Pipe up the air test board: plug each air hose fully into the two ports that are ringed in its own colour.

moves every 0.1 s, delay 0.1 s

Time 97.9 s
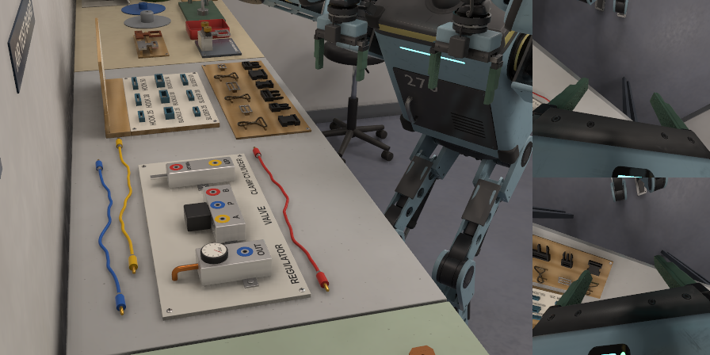C529 R542638622500600499573500432110e489596676 L596625553501600500574500433110e664588524

hold
R500497500e497509494 L500497500e496505497
R501489500e495520484 L500489500e490511492
R501481500499500500500e496522479 L500481500e487509492
R500476500e499518478 L500476500e486505494
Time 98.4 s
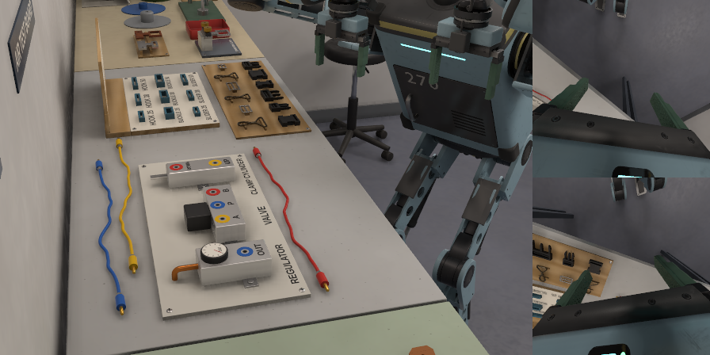C529 R542633622500600499573499432110e488602670 L596620553501600500574500433110e660591522

R500477500e502512480 L501477500e488501496
R500481500e503505485 L500481500e491497498
R500484500e503499491 L500484500e492498498
R500489500e502493498 L500489499e495497498
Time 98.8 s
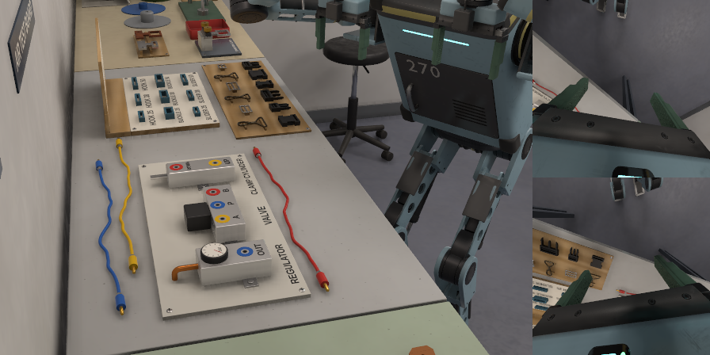C529 R542625622500600499573499432110e489605664 L596612553501600500574499433110e657591521

R500496499501500500500e500495502 L499496499500500500500
Re500499501
hold
hold
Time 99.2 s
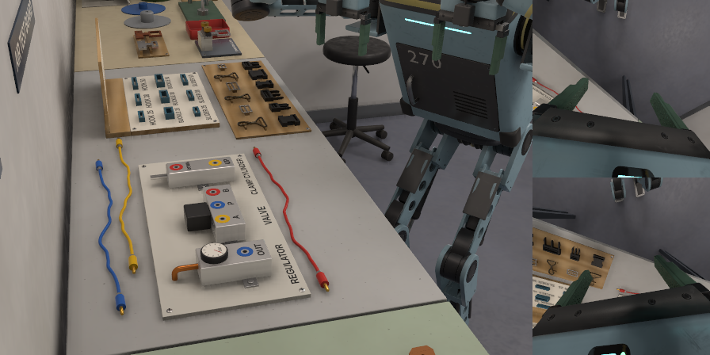C529 R542623622500600500573500432110e489604664 L595610553501600500574499433110e656590521

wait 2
L498500499500500501500
L494501498500501503500
L490502497499502505500
L486503495499502506500e501500500
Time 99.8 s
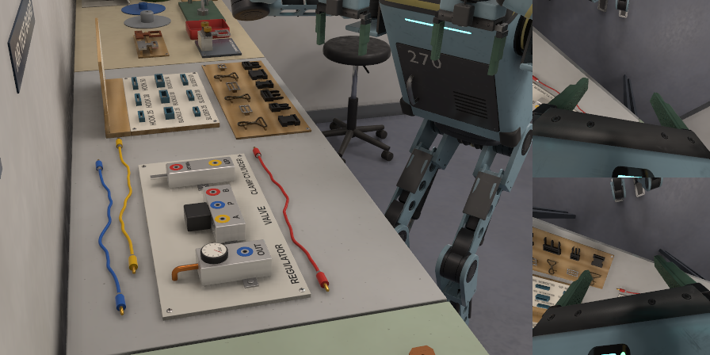C529 R542623622500600500573500432110e489604664 L594610553499600500574501432110e656590521

L481503493498503508500e505497500
L477503489497504511500e506498500
L474502486495506512500e505498500
L471501483493507514500e506498500
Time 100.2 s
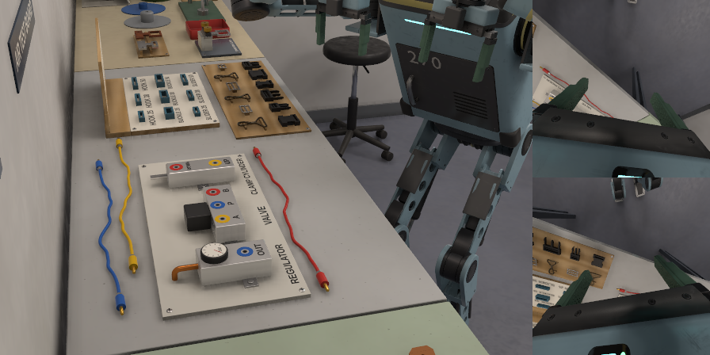C529 R542623622500600500573500432110e489604664 L586612550487599498570508429110e657590521

L469500481492508515500e506499500
L467499477489510516500e507499500
L465496473486511517500e507499500
L465492470483513517500e509498500
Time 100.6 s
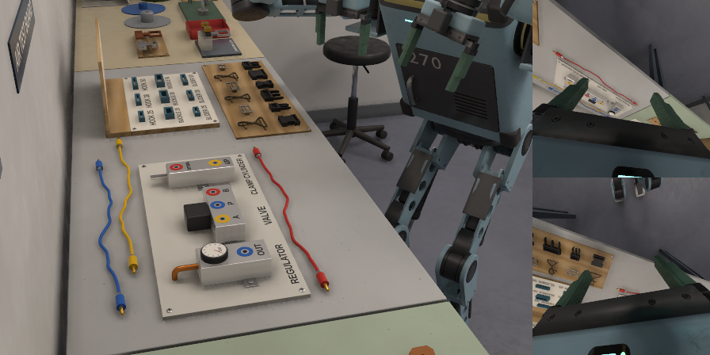C529 R542623622500600500573500432110e489604664 L573612541465593489558512419110e659589521

L466488467480514517500e510498500
L468485466476515516500e509499500
L470483466472516515500e508497501
L473480467469517514500e511497501
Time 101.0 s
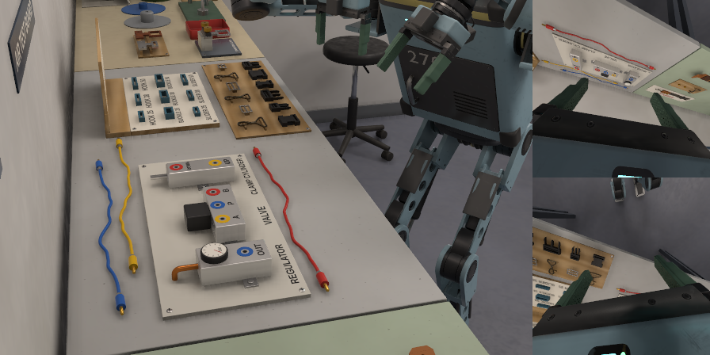C529 R542623622500600500573500432110e489603664 L558608527440575474537497407110e662588521

L477476470466518513500e511498501
L480476474463519511500e512501500
L484476479460519508500e510499501
L487479485458519506500e510499501
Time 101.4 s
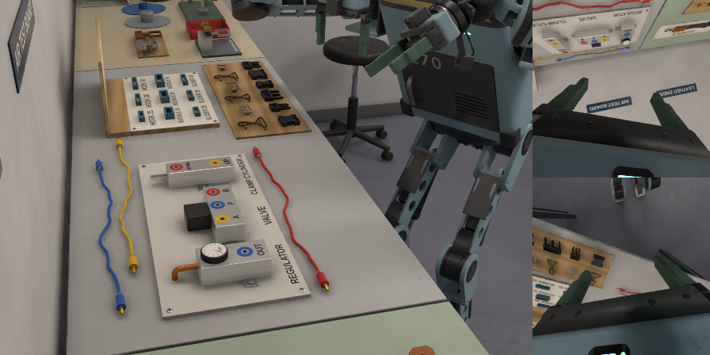C529 R542623622500600500573500432110e489603664 L547599513419545463515455412110e666587521

L490481491457519504500e511499501
L494485496457519503500e510500501
L497492502457519501500e510501501
L500498507457519500500e510501501
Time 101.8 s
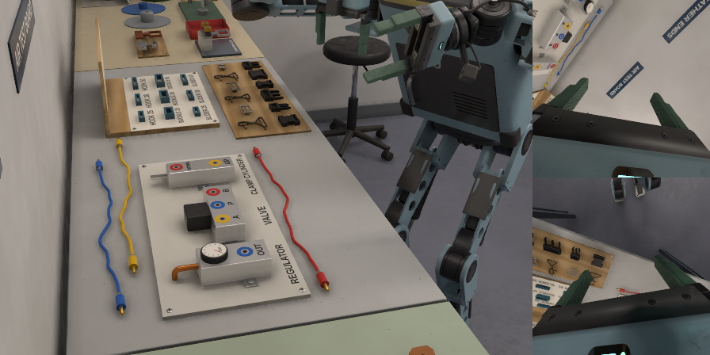C529 R542623622500600500573500432110e489604664 L542591509406517470498410456110e671587522

L503504511457519499500
L505510513459518498500
L508517514460518497500
L510522515462519496500
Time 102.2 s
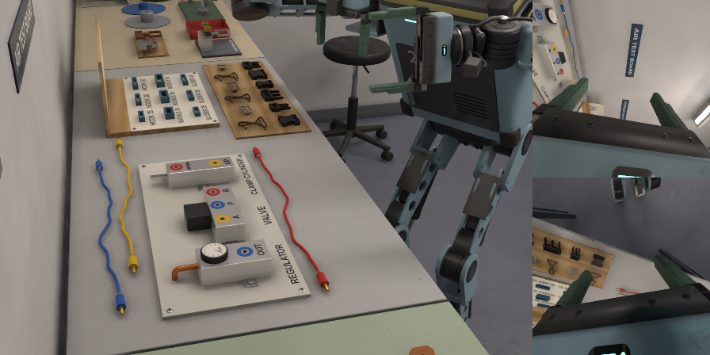C529 R542623622500600500573500432110e489604664 L544592513401506491492403521110e675587522

L513526515465519495500
L515529514468518495500
L517530512471517496500
L518531511473517495500e506498502
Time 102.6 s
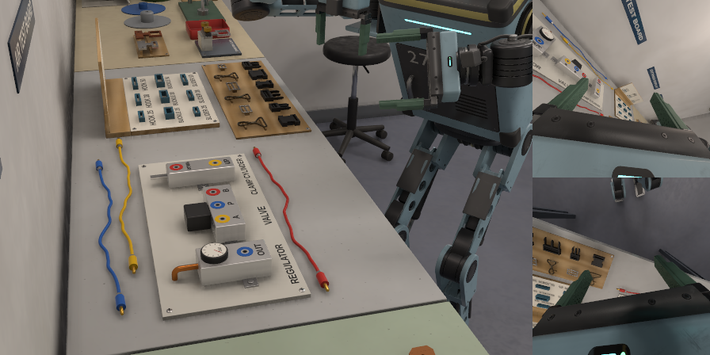C529 R542623622500600500573500432110e489604664 L550605520403516517502433574110e680588523

L518530509477516495500e504496502
L518528507480515496500
L518525505483513496500
L516522504486511496500
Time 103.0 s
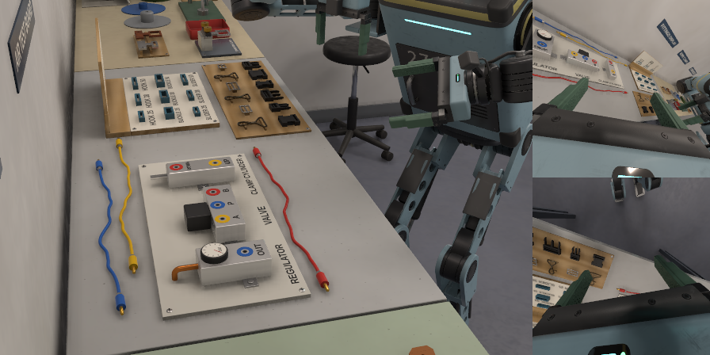C529 R542623622500600500573500432110e489604664 L557617524409529531516457589110e681588523

L514518503489509496500
L511514502492507497500
L507509501495505498500
L504506500497503499500
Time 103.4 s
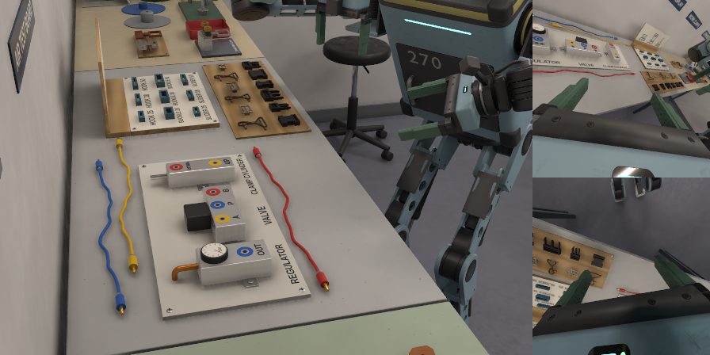C529 R542623622500600500573500432110e489604664 L564625525416540537528473592110e683589524

hold
hold
hold
L500500501 B501501498
B504505491
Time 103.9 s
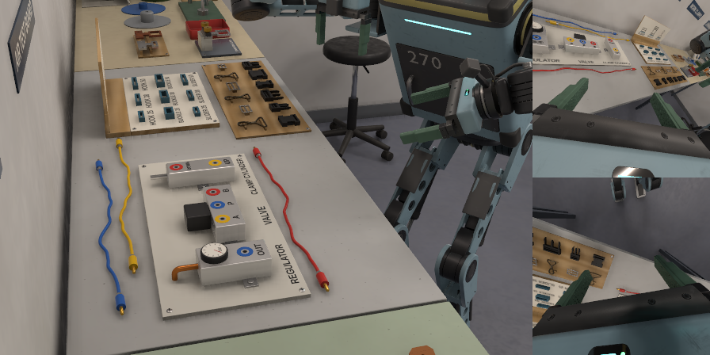C529 R542623622500600500573500432110e489604664 L565626525418542539530475592110e683589524

B509511480
B514517469
B519521461
B523525453
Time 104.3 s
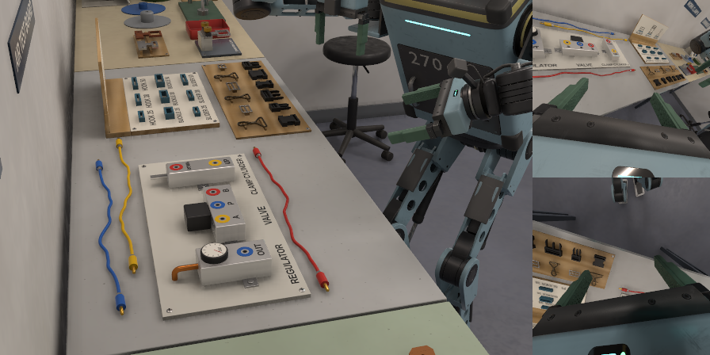C529 R541623621500600499569500428110e491604666 L559626524420542543535475590110e677589515

B526529446
B528531442
B530532438
B531533436
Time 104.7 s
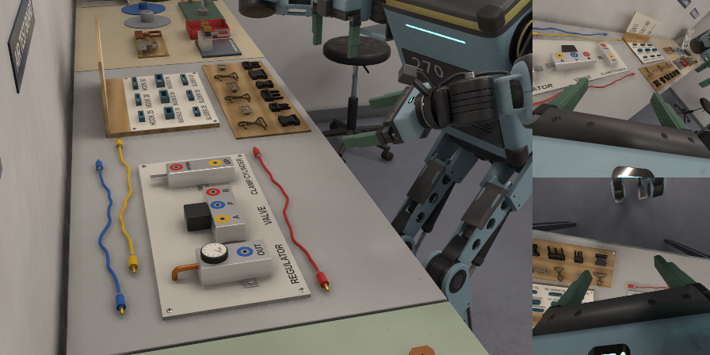C529 R538623619500600500557500418110e495604671 L539626520428542555549475583110e654589493

B530533437
B529532439
B528530442
B525528447
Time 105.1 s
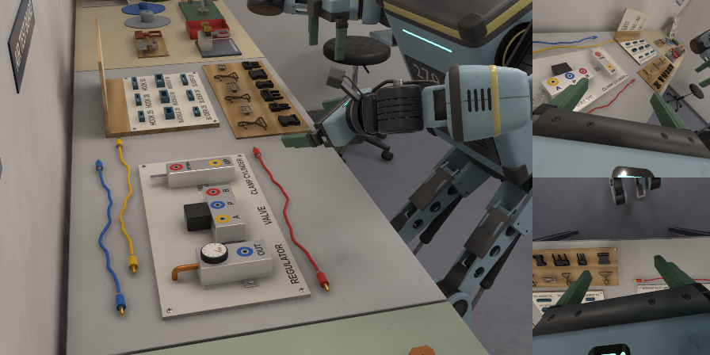C529 R533623617499600500539500408110e501604677 L515626520440542568565475572110e622589471

B522525454
B518520461
B514515470
R500500502 B509510480
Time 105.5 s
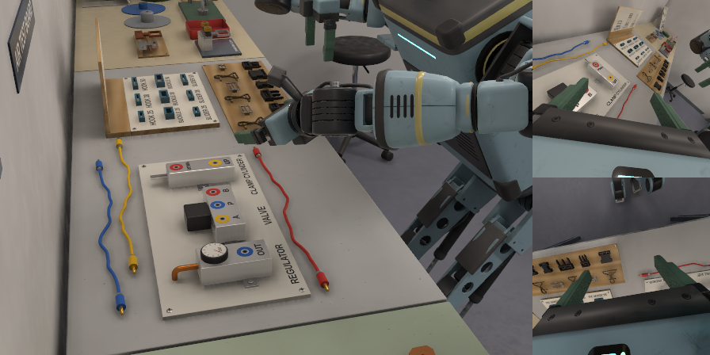C529 R529623616500600500526500403110e506604680 L497626522451542577574475562110e596589458

B504505491
hold
hold
hold
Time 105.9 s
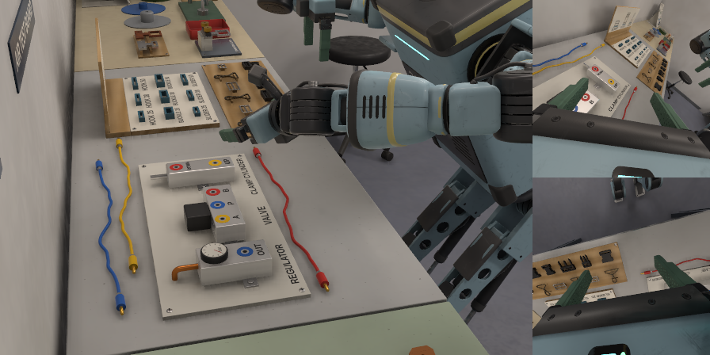C529 R528623616500600500522500402110e508604681 L492626524454542578577475559110e589589456

hold
hold
hold
hold
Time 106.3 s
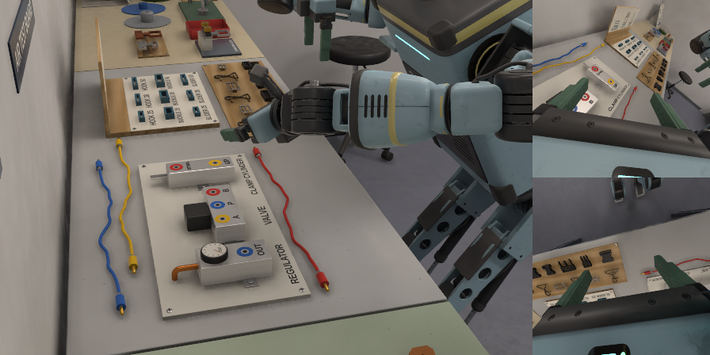C529 R528623617500600500522500402110e508604681 L493626524453542578577475559110e589589456

R499501499500501500460 L501501499499500500460
R497503498501503501460e501494501 L502503497497501499460
R495505496501506502460e502487504 L504505494494502498460e502500499
R493506494501509502460e503484504 L506506491492503497460e501503499
R491508492501512502460e502485500 L508510488489504496460e501499500
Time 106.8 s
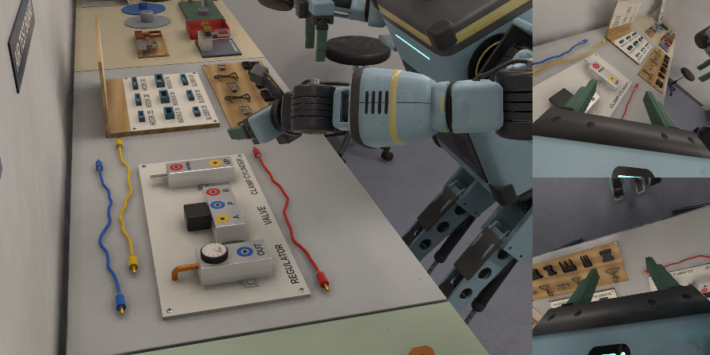C529 R527624616498600501517501401076e508601682 L494627523455546577577477559076e590588456

R489510490502514503467e501484497 L509511485486505496467e500496501
R487512489502516504500e502481495 L510513483484505495500e499497501
R486512488502517505500e502478493 L511513481483506494500e500501500
R486512488502518505500e502477491 L512514480483506494500e497502501
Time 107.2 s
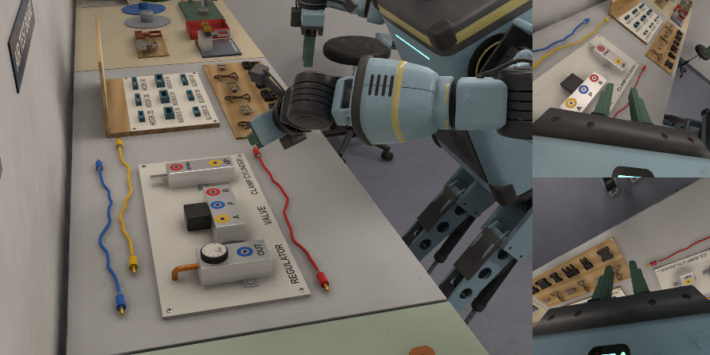C529 R522628612494600505496504400028e509594681 L498632516464563569580483558028e590588456

R486512488503518504500e501483487 L512514480483506494500e498497501
R486512488502518504500e498493484 L512513480483506495500e497496502
R487514488502518505500e496499483 L511513480482506495500e497500501
R487514488502517505500 L511513480482506494500e496498502
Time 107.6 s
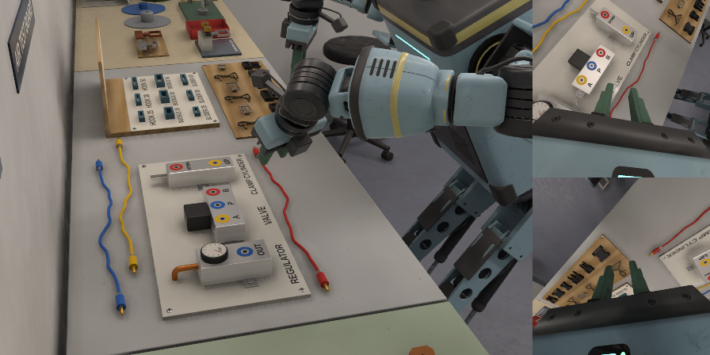C529 R515634606490599511469507405028e509587675 L503638507476582553584490553028e590588456

R486514488503517504500 L512514479483506494500
R486516488503518504500 L512515478483506494500e496498502
R486516488502518505500 L512515478483506494500e496501501
R486517487502517505500 L512516478483506494500
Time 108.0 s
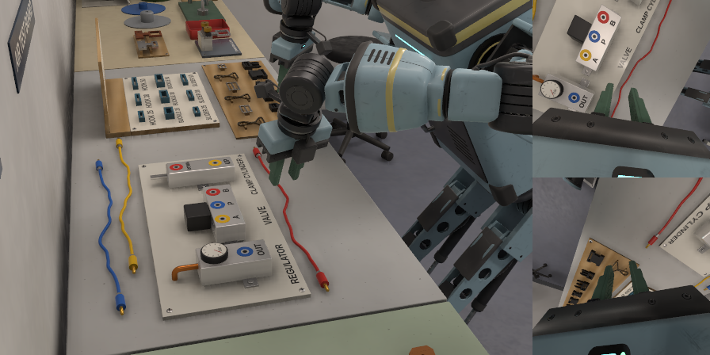C529 R509640601488598518444508418028e507588666 L508644498488594531588496547028e588587457

R486518487502517504500 L512516478482506495500
R486518487502518504500 L512516478482506495500e496502501
R486518487502518505500 L512516477483506494500e496506500
R486518487503518505500 L512515477483506494500e494502502
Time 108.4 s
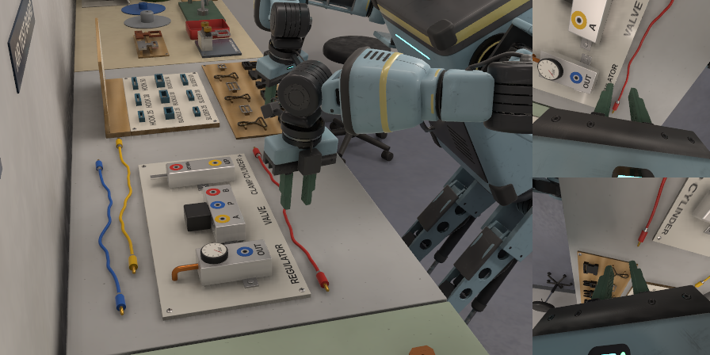C529 R503648595487596525423507437028e505591657 L514651488498600505592500539028e586587458

R487517487502517504500 L511514478483506494500
R488516488502516504500 L510513479484505495500e496502501
R489516489502515504500 L510512481485505496500e497509499
R490513491501512504500 L508510484488504496500
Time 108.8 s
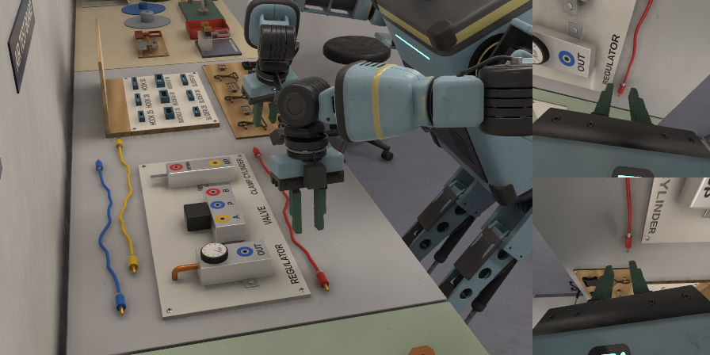C529 R497656590489594532409503460028e505594647 L519657478506598480595501530028e584588458

R492510493501509503500 L506508487491503497500
R495507495501506501500 L504505492493502498500
R497504497500504501500 L503503495496501499500
R499501498500502501500 L502501498498501499500
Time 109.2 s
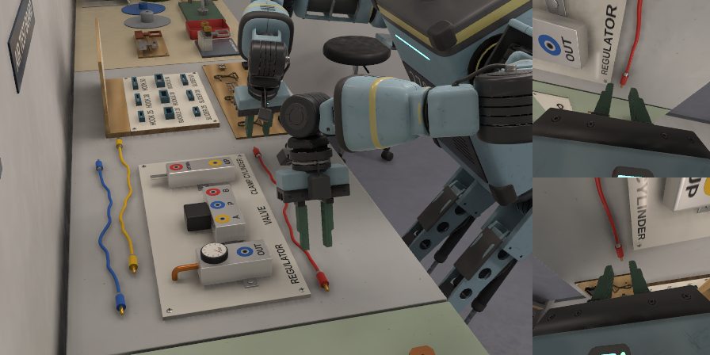C529 R493661587491593536403501474028e505598642 L522661472509593465597500525028e583590458

L501500499
R500500500
hold
R500501500500500500497 L500501500500500500497
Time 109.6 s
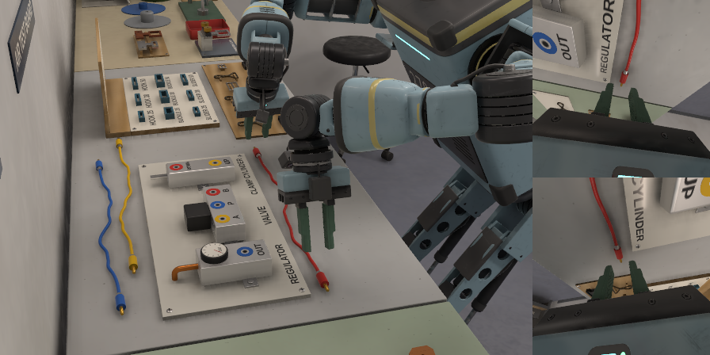C529 R493661586491593536403500476028e505598641 L522661472509593463597500524028e583590458

R500504501502500500500e501498497 L500504499498500500500
R500508502505500501500e503494489 L501509497495500499500
R500514503509500503500e505495480 L503516494491500498500
R500519504512501504500 L504521493488500497500
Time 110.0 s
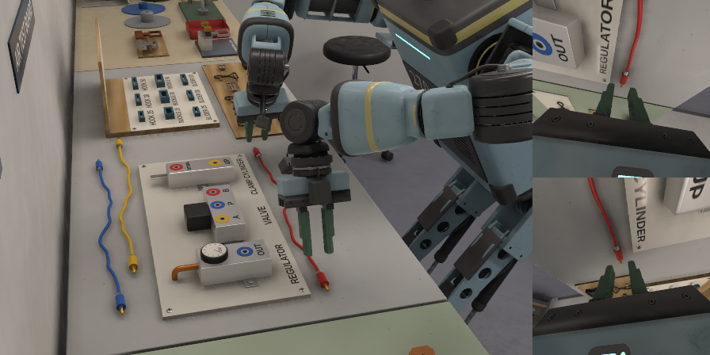C529 R493664587490590541403500476025e506597639 L522664471510590458597500524025e582590459

R500522504512501503500 L504523493489501497500
R500520503509500502500 L503521495491501498500e489515503
R500515501505500501500 L502515497495500499500e495514500
R501510501 L501510499e498511499
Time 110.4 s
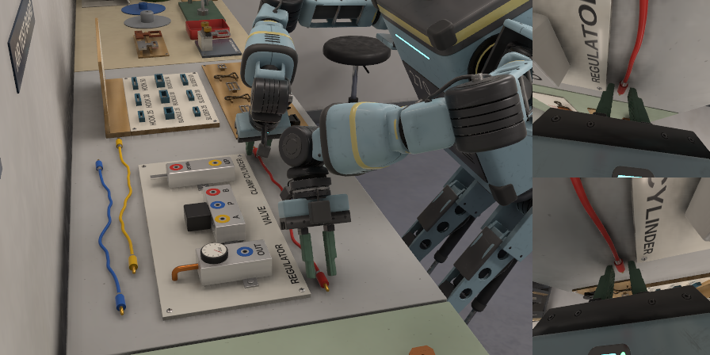C529 R493673588487583555403500477025e508601630 L524673468513583445597500523025e576594461

R500505500 L499504500
L500504500
R500505500500500500475 L500504500500500500475
hold
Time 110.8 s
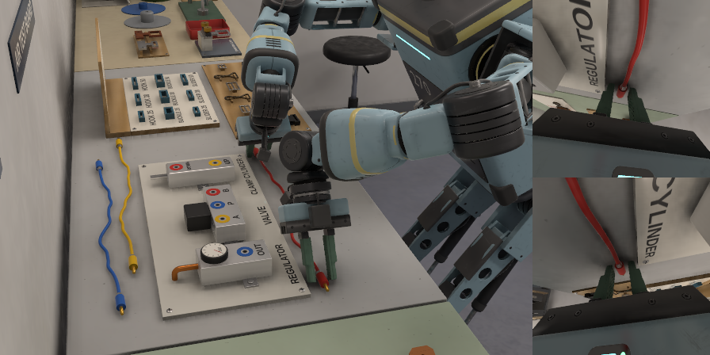C529 R493673588487582556403500477025e508602629 L524674468513582444597500524025e575597461

hold
hold
hold
hold
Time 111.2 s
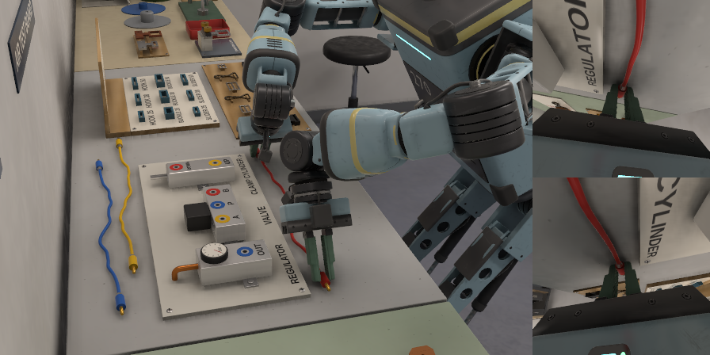C529 R494673588487581557403500477013e508602628 L525674468514582444597500524013e575597461

R498501499498500500500 L497500499501500501500
R498497498496501500500 L497495500503499502500
R498489496494502501500 L497488504505498504500
R499483495492503502500 L498482508506497505500
R498481493489505502500 L496480511508496506500
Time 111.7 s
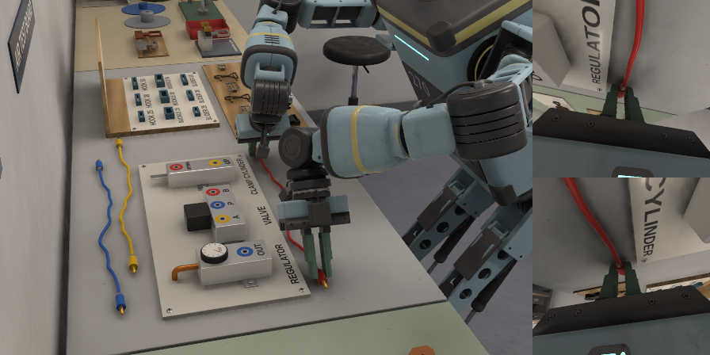C529 R493671587487584553402498479013e508601630 L523672469512584448597502525013e577596460

R495481491487506502500 L493481514510494508500
R491484490485507502500 L490484517512493510500
R490488488483507503500 L489487520514493510500
R489491488483507503500 L488491522514493510500
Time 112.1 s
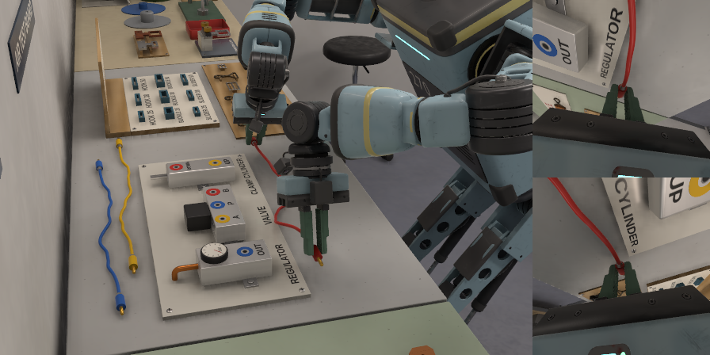C529 R491663584488592537401491488013e506596637 L521664475505592461594509534013e582594458

R488494488483507503500 L487493522514493511500
R487496488482507503500e497499519 L487494522514493511500
R487495488482508504500 L487494523514493511500e507500497
R488493488483508503500 L486494523514493511500
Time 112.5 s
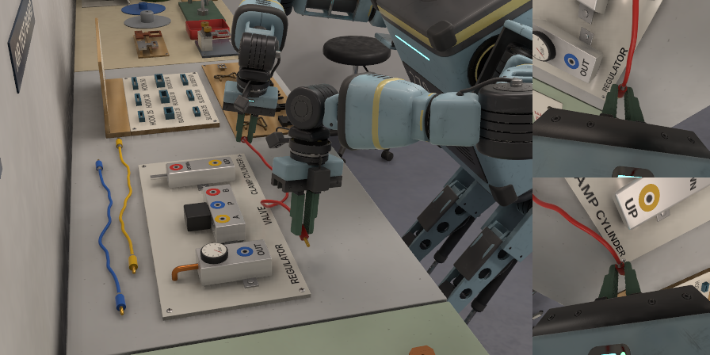C529 R485660579485598513401485502013e505595646 L515660484492598482587515547013e585595456

R488493487483507503500 L486493522514493511500
R488497488483507503500 L487496521514492511500
R488495489482507503500 L486494521514492511500
R489495490482507503500 L486494521514493511500
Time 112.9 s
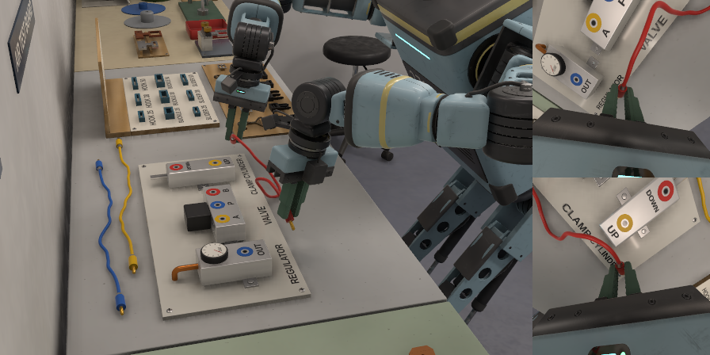C529 R480658573480597490403482518013e504596654 L509658494477597500578518560013e587596455

R490495490483507503500 L487495521514493511500
R491495490483508503500 L487495520514493511500
R491496491483508503500 L488495520514493511500
R491496491482507504500 L487495519514493511500
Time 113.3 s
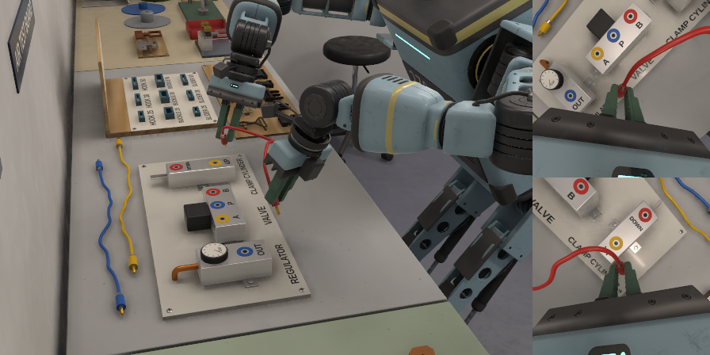C529 R475655569473590467407484533013e504600662 L503656504460590517567516572013e590599454

R492496491482507504500 L487496519514493511500e504505498
R491496492483507503500 L487495519514493511500
R491496493484507503500 L488495519513493511500
R492495493484507503500 L488495517513493510500
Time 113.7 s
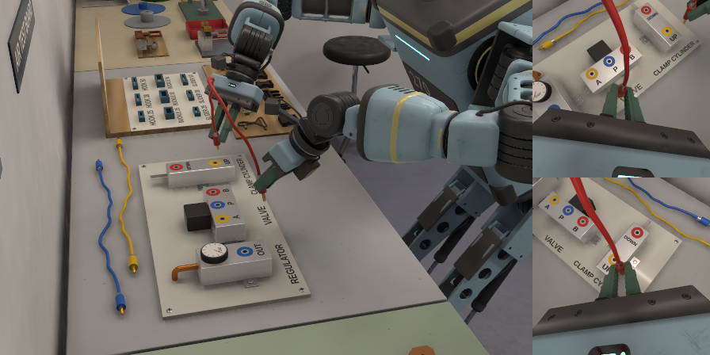C529 R471654565463577449412490547013e504606668 L497654512444577529556510582013e591602453

R493496493485506503500 L489496515512494509500
R494496494487505502500 L491496513510495508500
R495497496490505502500 L494497510508496507500
R496498498493503501500 L496497507505497504500
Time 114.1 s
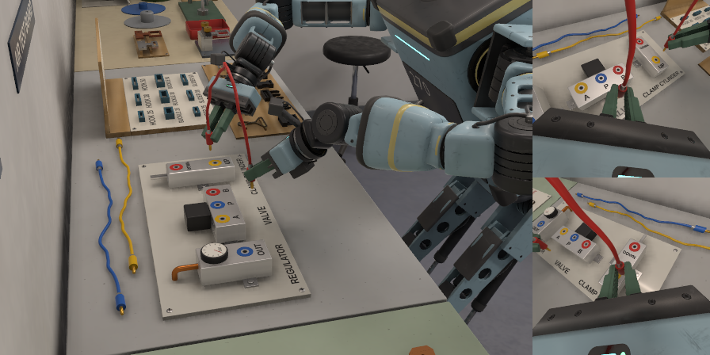C529 R468652562455563437418498557013e505614672 L492652519431562536547502588013e591606453

R498499498496502501500 L497498504503498502500
R499500499
L500500500500500501500
L500500500
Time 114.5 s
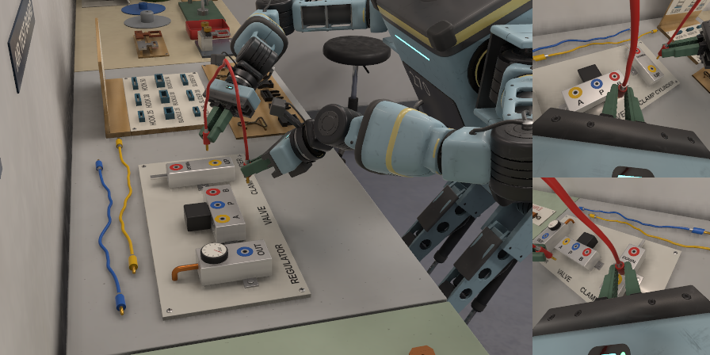C529 R467651562451557434420500560013e506617673 L491651521427557537545500590013e590608453

R500500500
R499500500 L499501500
R495500498e499496497 L495501501
R490501495e499497495 L489502503
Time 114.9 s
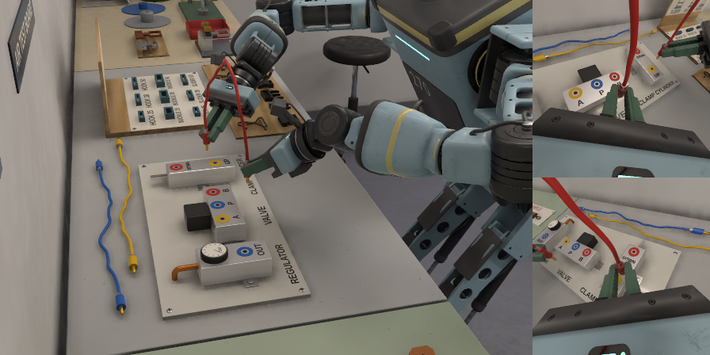C529 R467651562451557434420500560013e506617673 L491651521426557537545500589013e590609453

R482502490e498497488 L480504505
R475503486e497497482 L473507506
R473504486e497498480 L471508507
R475505487e498500482 L474508507
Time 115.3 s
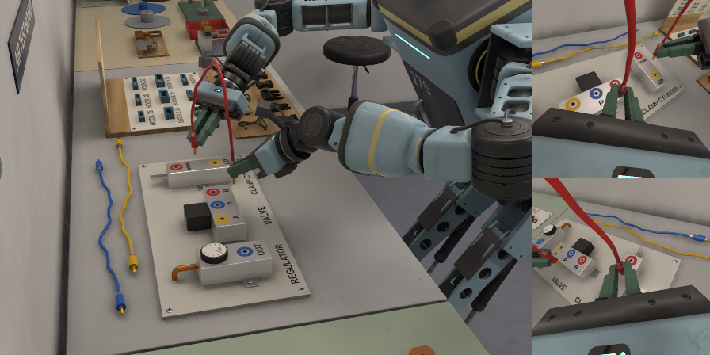C529 R459652558451558434420500560013e505616667 L483653523427557537545500589013e583609456

R483506491 L482508505
R491508495500500501500 L490509502
R497509498 L496509500
R499509500 L499510501
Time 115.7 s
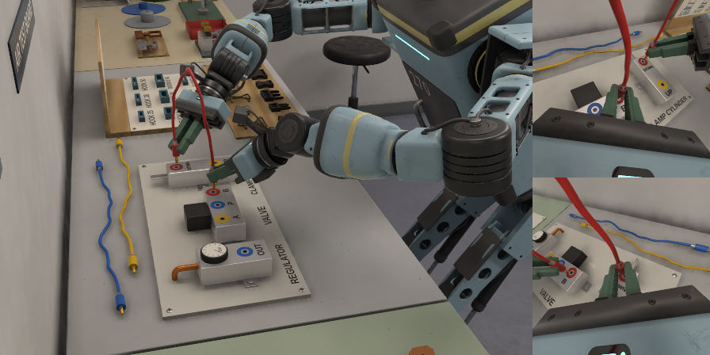C529 R451655554451557434420500560013e504616661 L474657525427557536545500589013e575611460

R500509500 L500510500e500502500
R500509500 L500508500
R500507500 L500508500500500499500
R500507500 L500509500
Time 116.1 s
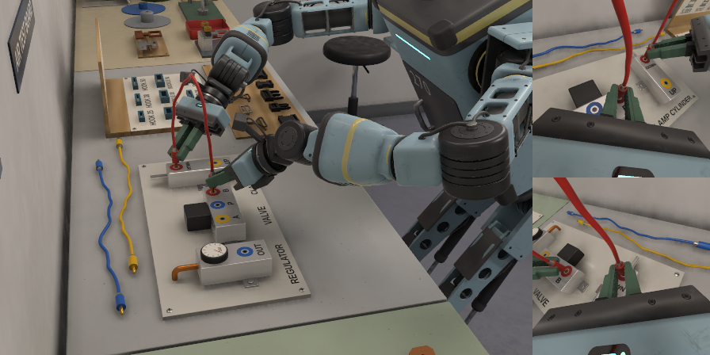C529 R451658554451557434420499560013e504619661 L474660525426556537545501589013e575612460

R500507500
hold
L500506500
hold
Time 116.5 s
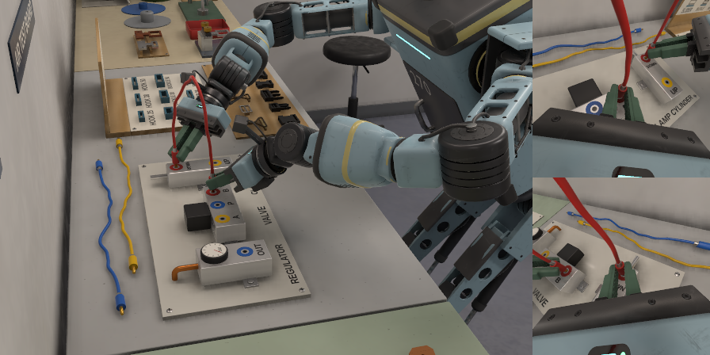C529 R451658554450556434420499560013e504619661 L474661525426556537545500589013e575613460

hold
R500508500 L500507500
R500510500 L500509500
R499514500 L500512500
R500517500501500498500 L500516500
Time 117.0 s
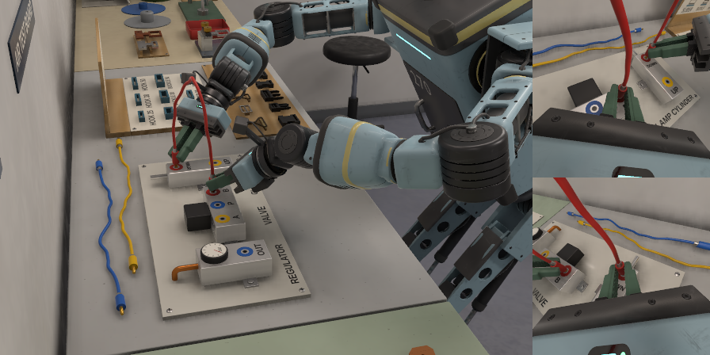C529 R451659554450556434420499560013e504620661 L474661525426556537545501589013e575613460

R500517500 L500519500
R500521500 L500522500
R499524500 L499526500
R499527500 L499529500
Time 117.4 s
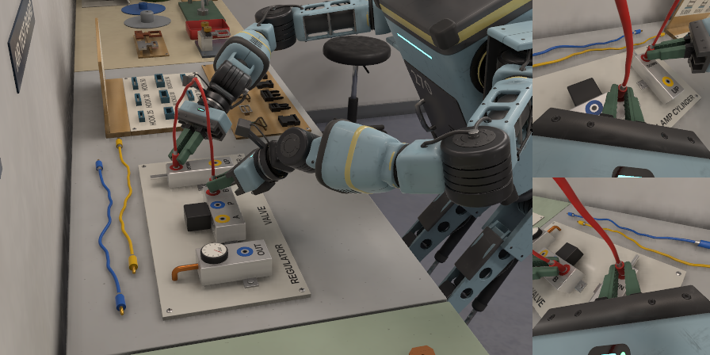C529 R451660554449553432420499560013e505622661 L474662525424554537545501589013e575615460

R499529500 L499529500
R499530500 L499529500
R499527499 L500530499499499494500
hold
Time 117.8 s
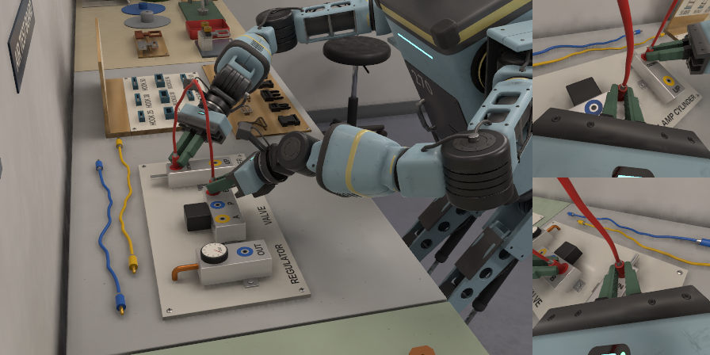C529 R451662554449553432420499559013e505624661 L474663526424552538545501589013e575617460

hold
L500528500
hold
R499524499 L500526500
R499518499e499495495 L500520500
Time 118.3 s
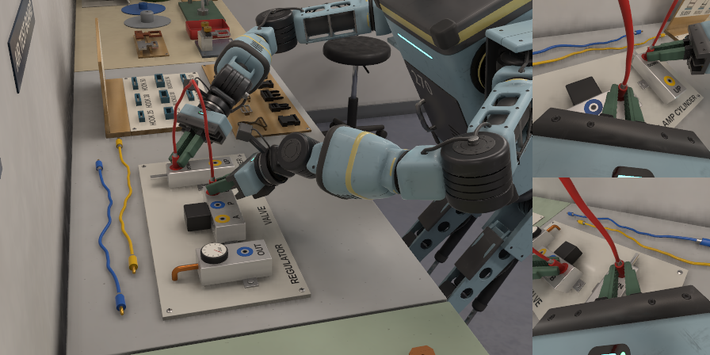C529 R451662554449553432420499559013e505624661 L474663526423552537544501590013e575618460

R499510499 L500512500
R499503499 L500504500e494487502
R499496500 L501497500
R499495500 L501495500
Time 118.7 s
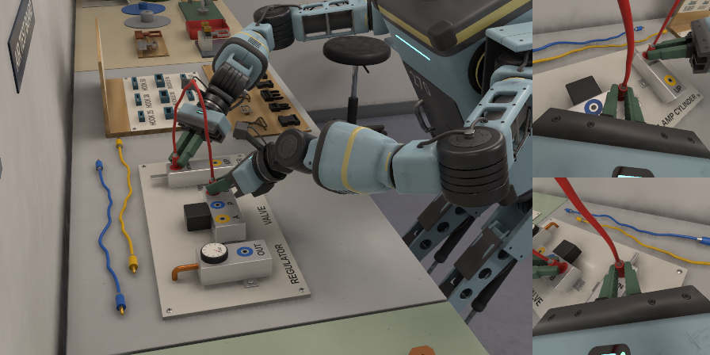C529 R451662554451557434420499559013e505621661 L474663526426556536544500590013e575615460

hold
hold
hold
R499495500499500501515 L501495500500500500515
hold
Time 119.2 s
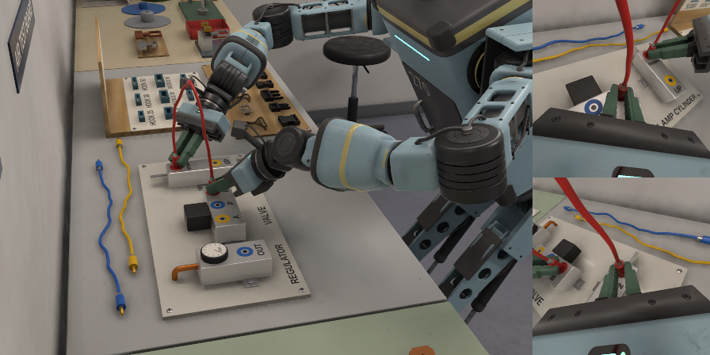C529 R451662554452558435420500559013e504620661 L474663526427557536544500590013e574614461

hold
R500501500 L501503499
R501500501 L502501498
R504497504501500499500 L505498497499501499500
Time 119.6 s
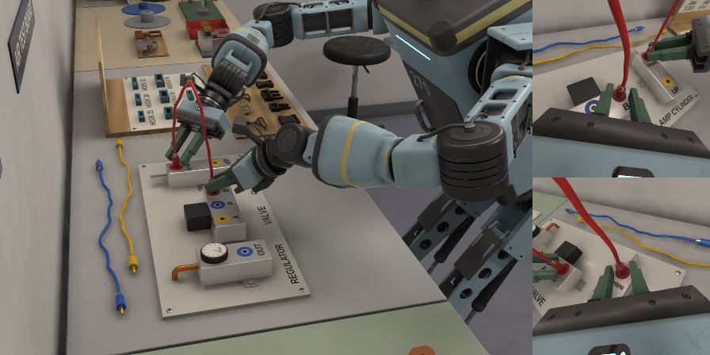C529 R451660554451557434420500559028e504620661 L474662526426557536544500590028e574613461

R506494509502499499500 L508495496498502499500
R506493514504497499500 L510492494497503498500
R506493519507496499500 L510491492495504496500
R505490524510495499500e500476514 L509490490493505494500
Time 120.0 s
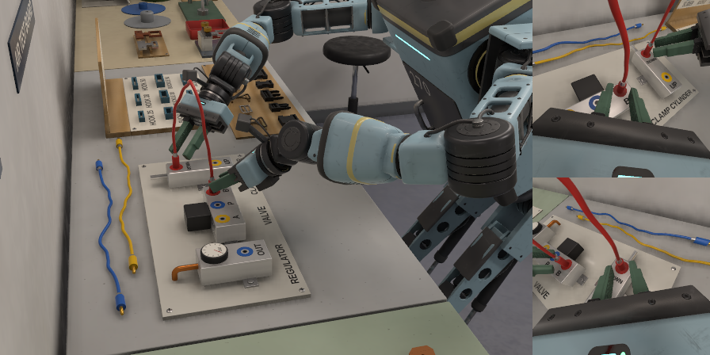C529 R453658557453560435418499558028e504617664 L477659523428560536546502589028e577609459

R504492527512494498500e501474514 L505491489491507493500
R500494529514493497500 L500492489490508492500
R496496529516492496500 L496494490489509491500
R494497528516491496500 L493496490488509490500
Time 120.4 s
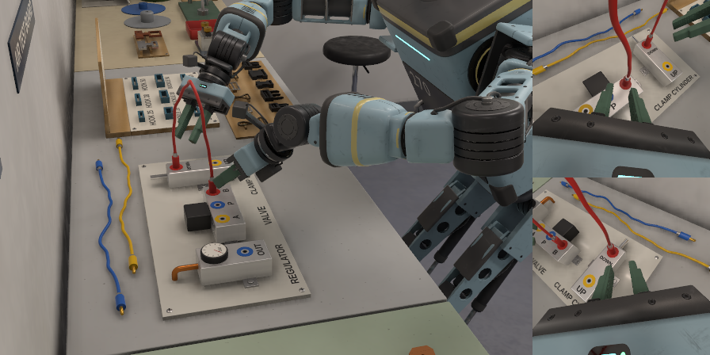C529 R455654569460572443413492549028e505607671 L479655519438571535555507583028e577601459

R494498529517490497500 L492496491487509490500e480486513
R494498529517491497500e501491499 L492496491487510490500e480487515
R493497528517491497500e500490495 L491496490488510491500e479489516
R493501528517491497500e499491492 L493500491488509490500
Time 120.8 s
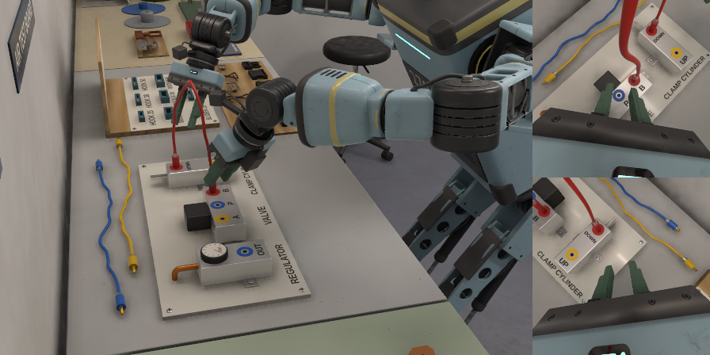C529 R452652582472586458407486534028e505601671 L476652514455585528568513572028e569596465

R493499527517491497500e500492492 L494499492487509490500
R494501528516491497500e499493491 L496500494488509491500
R493502527516491497500 L497502495488509491500
R493504527517491497500 L498505495487510490500
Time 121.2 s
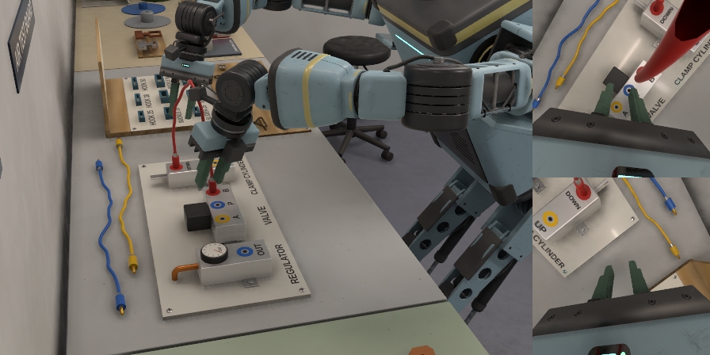C529 R450652594481596477403485517028e505598668 L473652511471594517580514559028e560592473

R493503526517492497500 L498504496487510491500
R493504526517492497500 L499504496488509491500
R494503526517491497500 L500504496488509491500
R493503526517491497500 L500504496488509490500
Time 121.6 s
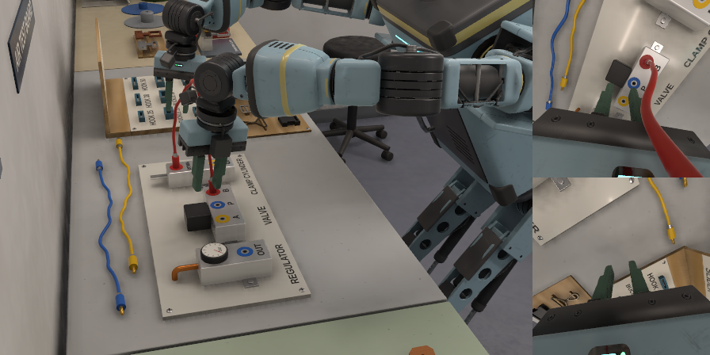C529 R447654606488599500401488500028e505596662 L473653508487599501589511544028e552591482

R493503526516492498500 L499504496488509491500
R493503524515492498500 L499503496488509491500
R494501521513493498500 L499503497490507492500
R496501517511494498500 L499502498492506494500
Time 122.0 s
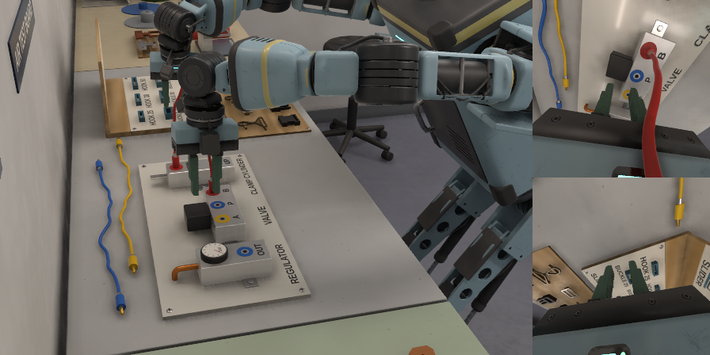C529 R444655617491597523401494485028e504596657 L472655506500599484595505530028e545591492

R496501513508496498500 L500502497494505496500
R497501507505497499500 L499501498496503498500
R499501504503498500500 L500501499498501499500
hold
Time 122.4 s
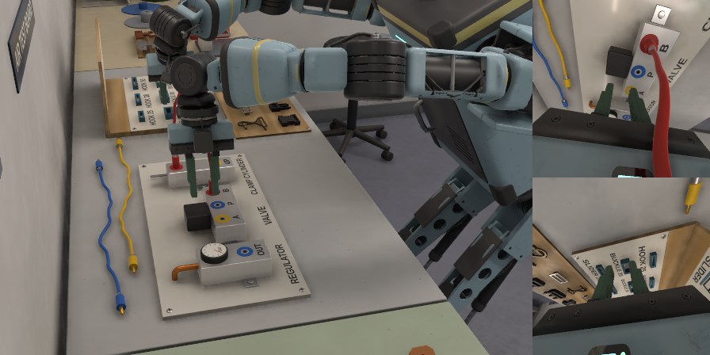C529 R443655623492594534403500477028e504596654 L472655505505597475597501522028e542592498

L500500500
hold
hold
B503501500
B513506500
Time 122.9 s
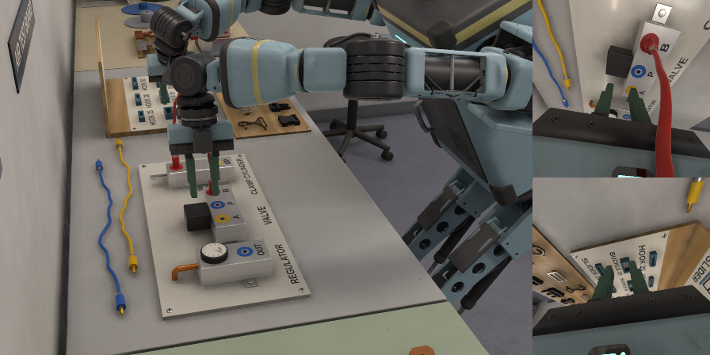C529 R443655623491593535403500477028e504596654 L472655505505597474597500522028e542592498

B527513501
L497503497500500499500 B540519501
B548523501
L498502499 B550525501
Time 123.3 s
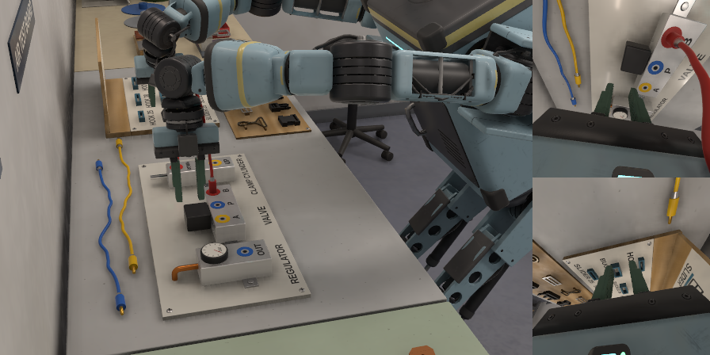C529 R434655616491593535403499477028e495596647 L464655498505596474597501522028e533592491

B547523501
B540519500
B529514500
B516508500
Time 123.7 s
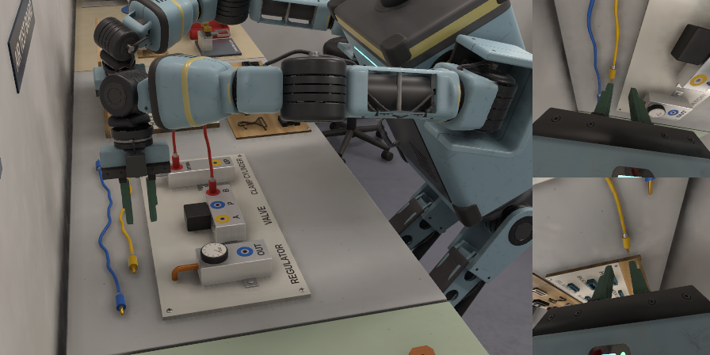C529 R415656600491593535403500477028e477596632 L445655483506596474597500523028e515592476

hold
hold
hold
hold
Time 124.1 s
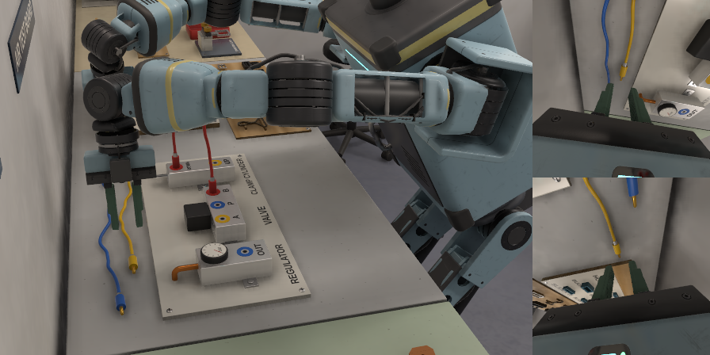C529 R412655598491593535403500477028e474596629 L442655480506596474597500523028e512592473

hold
hold
hold
hold
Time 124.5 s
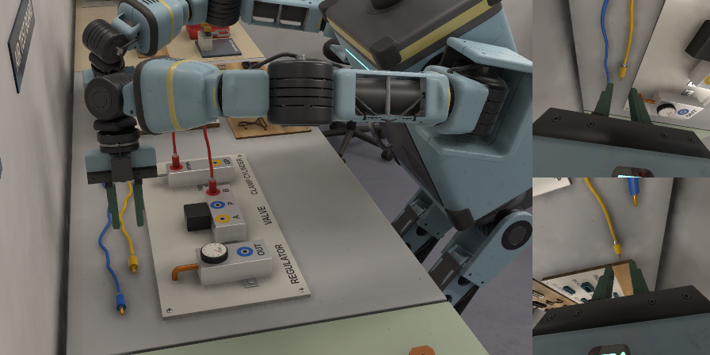C529 R412656598491593535403500477028e474596629 L442655480506596474597500523028e512592473

hold
R500504500501500500497 L500504499498500499497
R500508501503500501500 L500508499495500499500
R500514503506500502500 L500515499491500498500
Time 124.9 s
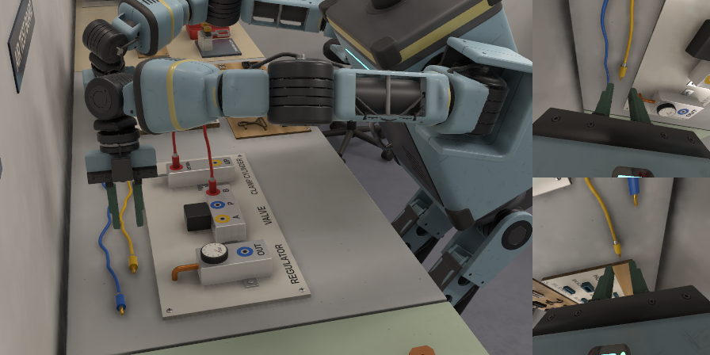C529 R412656598491593536403500477025e474596629 L442656480507596473597500523025e512592474

R501519504509500502500 L500521498488499497500
R501525504511500502500 L501527498485499496500
R500526504511501503500 L500528497485499496500
R500523503509501502500 L500525498488499497500
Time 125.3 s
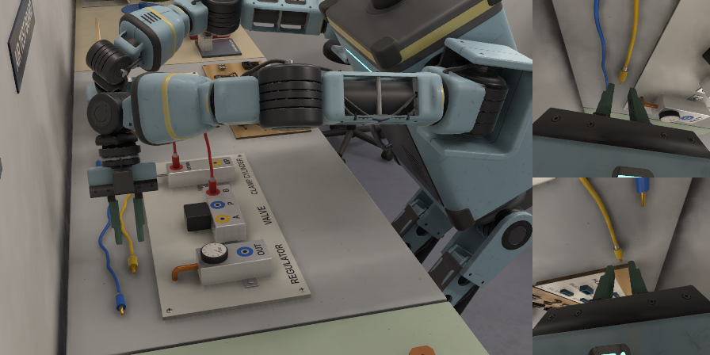C529 R413664600489588547403500477025e474601625 L442664479511590457597500523025e508597481

R501520502506500501500 L501521499491500498500
R501514501503499501500 L501514499495500499500
R500509501 L500509500498500500500
R500505500 L500505500
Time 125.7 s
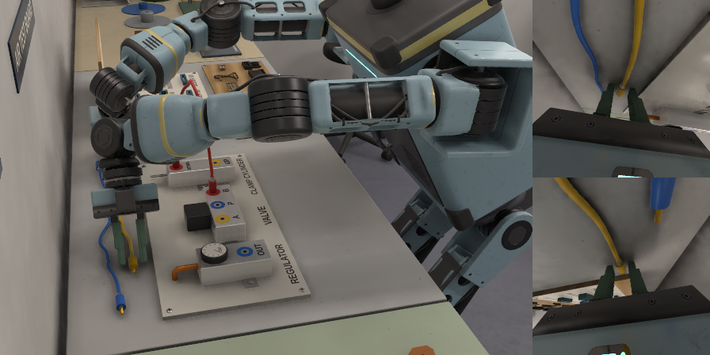C529 R413673601487582556403500477025e474606620 L442673479514582445597500524025e505605488

L500505500
hold
R500504500500500500475 L500505500500500500475
hold
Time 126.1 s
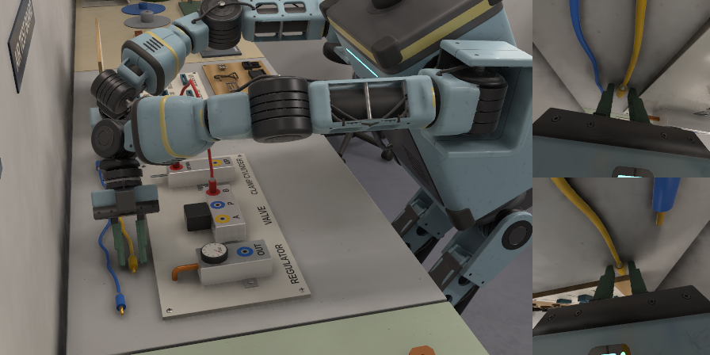C529 R413673601486582556403500477025e474607620 L442673478514582444597500524025e505605489

hold
hold
hold
hold
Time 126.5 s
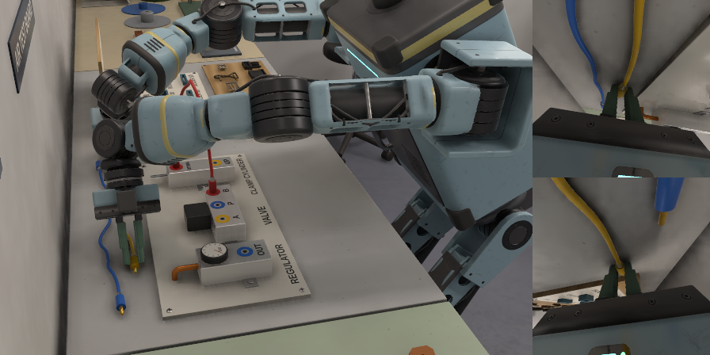C529 R413673601486582556403500477013e474607620 L443673479514581444597500525013e505605489

R498499498498501500500 L498500500502500501500
R499493497496502500500 L498494501504499502500
R502484495493503501500 L499485504506497504500
R505477494491504502500 L501478506508496506500
R508476491488505502500 L502476509510495509500
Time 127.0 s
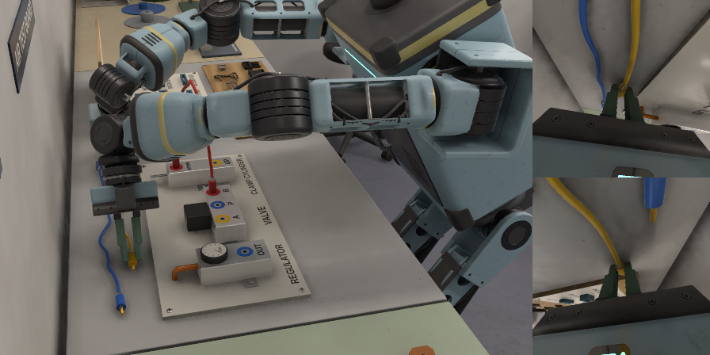C529 R413670599487585552402498480013e473604623 L442671479513585448596502527013e506602486

R511480488485506502500 L503479510512494510500
R513485486483507503500 L505484511513493510500
R514489485483508503500 L506489511514492510500
R515491485483508503500 L507491511514492510500
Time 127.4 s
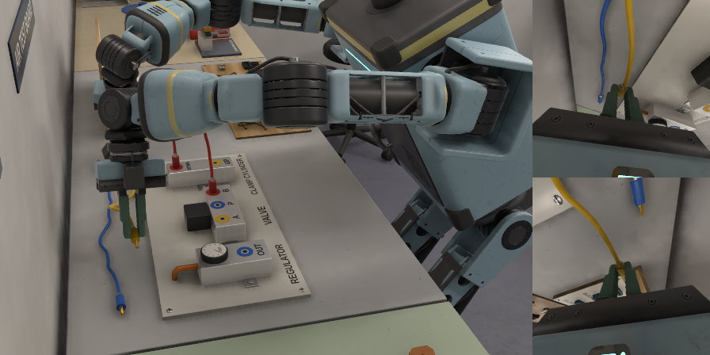C529 R417661594487593533401490490013e474597633 L444662484504593464593510536013e511593475

R515492485483507503500 L507491511514493511500
R515492485482507503500 L506491511514493511500e520491473
R515492485482507503500 L506491511514493511500
R515491485483507502500 L506491510514493511500
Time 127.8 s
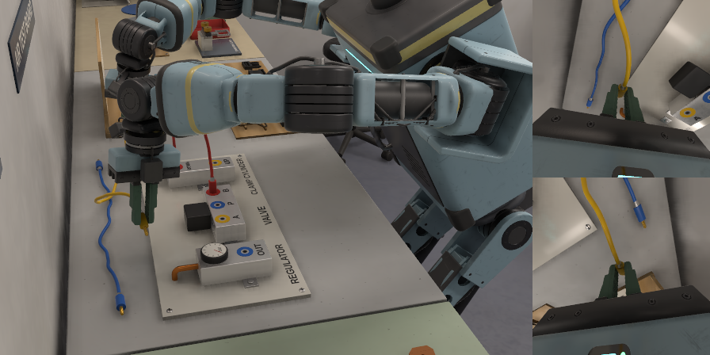C529 R424657587484598510402483505013e475596645 L447658489490598484585516549013e519589462

R514491484483507502500e506498523 L506491510514493510500
R514491485483507503500 L506491509514493510500
R514491486483507503500 L505492509513493511500
R513492486482507503500 L504492509514492511500
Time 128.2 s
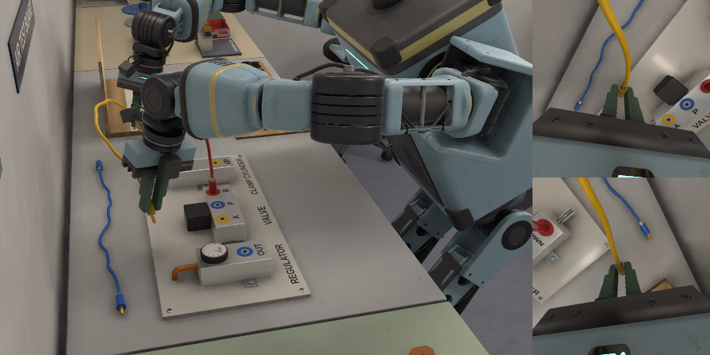C529 R430653581479597486404482520013e478596655 L450654493475597503577518562013e528589451

R512493486483507503500 L503493507514493511500
R511494487483508503500 L502494506513493511500
R511493487483508503500 L501494506513493510500
R511493488483507503500 L501494506514493510500
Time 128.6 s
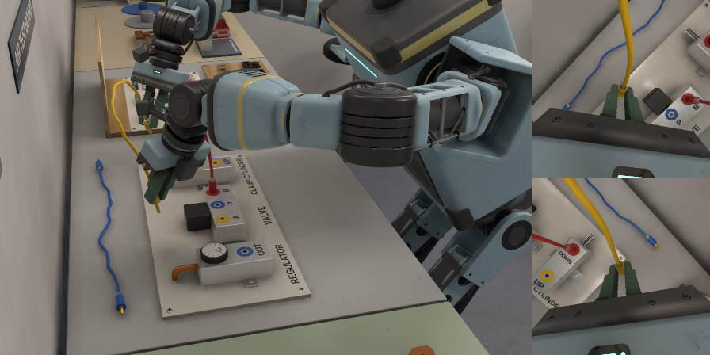C529 R436650574471589464408484536013e481599664 L451651497457589519566516574013e537592443

R511494488483506503500 L501495505513493510500
R509494489485506503500 L501495504512494510500e516505489
R507495491488505502500 L501495503510495508500e512504492
R505496494492503501500 L501497502506497505500
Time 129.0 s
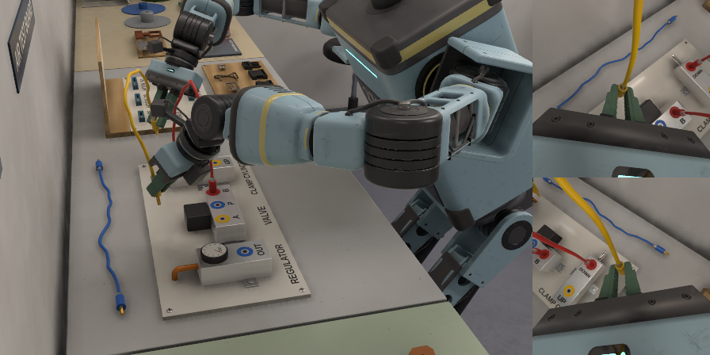C529 R440647569462576447413490548013e484603671 L451649499442576530556510583013e544595437

R503498497495502501500 L500499501504498503500
hold
L500499500
R500500500
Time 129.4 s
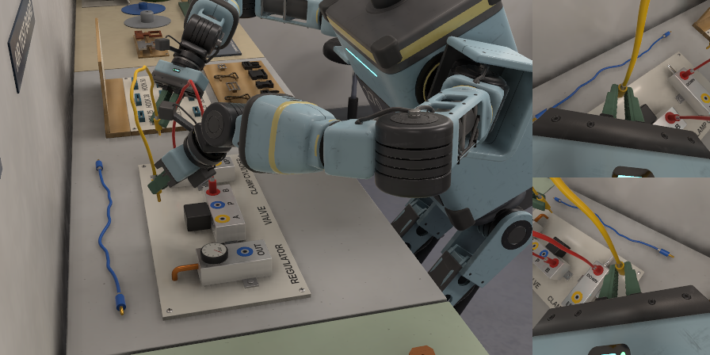C529 R442646567459570442415493552013e485605673 L452648500437570533552507585013e546597435

hold
B499500500
B491501500
B478504500
B463507500
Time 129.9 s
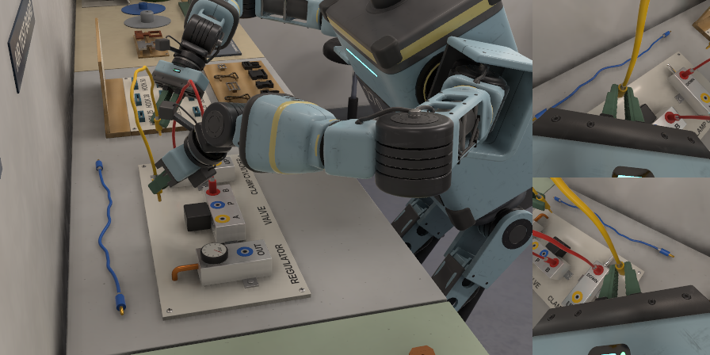C529 R442646567459571442415493552013e486604673 L452648500437571533552507585013e548597436

B452509500
L504498500 B447510499
B447510499
B453509500
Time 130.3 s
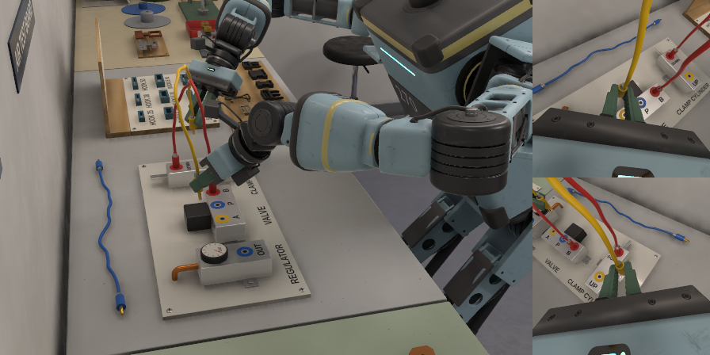C529 R463646569458570442415493552013e506604674 L473648501437570533552507585013e567597437

B463507500
B478504500
hold
hold
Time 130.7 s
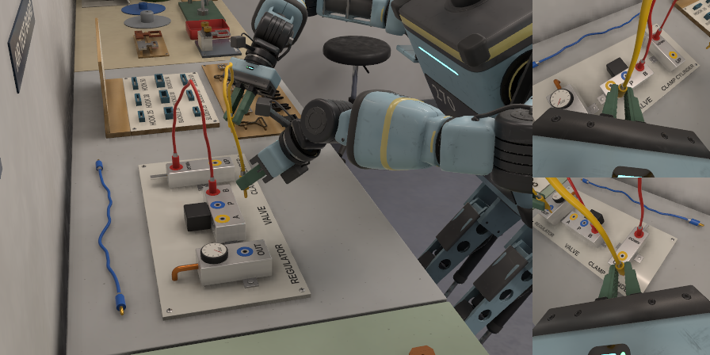C529 R481645570458570442415492552013e523604675 L491647502437570533552507585013e584597438

hold
hold
hold
hold
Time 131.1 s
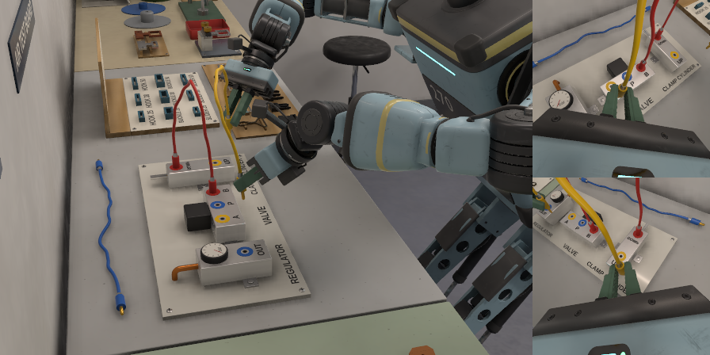C529 R479646570459570442415493552013e522604675 L489648502437571533552507585013e584597438

hold
hold
hold
hold
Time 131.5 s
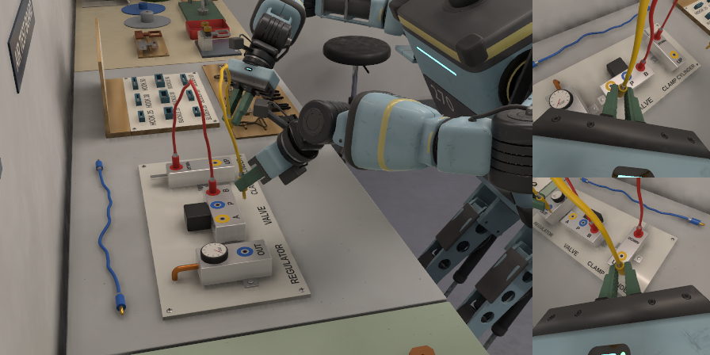C529 R479646570458570442415493552013e522604675 L489648502437571533552507585013e584597438

hold
hold
R501501500498501500500 L502500499501499501500
R503503500497501501500 L505501497503499502500
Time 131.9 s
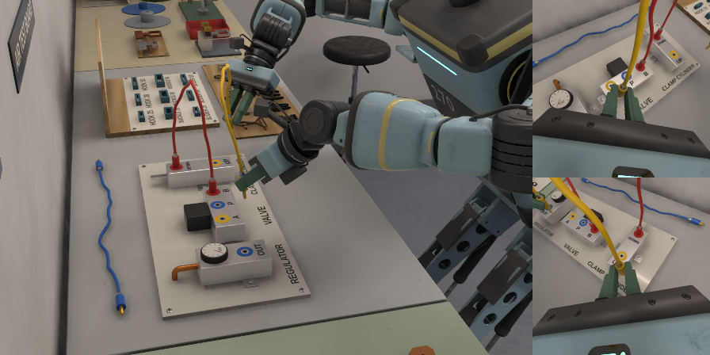C529 R479646570458570442415493552013e523604675 L489648502437571533552507585013e584597438

R505505500494502501500 L508504494505498504500
R507506500492503501500 L510506492506497505500
R507507500492504501500 L511507491506496506500
R507507500492504502500 L511506492506496505500
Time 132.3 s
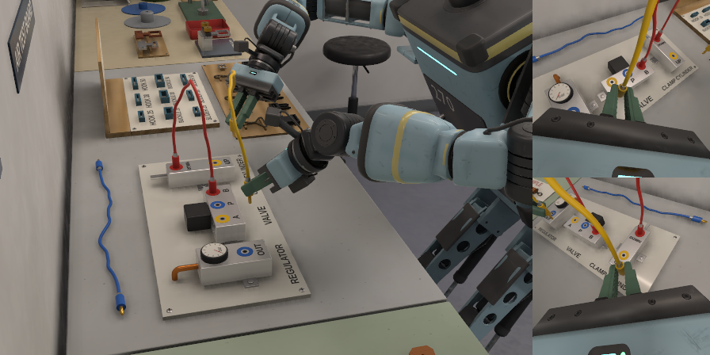C529 R481648570456565438417496556013e524608678 L493650500433565535549504587013e590601434

R506506500493503502500 L509506494505497504500
R504503500495501501500 L506505496504498503500
R501502501 L503503498
L501501499
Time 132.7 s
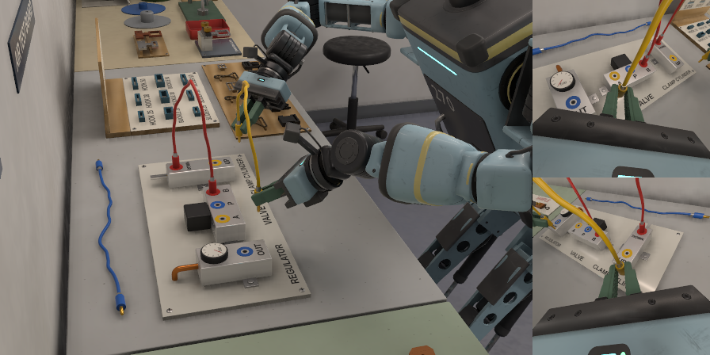C529 R484650570451557434419500559013e526614680 L497652497427558536545500589013e597606431

R500500500
hold
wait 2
R497500497 L495501501
R492501492 L489502503
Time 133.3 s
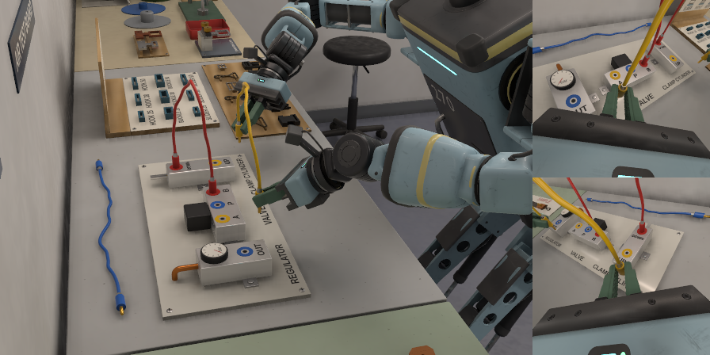C529 R484650570451557434419500559013e526614681 L497652497427557537545500590013e597606431

R484503486 L480503505
R479504481500501500500e487499479 L473504507e474497511
R479505480 L471506508
R481505482 L473506507
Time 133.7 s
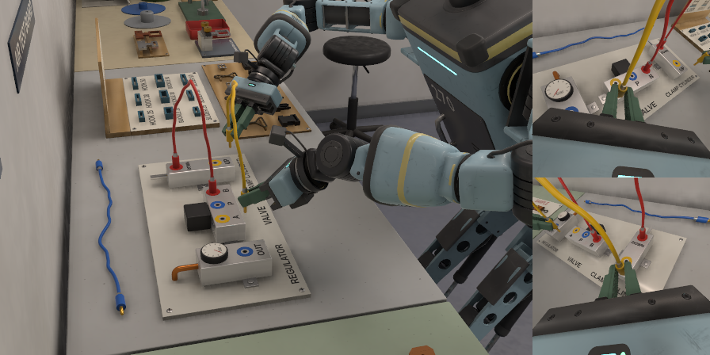C529 R478652564451557434420500559013e522614674 L489654499427557537545500589013e589606434

R487508488 L482507504
R493509494 L491508502
R497509498 L497510501
R500509499 L499510500
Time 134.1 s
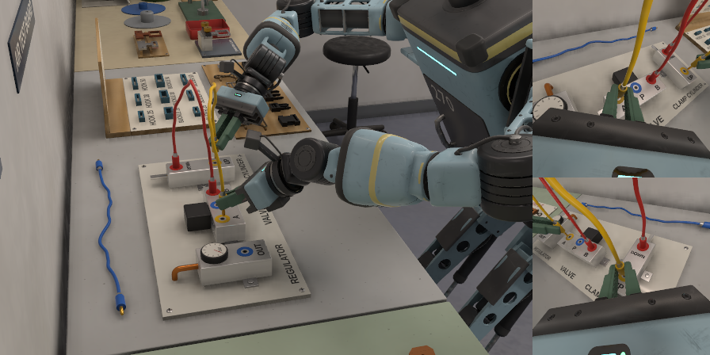C529 R471655559451557434420500560013e519616668 L480657501427557536545500589013e582607438

R500509500 L500509500
R500509500 L500508500
R500507500 L501509500
R500507500 L500509500
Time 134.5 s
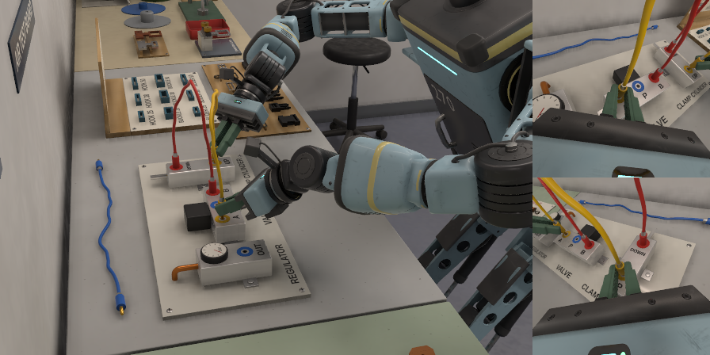C529 R471658558451557434420500560013e519619667 L480660501426556537545500589013e581610438

L500509500
hold
hold
hold
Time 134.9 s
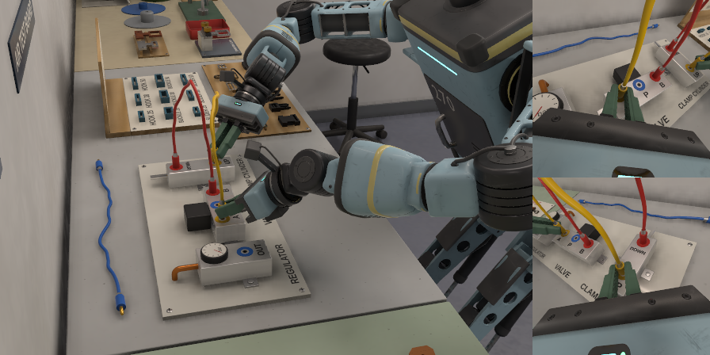C529 R471659558451557434420500560013e519620667 L480661501426556537545500589013e581611438

R500505501 L500506500
R500507501 L500509500
R500510500 L500512500
R500513500e499500498 L500516500
R500517500e499502497 L500519500
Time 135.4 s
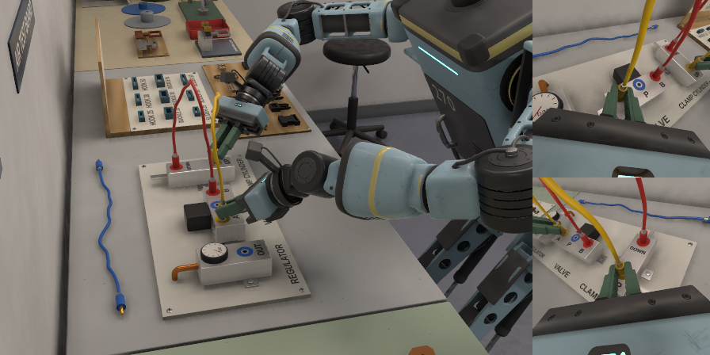C529 R471660558450556434420499560013e520620667 L480662501425555537545501589013e581611438

R500520500 L500523500
R500522500 L500526500
R500523500 L500529500
R500525500 L500528500
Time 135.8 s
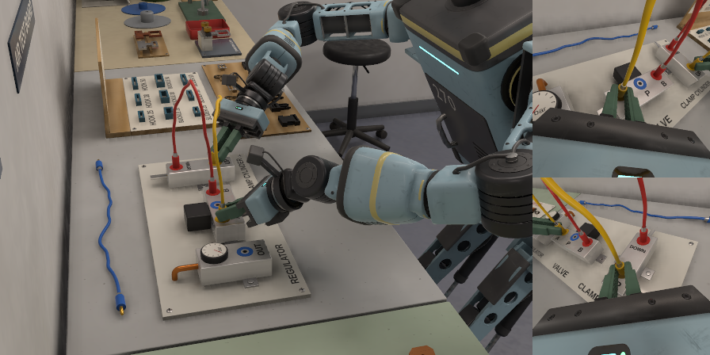C529 R471661558449554433420499560013e520621667 L480663501424554537545501589013e582614438

R500527500 L500530500
R500527500504500495500
hold
hold
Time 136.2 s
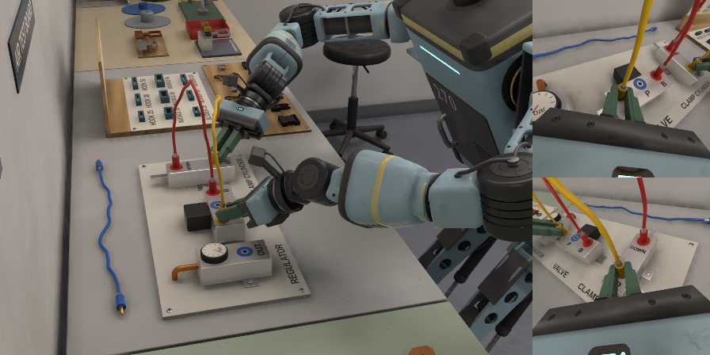C529 R471661558449552432420499559013e520623668 L480663501423552538545502589013e582615438

R500523500 L500526499e493497504
R500519500 L500521500
R500511501 L500513500
R500504501 L501505500
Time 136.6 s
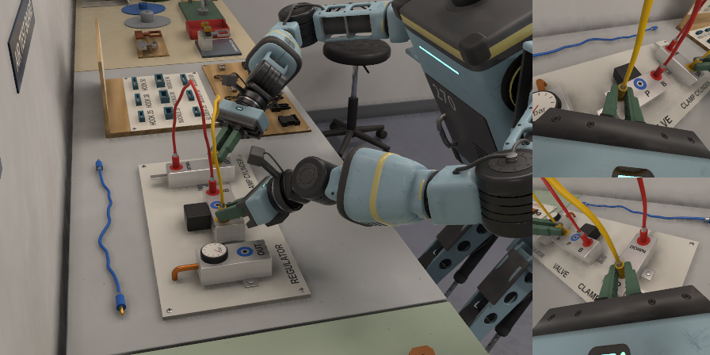C529 R471661558449553432420499559013e520622668 L480663501424554537545501589013e582613438

R500499501 L501500500
R500496501 L501496500
R500495501 L501495500
hold
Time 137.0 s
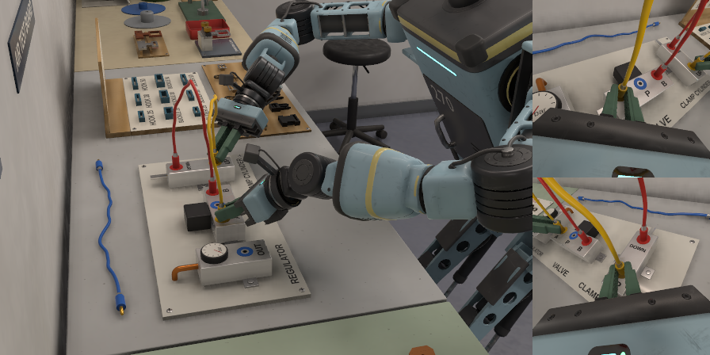C529 R471661558451558434420500559013e519620667 L480663501427557537545500589013e581611438

hold
hold
R500495501499500501515 L501495500500500500515
hold
R501496501
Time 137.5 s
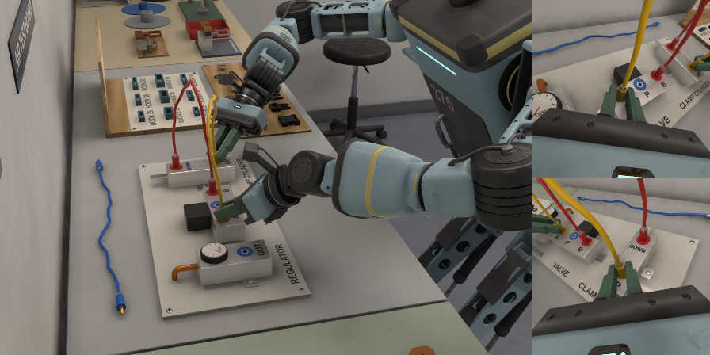C529 R471660558451557434420500559023e519619667 L479661501426557537545500589024e581610439

hold
R501501501501500499500 L502502499
R503498504 L505499498499501499500
R505495508502499500500 L508495496498502499500
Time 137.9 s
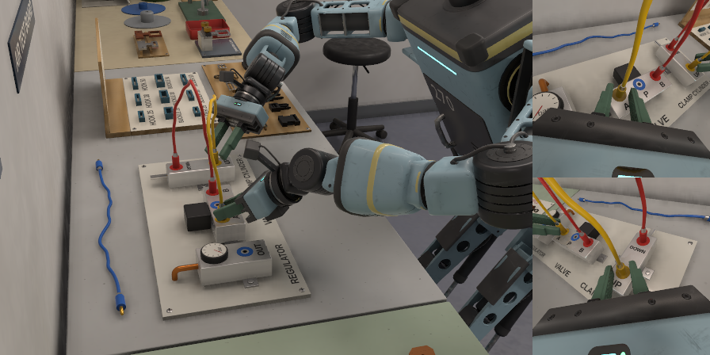C529 R472659559452558434420500559028e519619668 L481661501427558537545500589028e581610438

R505493511504498500500 L511493494497502498500
R504492513507497500500 L511492492495503496500e505480498
R502492515510496499500e501476506 L511492491493504494500
R499493517512494499500e501473504 L508492491491505492500
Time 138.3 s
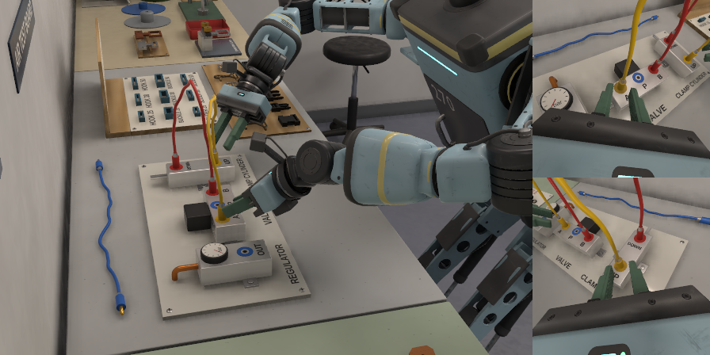C529 R474656564454563437417496556028e520614671 L485658498431563536549504587028e584604437

R495493516514493499500 L506494491489507491500
R492495514516493499500 L503496492487508490500
R489497512517492499500 L500498492487508489500
R486499512517492499500 L497498493487509489500
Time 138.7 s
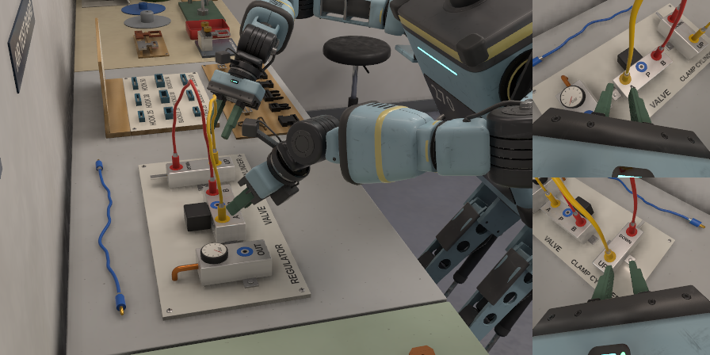C529 R471653571461576448412486545028e520604670 L487655494444577530558511581028e583596438

R485499511517492499500 L496498493487509489500
R486499512517492499500 L497499492487508489500
R486498512517492499500 L497499491487508490500
R486500512518492499500 L497500492486509490500
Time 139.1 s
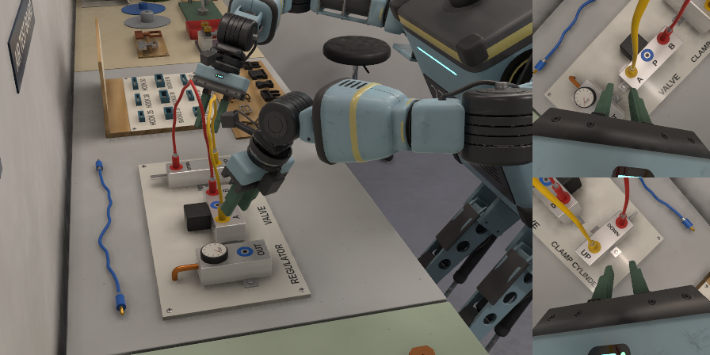C529 R465652576468588465407478529028e518598664 L486654490462590520570515570028e575591444

R486501512518492499500 L497501492486508489500
R486502512517492499500 L497502491486508489500
R486503512517492499500 L497502491487508489500e480492523
R486503511517493499500 L497503492487508489500
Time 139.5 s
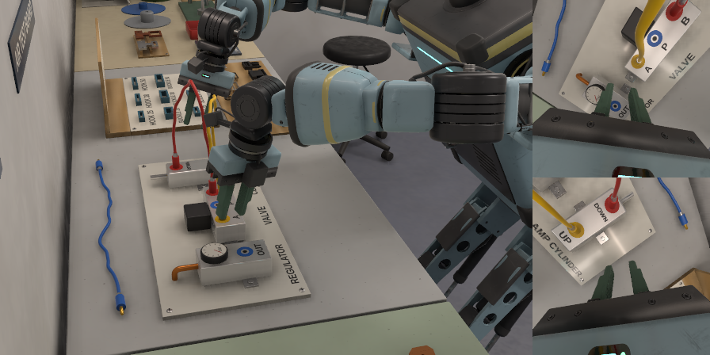C529 R459653581474595486404475511028e515595654 L485654486479598504581515556028e567588453

R486503511517492500500 L497503491486509490500
R486503512518492500500 L497504491486509490500
R486504512517492499500 L497504491487508489500
R486503511516493499500 L497503492487507490500
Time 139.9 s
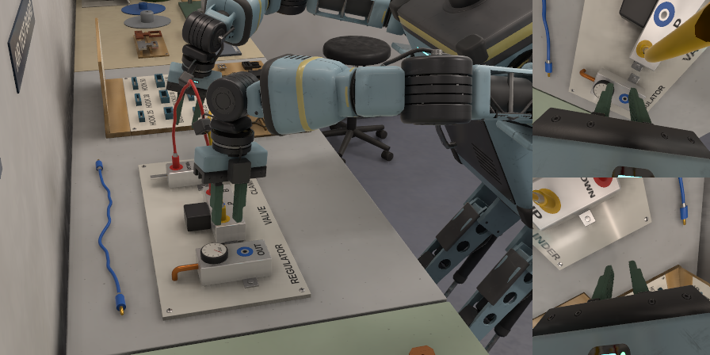C529 R453654587476597508403476493028e513593643 L483655482494599486590511542028e558587463

R487503510515493499500 L498502492488507491500
R489502509513494500500 L498501493490507492500
R492501507511495500500 L498501494492505494500
R494501505508496500500 L498501496494504496500
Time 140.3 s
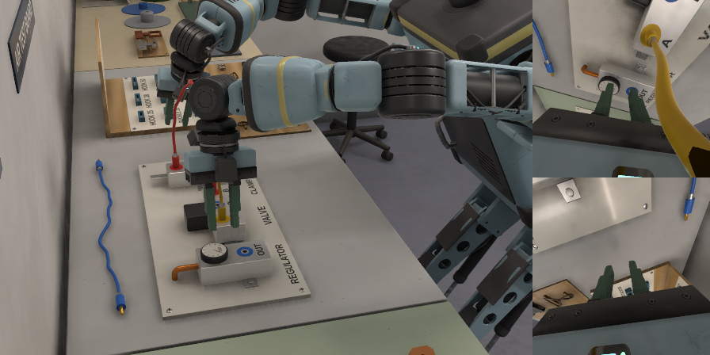C529 R448655591476593526404481479028e512594633 L482655479505595470595505531028e552588473

R496501503505498500500 L499501497496502497500
R498500502503499500500 L500501499498501498500
R499500500
L500500500
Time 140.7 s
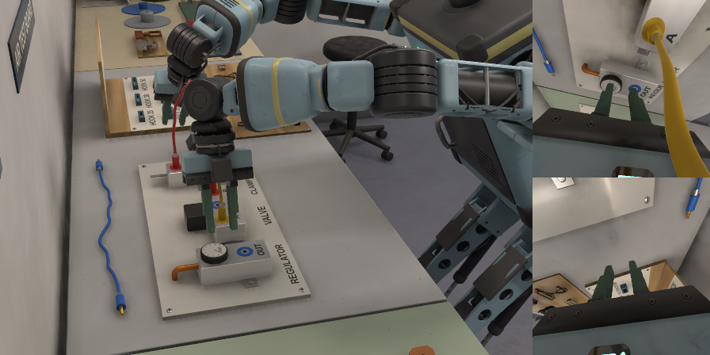C529 R446655592475591532405483474028e512595630 L482656478508593465596502528028e550590477

hold
hold
B504501500
B514504500
B527508500
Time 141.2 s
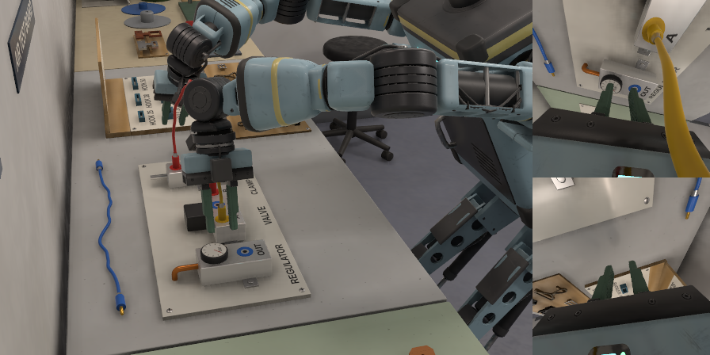C529 R446655592475591532405483474028e512595629 L482655478508593464596503528028e549590476

B540511499
B550514499
B554516499
B555516499
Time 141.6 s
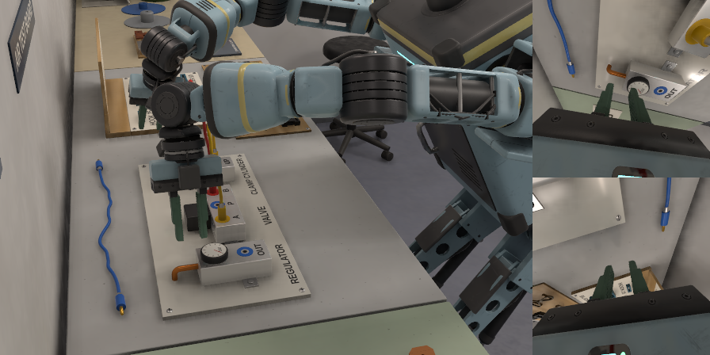C529 R432655584475591532405483474028e497595621 L467656470508593464596503528028e535590468

B552515499
R500500501 B544513499
B533510499
L502498501 B520506500
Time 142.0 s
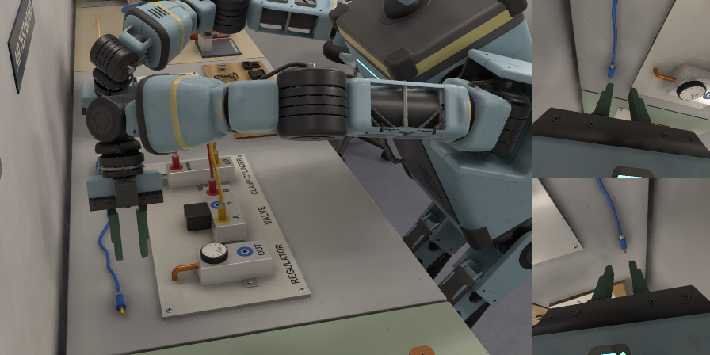C529 R410656573476591532405483475028e477595610 L445656458508593465596502528028e514590457

hold
hold
hold
hold
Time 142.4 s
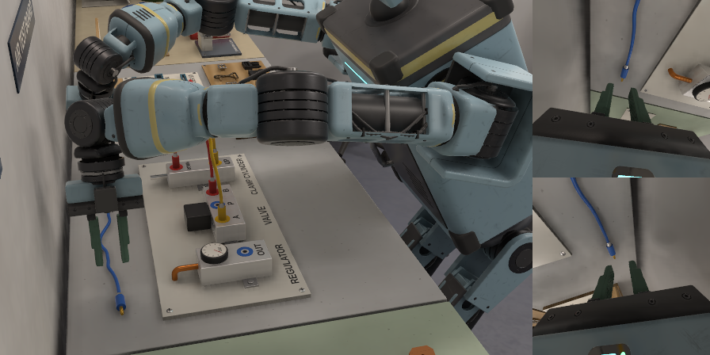C529 R406655570475591532405483475028e472595607 L441656456508593465596502528028e509590454

hold
hold
hold
R501505501502500501497 L501505499498500499497
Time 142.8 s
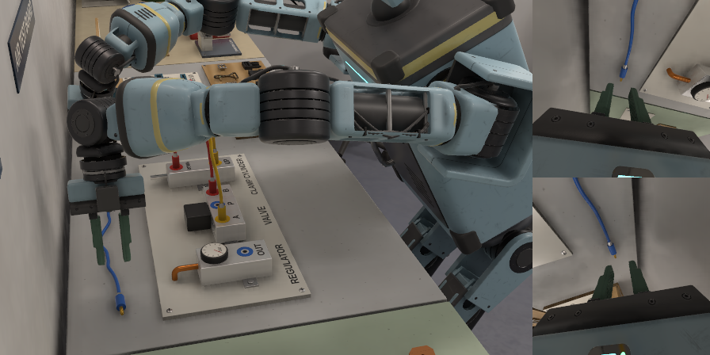C529 R406656570475591532405483475028e472595607 L441656456508593465596502528028e509590454

R500512502505500501500 L501513497495500498500
R499523503509501502500 L500523494490499497500
R499530504512502503500 L501531492487499497500
R500531503512501502500 L501532493488499497500
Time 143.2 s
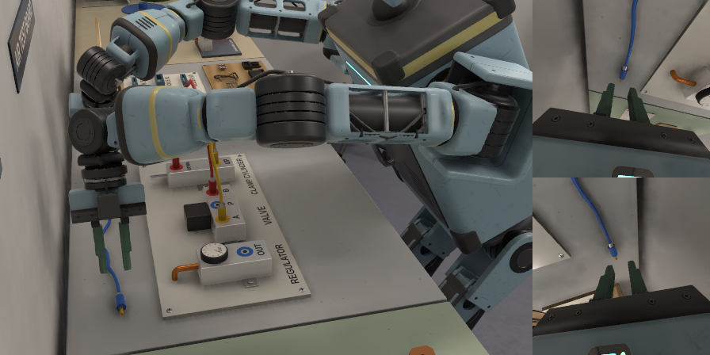C529 R406661571474588539405483474025e472597604 L441661454511590457596502528025e507593457

R500526503509501502500 L501527494490499497500e494525512
R501519502505500501500 L501519497e495520507
R500512501502500500500 L501512499498500499500e498511503
R500505500 L500505500
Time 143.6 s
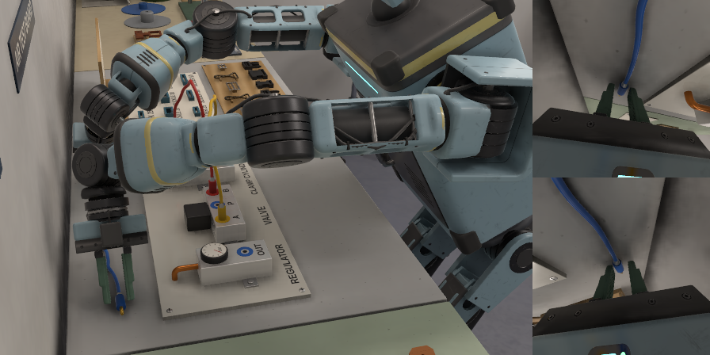C529 R406672572473581551405485473025e472605597 L442673452515582445596502529025e504603462

R500505500
L500504501
R500505500500500500475 L500504500500500500475
hold
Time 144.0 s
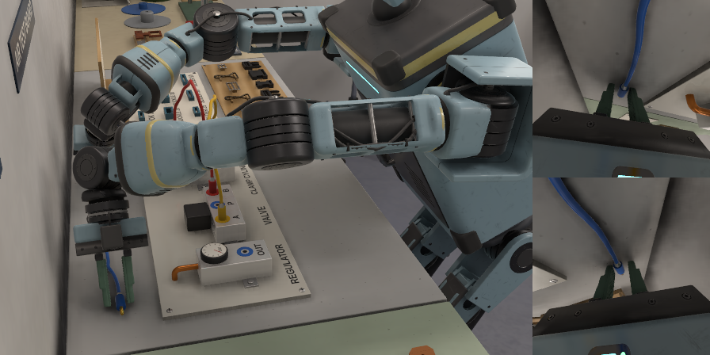C529 R406673573473581552405485473025e472606596 L442673452515582444596503529025e504604463

L498504500
hold
hold
hold
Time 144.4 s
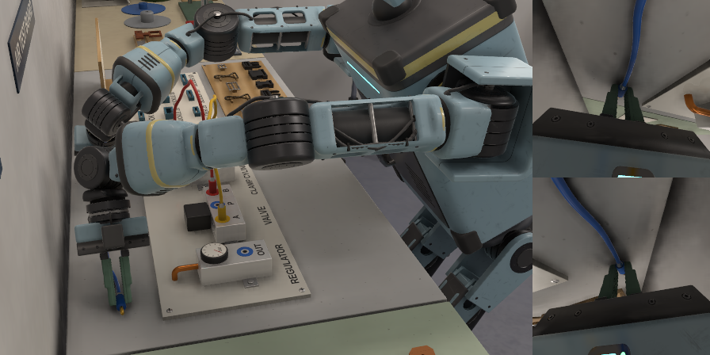C529 R407673573473581552405485473014e472606596 L442673452515581444596502529013e504604463

R499500499498500500500 L498499500502500501500
R499494498496501500500 L498493502503499502500
R502485496493502500500 L499485504505498504500
R507477495491503501500 L501479506507496506500
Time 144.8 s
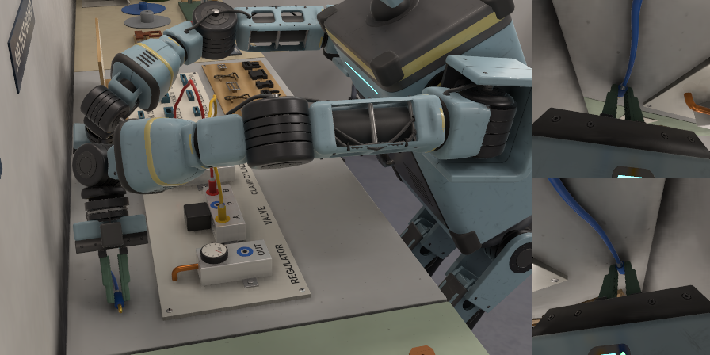C529 R406671572473583549405484475014e472605597 L441672453514583447595504530013e504602462

R511473494488505501500 L503478507510495508500
R513473493485506501500 L504480507512494509500
R516477493484506501500 L506485508513494510500
R519480492483506501500 L507490508514493511500
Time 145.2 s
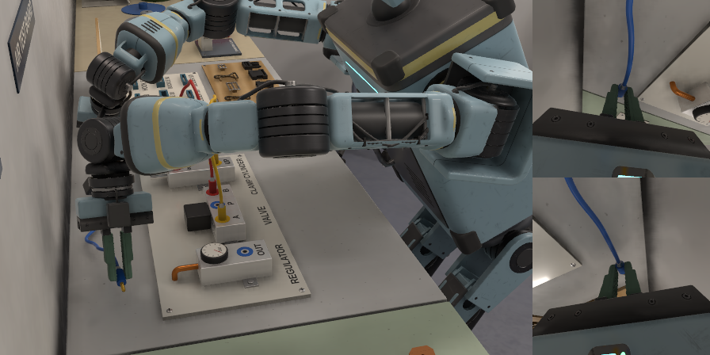C529 R411660569474590534404477486014e472597607 L443663456506592461592510539013e509594453

R520481492482507501500 L508493508514493511500
R519481492482507501500 L508493508514493511500
R519482492482507501500 L508494508514493511500
R519482492482507501500 L508494507514493511500
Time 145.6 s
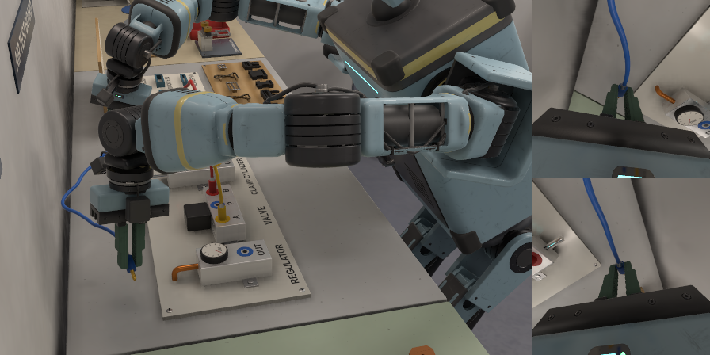C529 R420651565474596512404473502014e474592622 L447660459493598481585516551013e517591439

R520482492482506501500e508494529 L507493507514494511500
R519482492483506501500 L507493507513494511500
R518481491483507502500 L506493507514493511500
R518483492482507501500 L506495506514493511500
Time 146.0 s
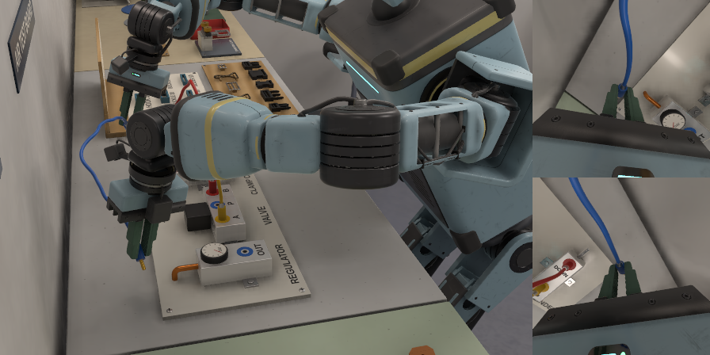C529 R428643561471595489406473519014e477589635 L450657463477597500576518563013e528591428

R517482492482506501500 L504495505514493512500
R516482492483506501500 L503495505514494511500e523504483
R515482491483506502500 L503494505514494511500e523506484
R515483491482506502500 L502494504513493511500
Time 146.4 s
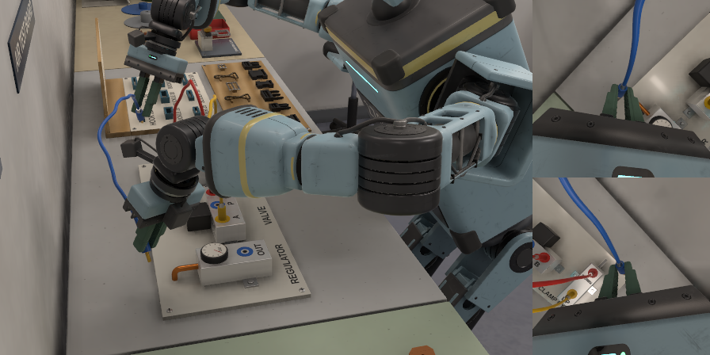C529 R436635558466588467409478536014e481590646 L451655465459590517566516574013e538593419

R515483492482506501500 L502495504513493511500
R514482493484506501500e510501518 L501493504513494511500
R512486494486505501500e508500512 L502495503511495509500
R509488495488504501500 L502496502509496507500
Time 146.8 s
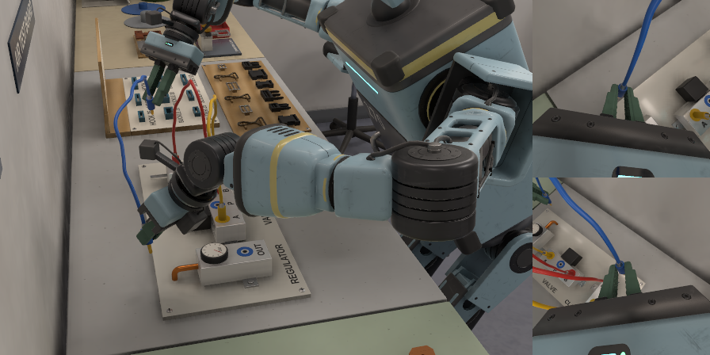C529 R442627554460576449414486548014e486592654 L452652467443577529556511582013e548598413

R506492497492503500500 L501498502506497505500
R504495498495502500500 L500498501504498503500
hold
hold
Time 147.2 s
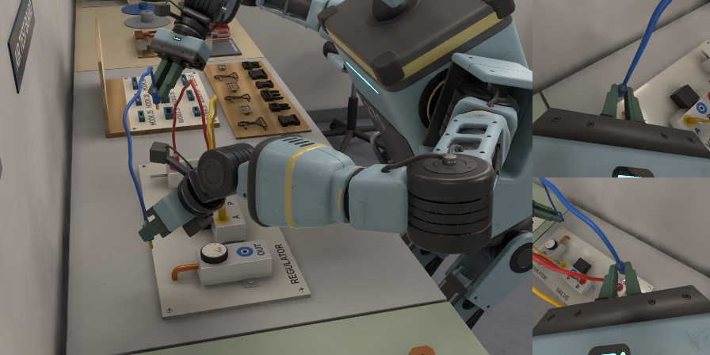C529 R445624553457570443416491553014e488593657 L453651468437571532552507585013e552600410

hold
R500500500 B496500500
B485502500
L502499500500500501500 B471504500
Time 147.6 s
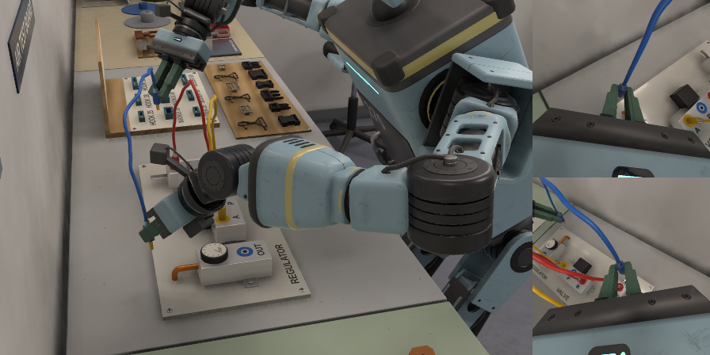C529 R445625553457570443416492553014e488593658 L453652468437571532552507585013e553600410

B458506500
L504498500 B448507501
B444508501
B444508500
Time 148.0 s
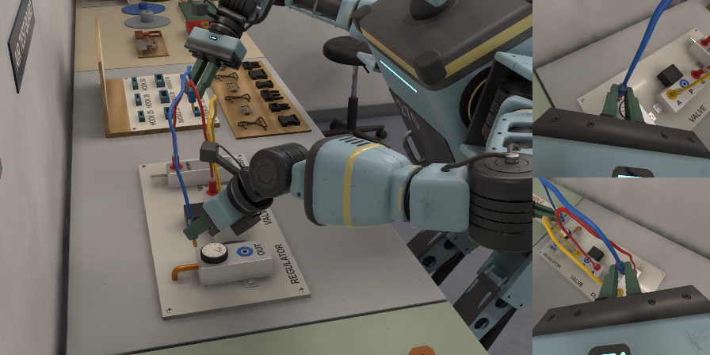C529 R465624554457570443416491553014e505593659 L474651470437570532552507585013e570600412

B449507500
B458506500
B470504500
B485502500
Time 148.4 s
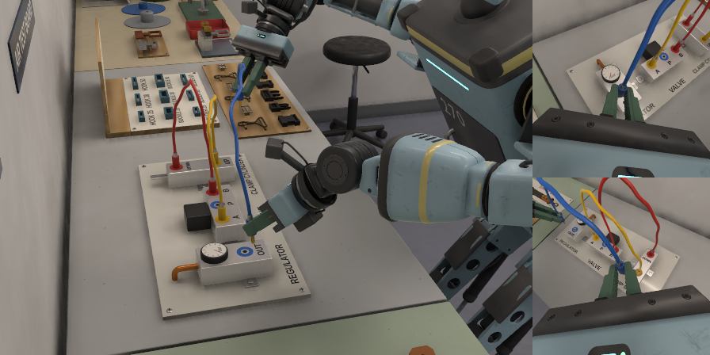C529 R488624557457570443416491553014e528593661 L496651472436570532551507585013e593600414

hold
hold
L498501500
R501499500
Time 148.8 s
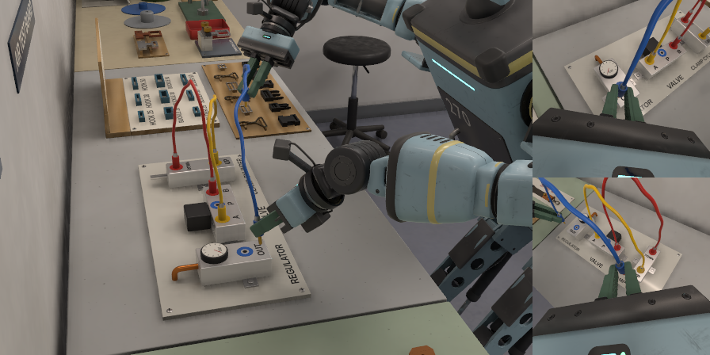C529 R488624557457570443416492553014e532593662 L496652472437570532552507585013e597600414

hold
hold
hold
R503502497
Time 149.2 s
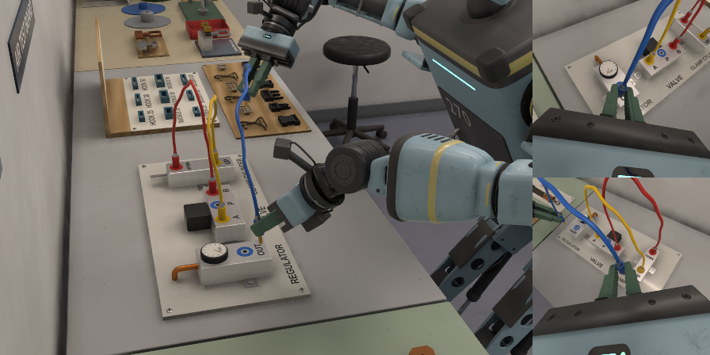C529 R489624557457570443416491553014e531593661 L497652472437570532552507585013e596600414

R507504492499500500500 L502500500
R513507486498501500500 L503500499501499501500
R518510480498501500500 L504500499502499502500
R524514473498501500500 L505501499503499502500
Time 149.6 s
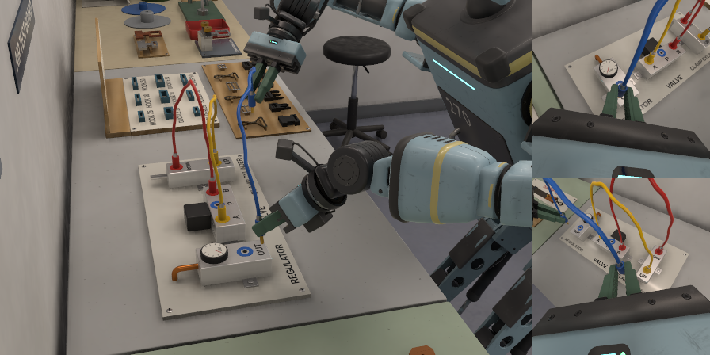C529 R493626552456569442416492554014e530593660 L498652472436569532551507586013e597601414

R528517468497501500500 L506501498503499502500
R527518466496501501500e484505471 L506501498503499502500
R521519468496501501500 L507500499503499502500
R510521472495501500500 L508501499503498503500
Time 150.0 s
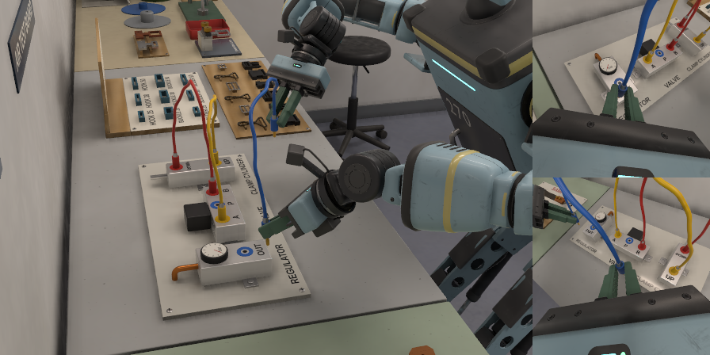C529 R504634538455565439417494555014e524596649 L500652471433566535549504587013e601602412

R496522477495502500500 L509501499504498503500
R481523484495502500500 L510501500504498503500
R472523489495502501500e497519495 L510501500503498503500
R470520494496501501500 L509501501503499502500
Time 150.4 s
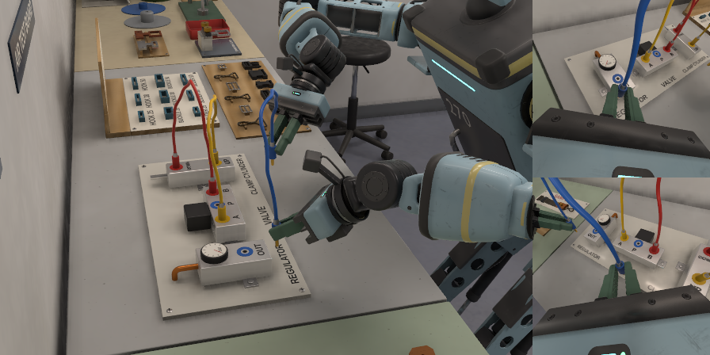C529 R499644529453561436419498558014e519604640 L505652471429561536546502589013e607605411

R473515496496501500500 L507500500503499502500
R480510497 L505501500
R488506498499501501500 L503501500501499501500
R495503499
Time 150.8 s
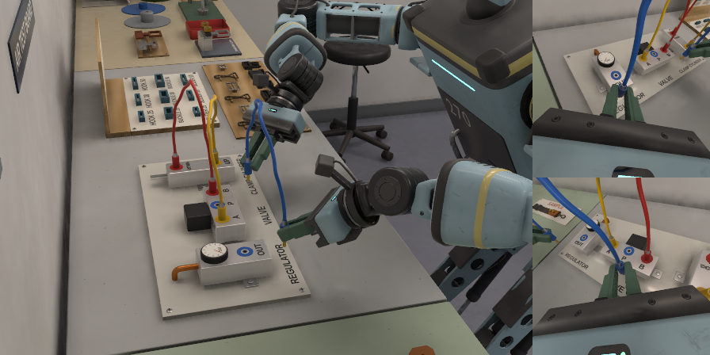C529 R489650527452558434419500559014e519610639 L507653471427558537545500589013e611607410

hold
hold
hold
R496500497 L495501502
R492501493 L489502504
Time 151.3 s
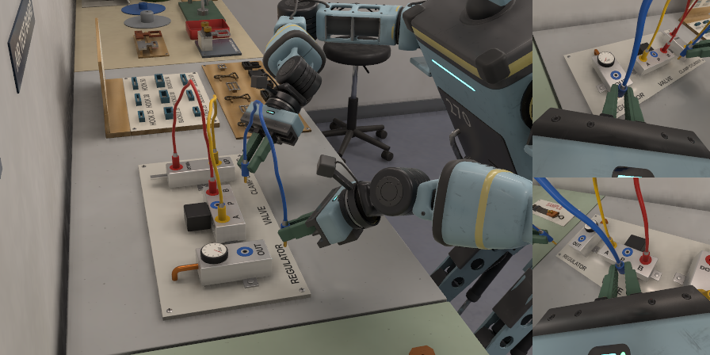C529 R488651527451557434420500560014e519611639 L507653471427557536544500590013e611607409

R485502487e497498487 L481503506e479497504
R479503482499500500500e495498481 L474504507e473496509
R477504481 L471505508
R480506483 L474507508
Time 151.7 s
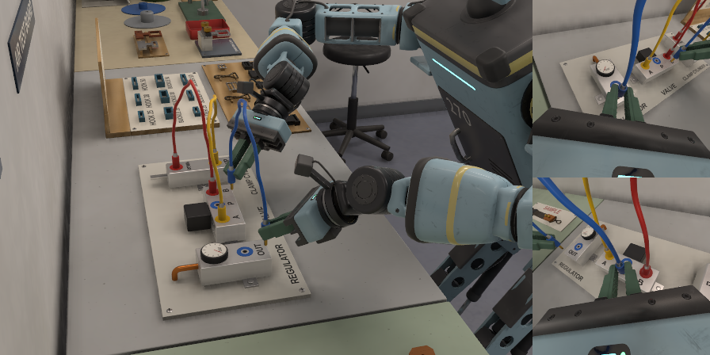C529 R481652521451557434420500560014e517610633 L498654474427558536545500589013e602606412

R486506488 L482507505
R493508493 L490508502
R498509497 L496509501
R500509499 L499510501
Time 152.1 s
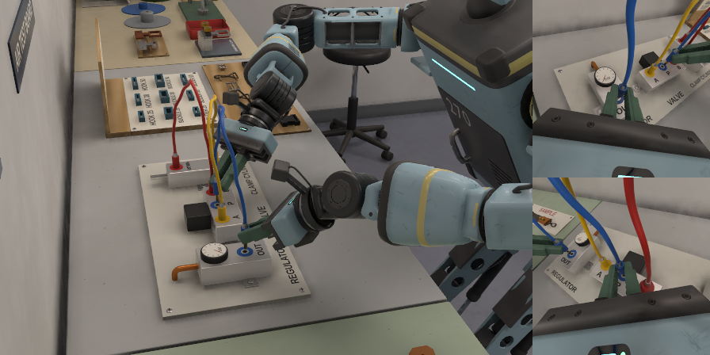C529 R475655516451557434420500560014e516612627 L491658476427558536544500590013e594608415

R500509500 L500509500
R500509500 L501510500
R500507500 L500509501
R500507501 L500509501
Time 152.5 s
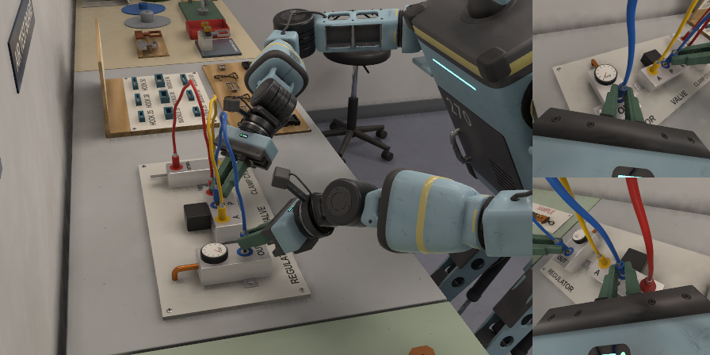C529 R475658516451556434420500560014e516615626 L491660476426556536544501590013e594610415

hold
hold
hold
hold
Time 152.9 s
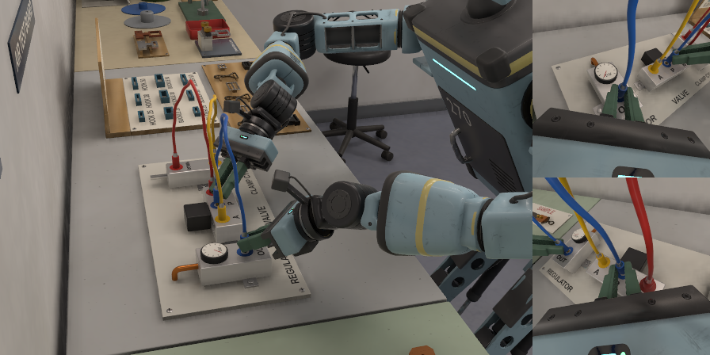C529 R475658516451556433420500560014e516616627 L491661476426557536544501590013e594611415

R500506500 L500506501
R500508500e500499499 L500509501
R500511500e500501499 L500512501
R500514500e500504498 L500516501
R500517500 L500519501
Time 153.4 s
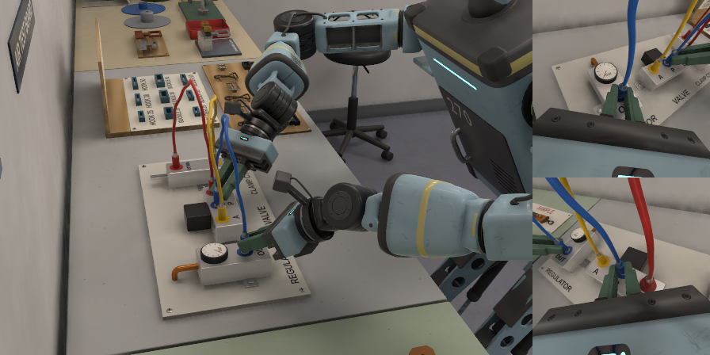C529 R475659516450555433420499560014e516616626 L491662476425556536544501590013e594611415

R499520500502500497500 L500522501
R499523500 L500526501
R500526500 L500527501
R500526500 L500527501
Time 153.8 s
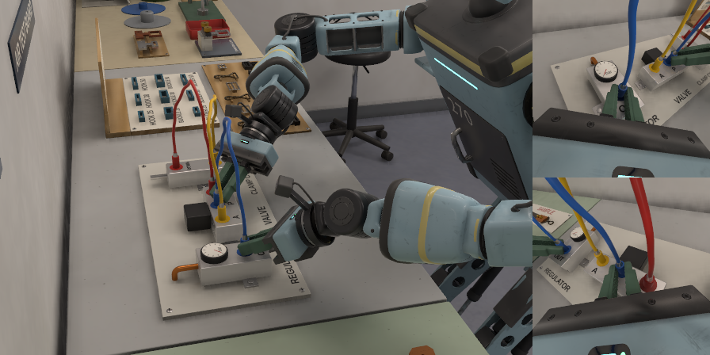C529 R475661516450554432420500560014e516618626 L491663476424553537545502590013e594613415

R500527500 L500529501
hold
hold
hold
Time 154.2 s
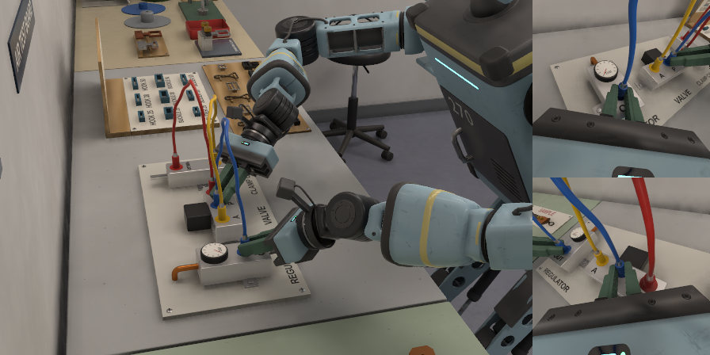C529 R475661516449552432420499560014e517620627 L491663476423552537545501590013e594615415

R500518500 L500520501
R500510501 L500512501e494490502
R500503501 L500504501
R500496501 L500497501
R500494501 L500495501
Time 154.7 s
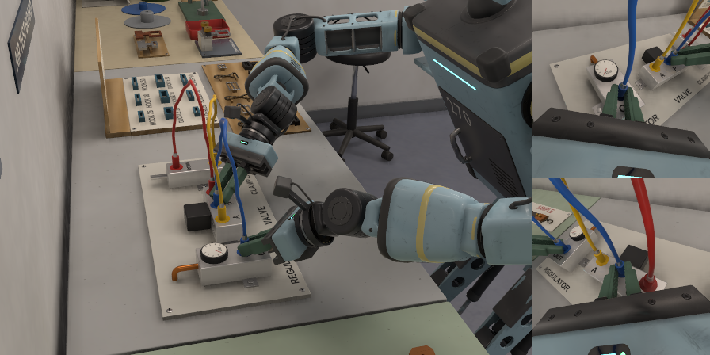C529 R475661516451556433419500559014e516618626 L491663476426556537545501590013e594612415

hold
hold
R500494501499500501514 L500495501501500501514
hold
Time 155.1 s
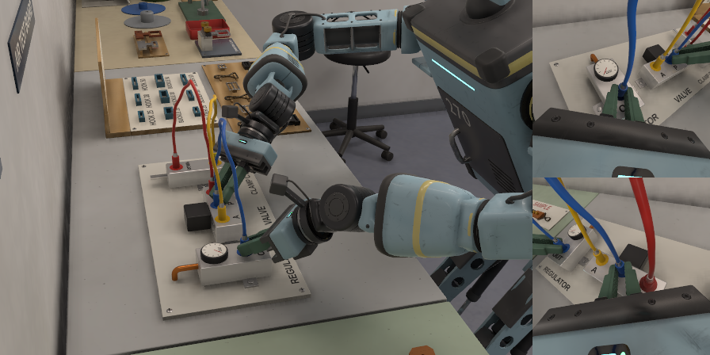C529 R475661516452558435420501560014e516616626 L491663476427558536544500590013e593610415

hold
hold
L501503499
R502500502 L504499498
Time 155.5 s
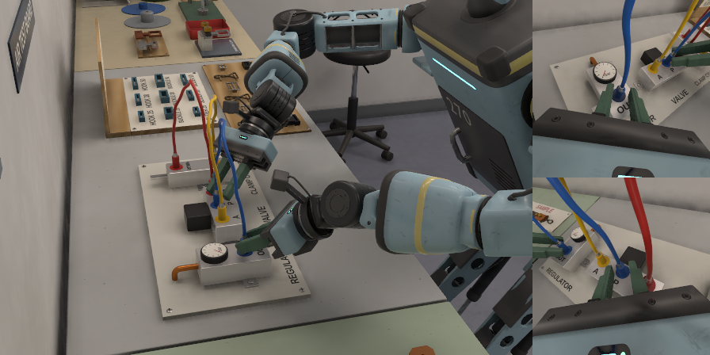C529 R475659516451557434420500560028e516616626 L491662476427557536545500590027e593610415

R505496507e500494506 L507496497
R509490513 L513490494
R512485518 L519485489
R515479525 L526478485
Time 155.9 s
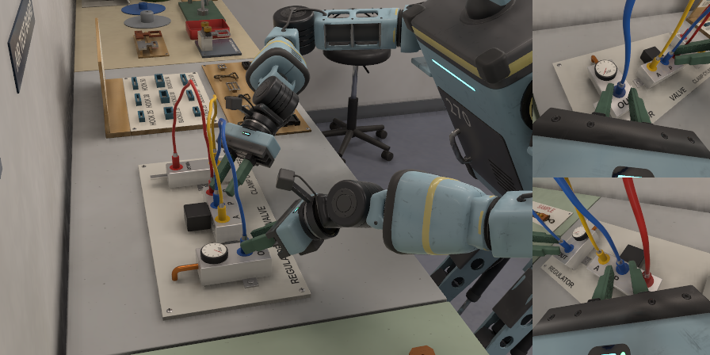C529 R477657519451557434420500560028e516614630 L494660474427557536544500590027e597609414

R517475529 L530475482e537488490
R516475529 L528475482499501500500e535488492
R513478525 L523479484
R509486518 L516486488
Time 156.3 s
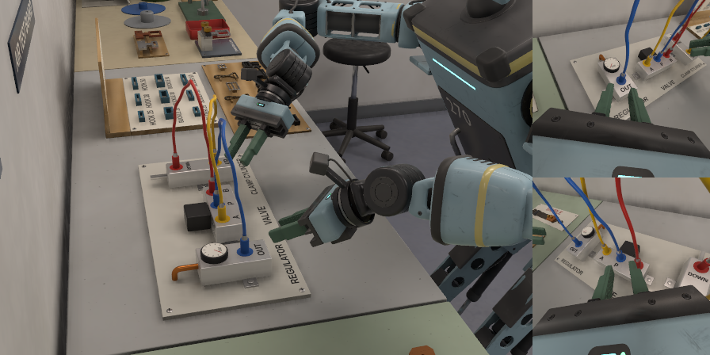C529 R484646531451557434420500560028e520608642 L506649467426557536545500589027e612604409

R505490511 L510490493
R502496505 L504496497
L501499499
hold
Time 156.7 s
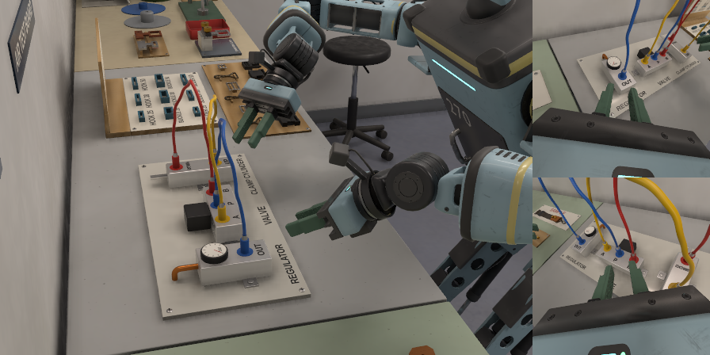C529 R487641536451557434420500560028e522605648 L511644463427557537545500589027e619604408

hold
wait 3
L499501500
hold
hold
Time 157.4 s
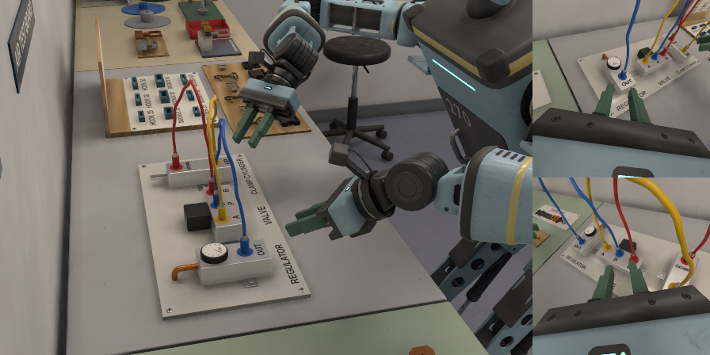C529 R487642536451557434420500560028e522605648 L511644463427557537545500589027e619604408

hold
hold
hold
hold
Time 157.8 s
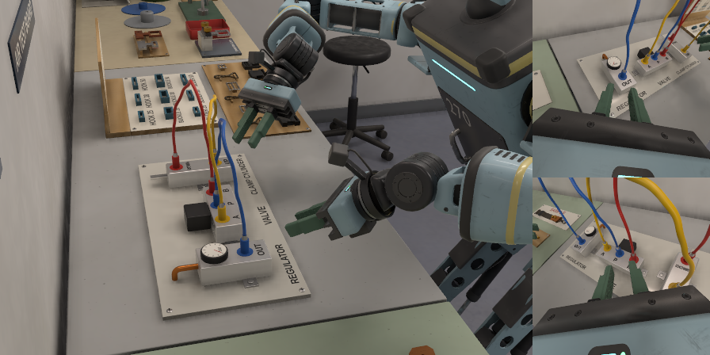C529 R487642536451557434420500560028e522605648 L511644463427557537545500589027e619604408

hold
hold
hold
hold
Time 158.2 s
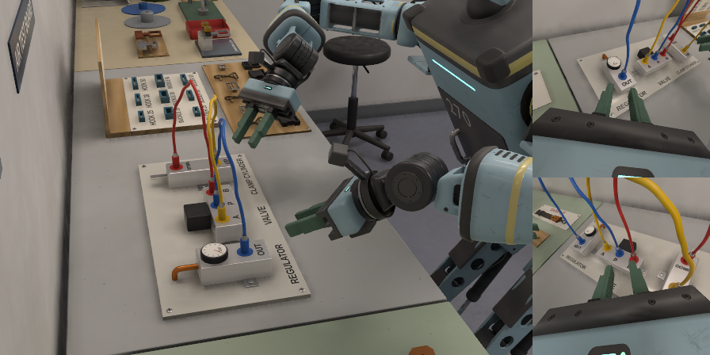C529 R487642536451557434420500560028e522605648 L511644463427557537545500589027e619604408

done
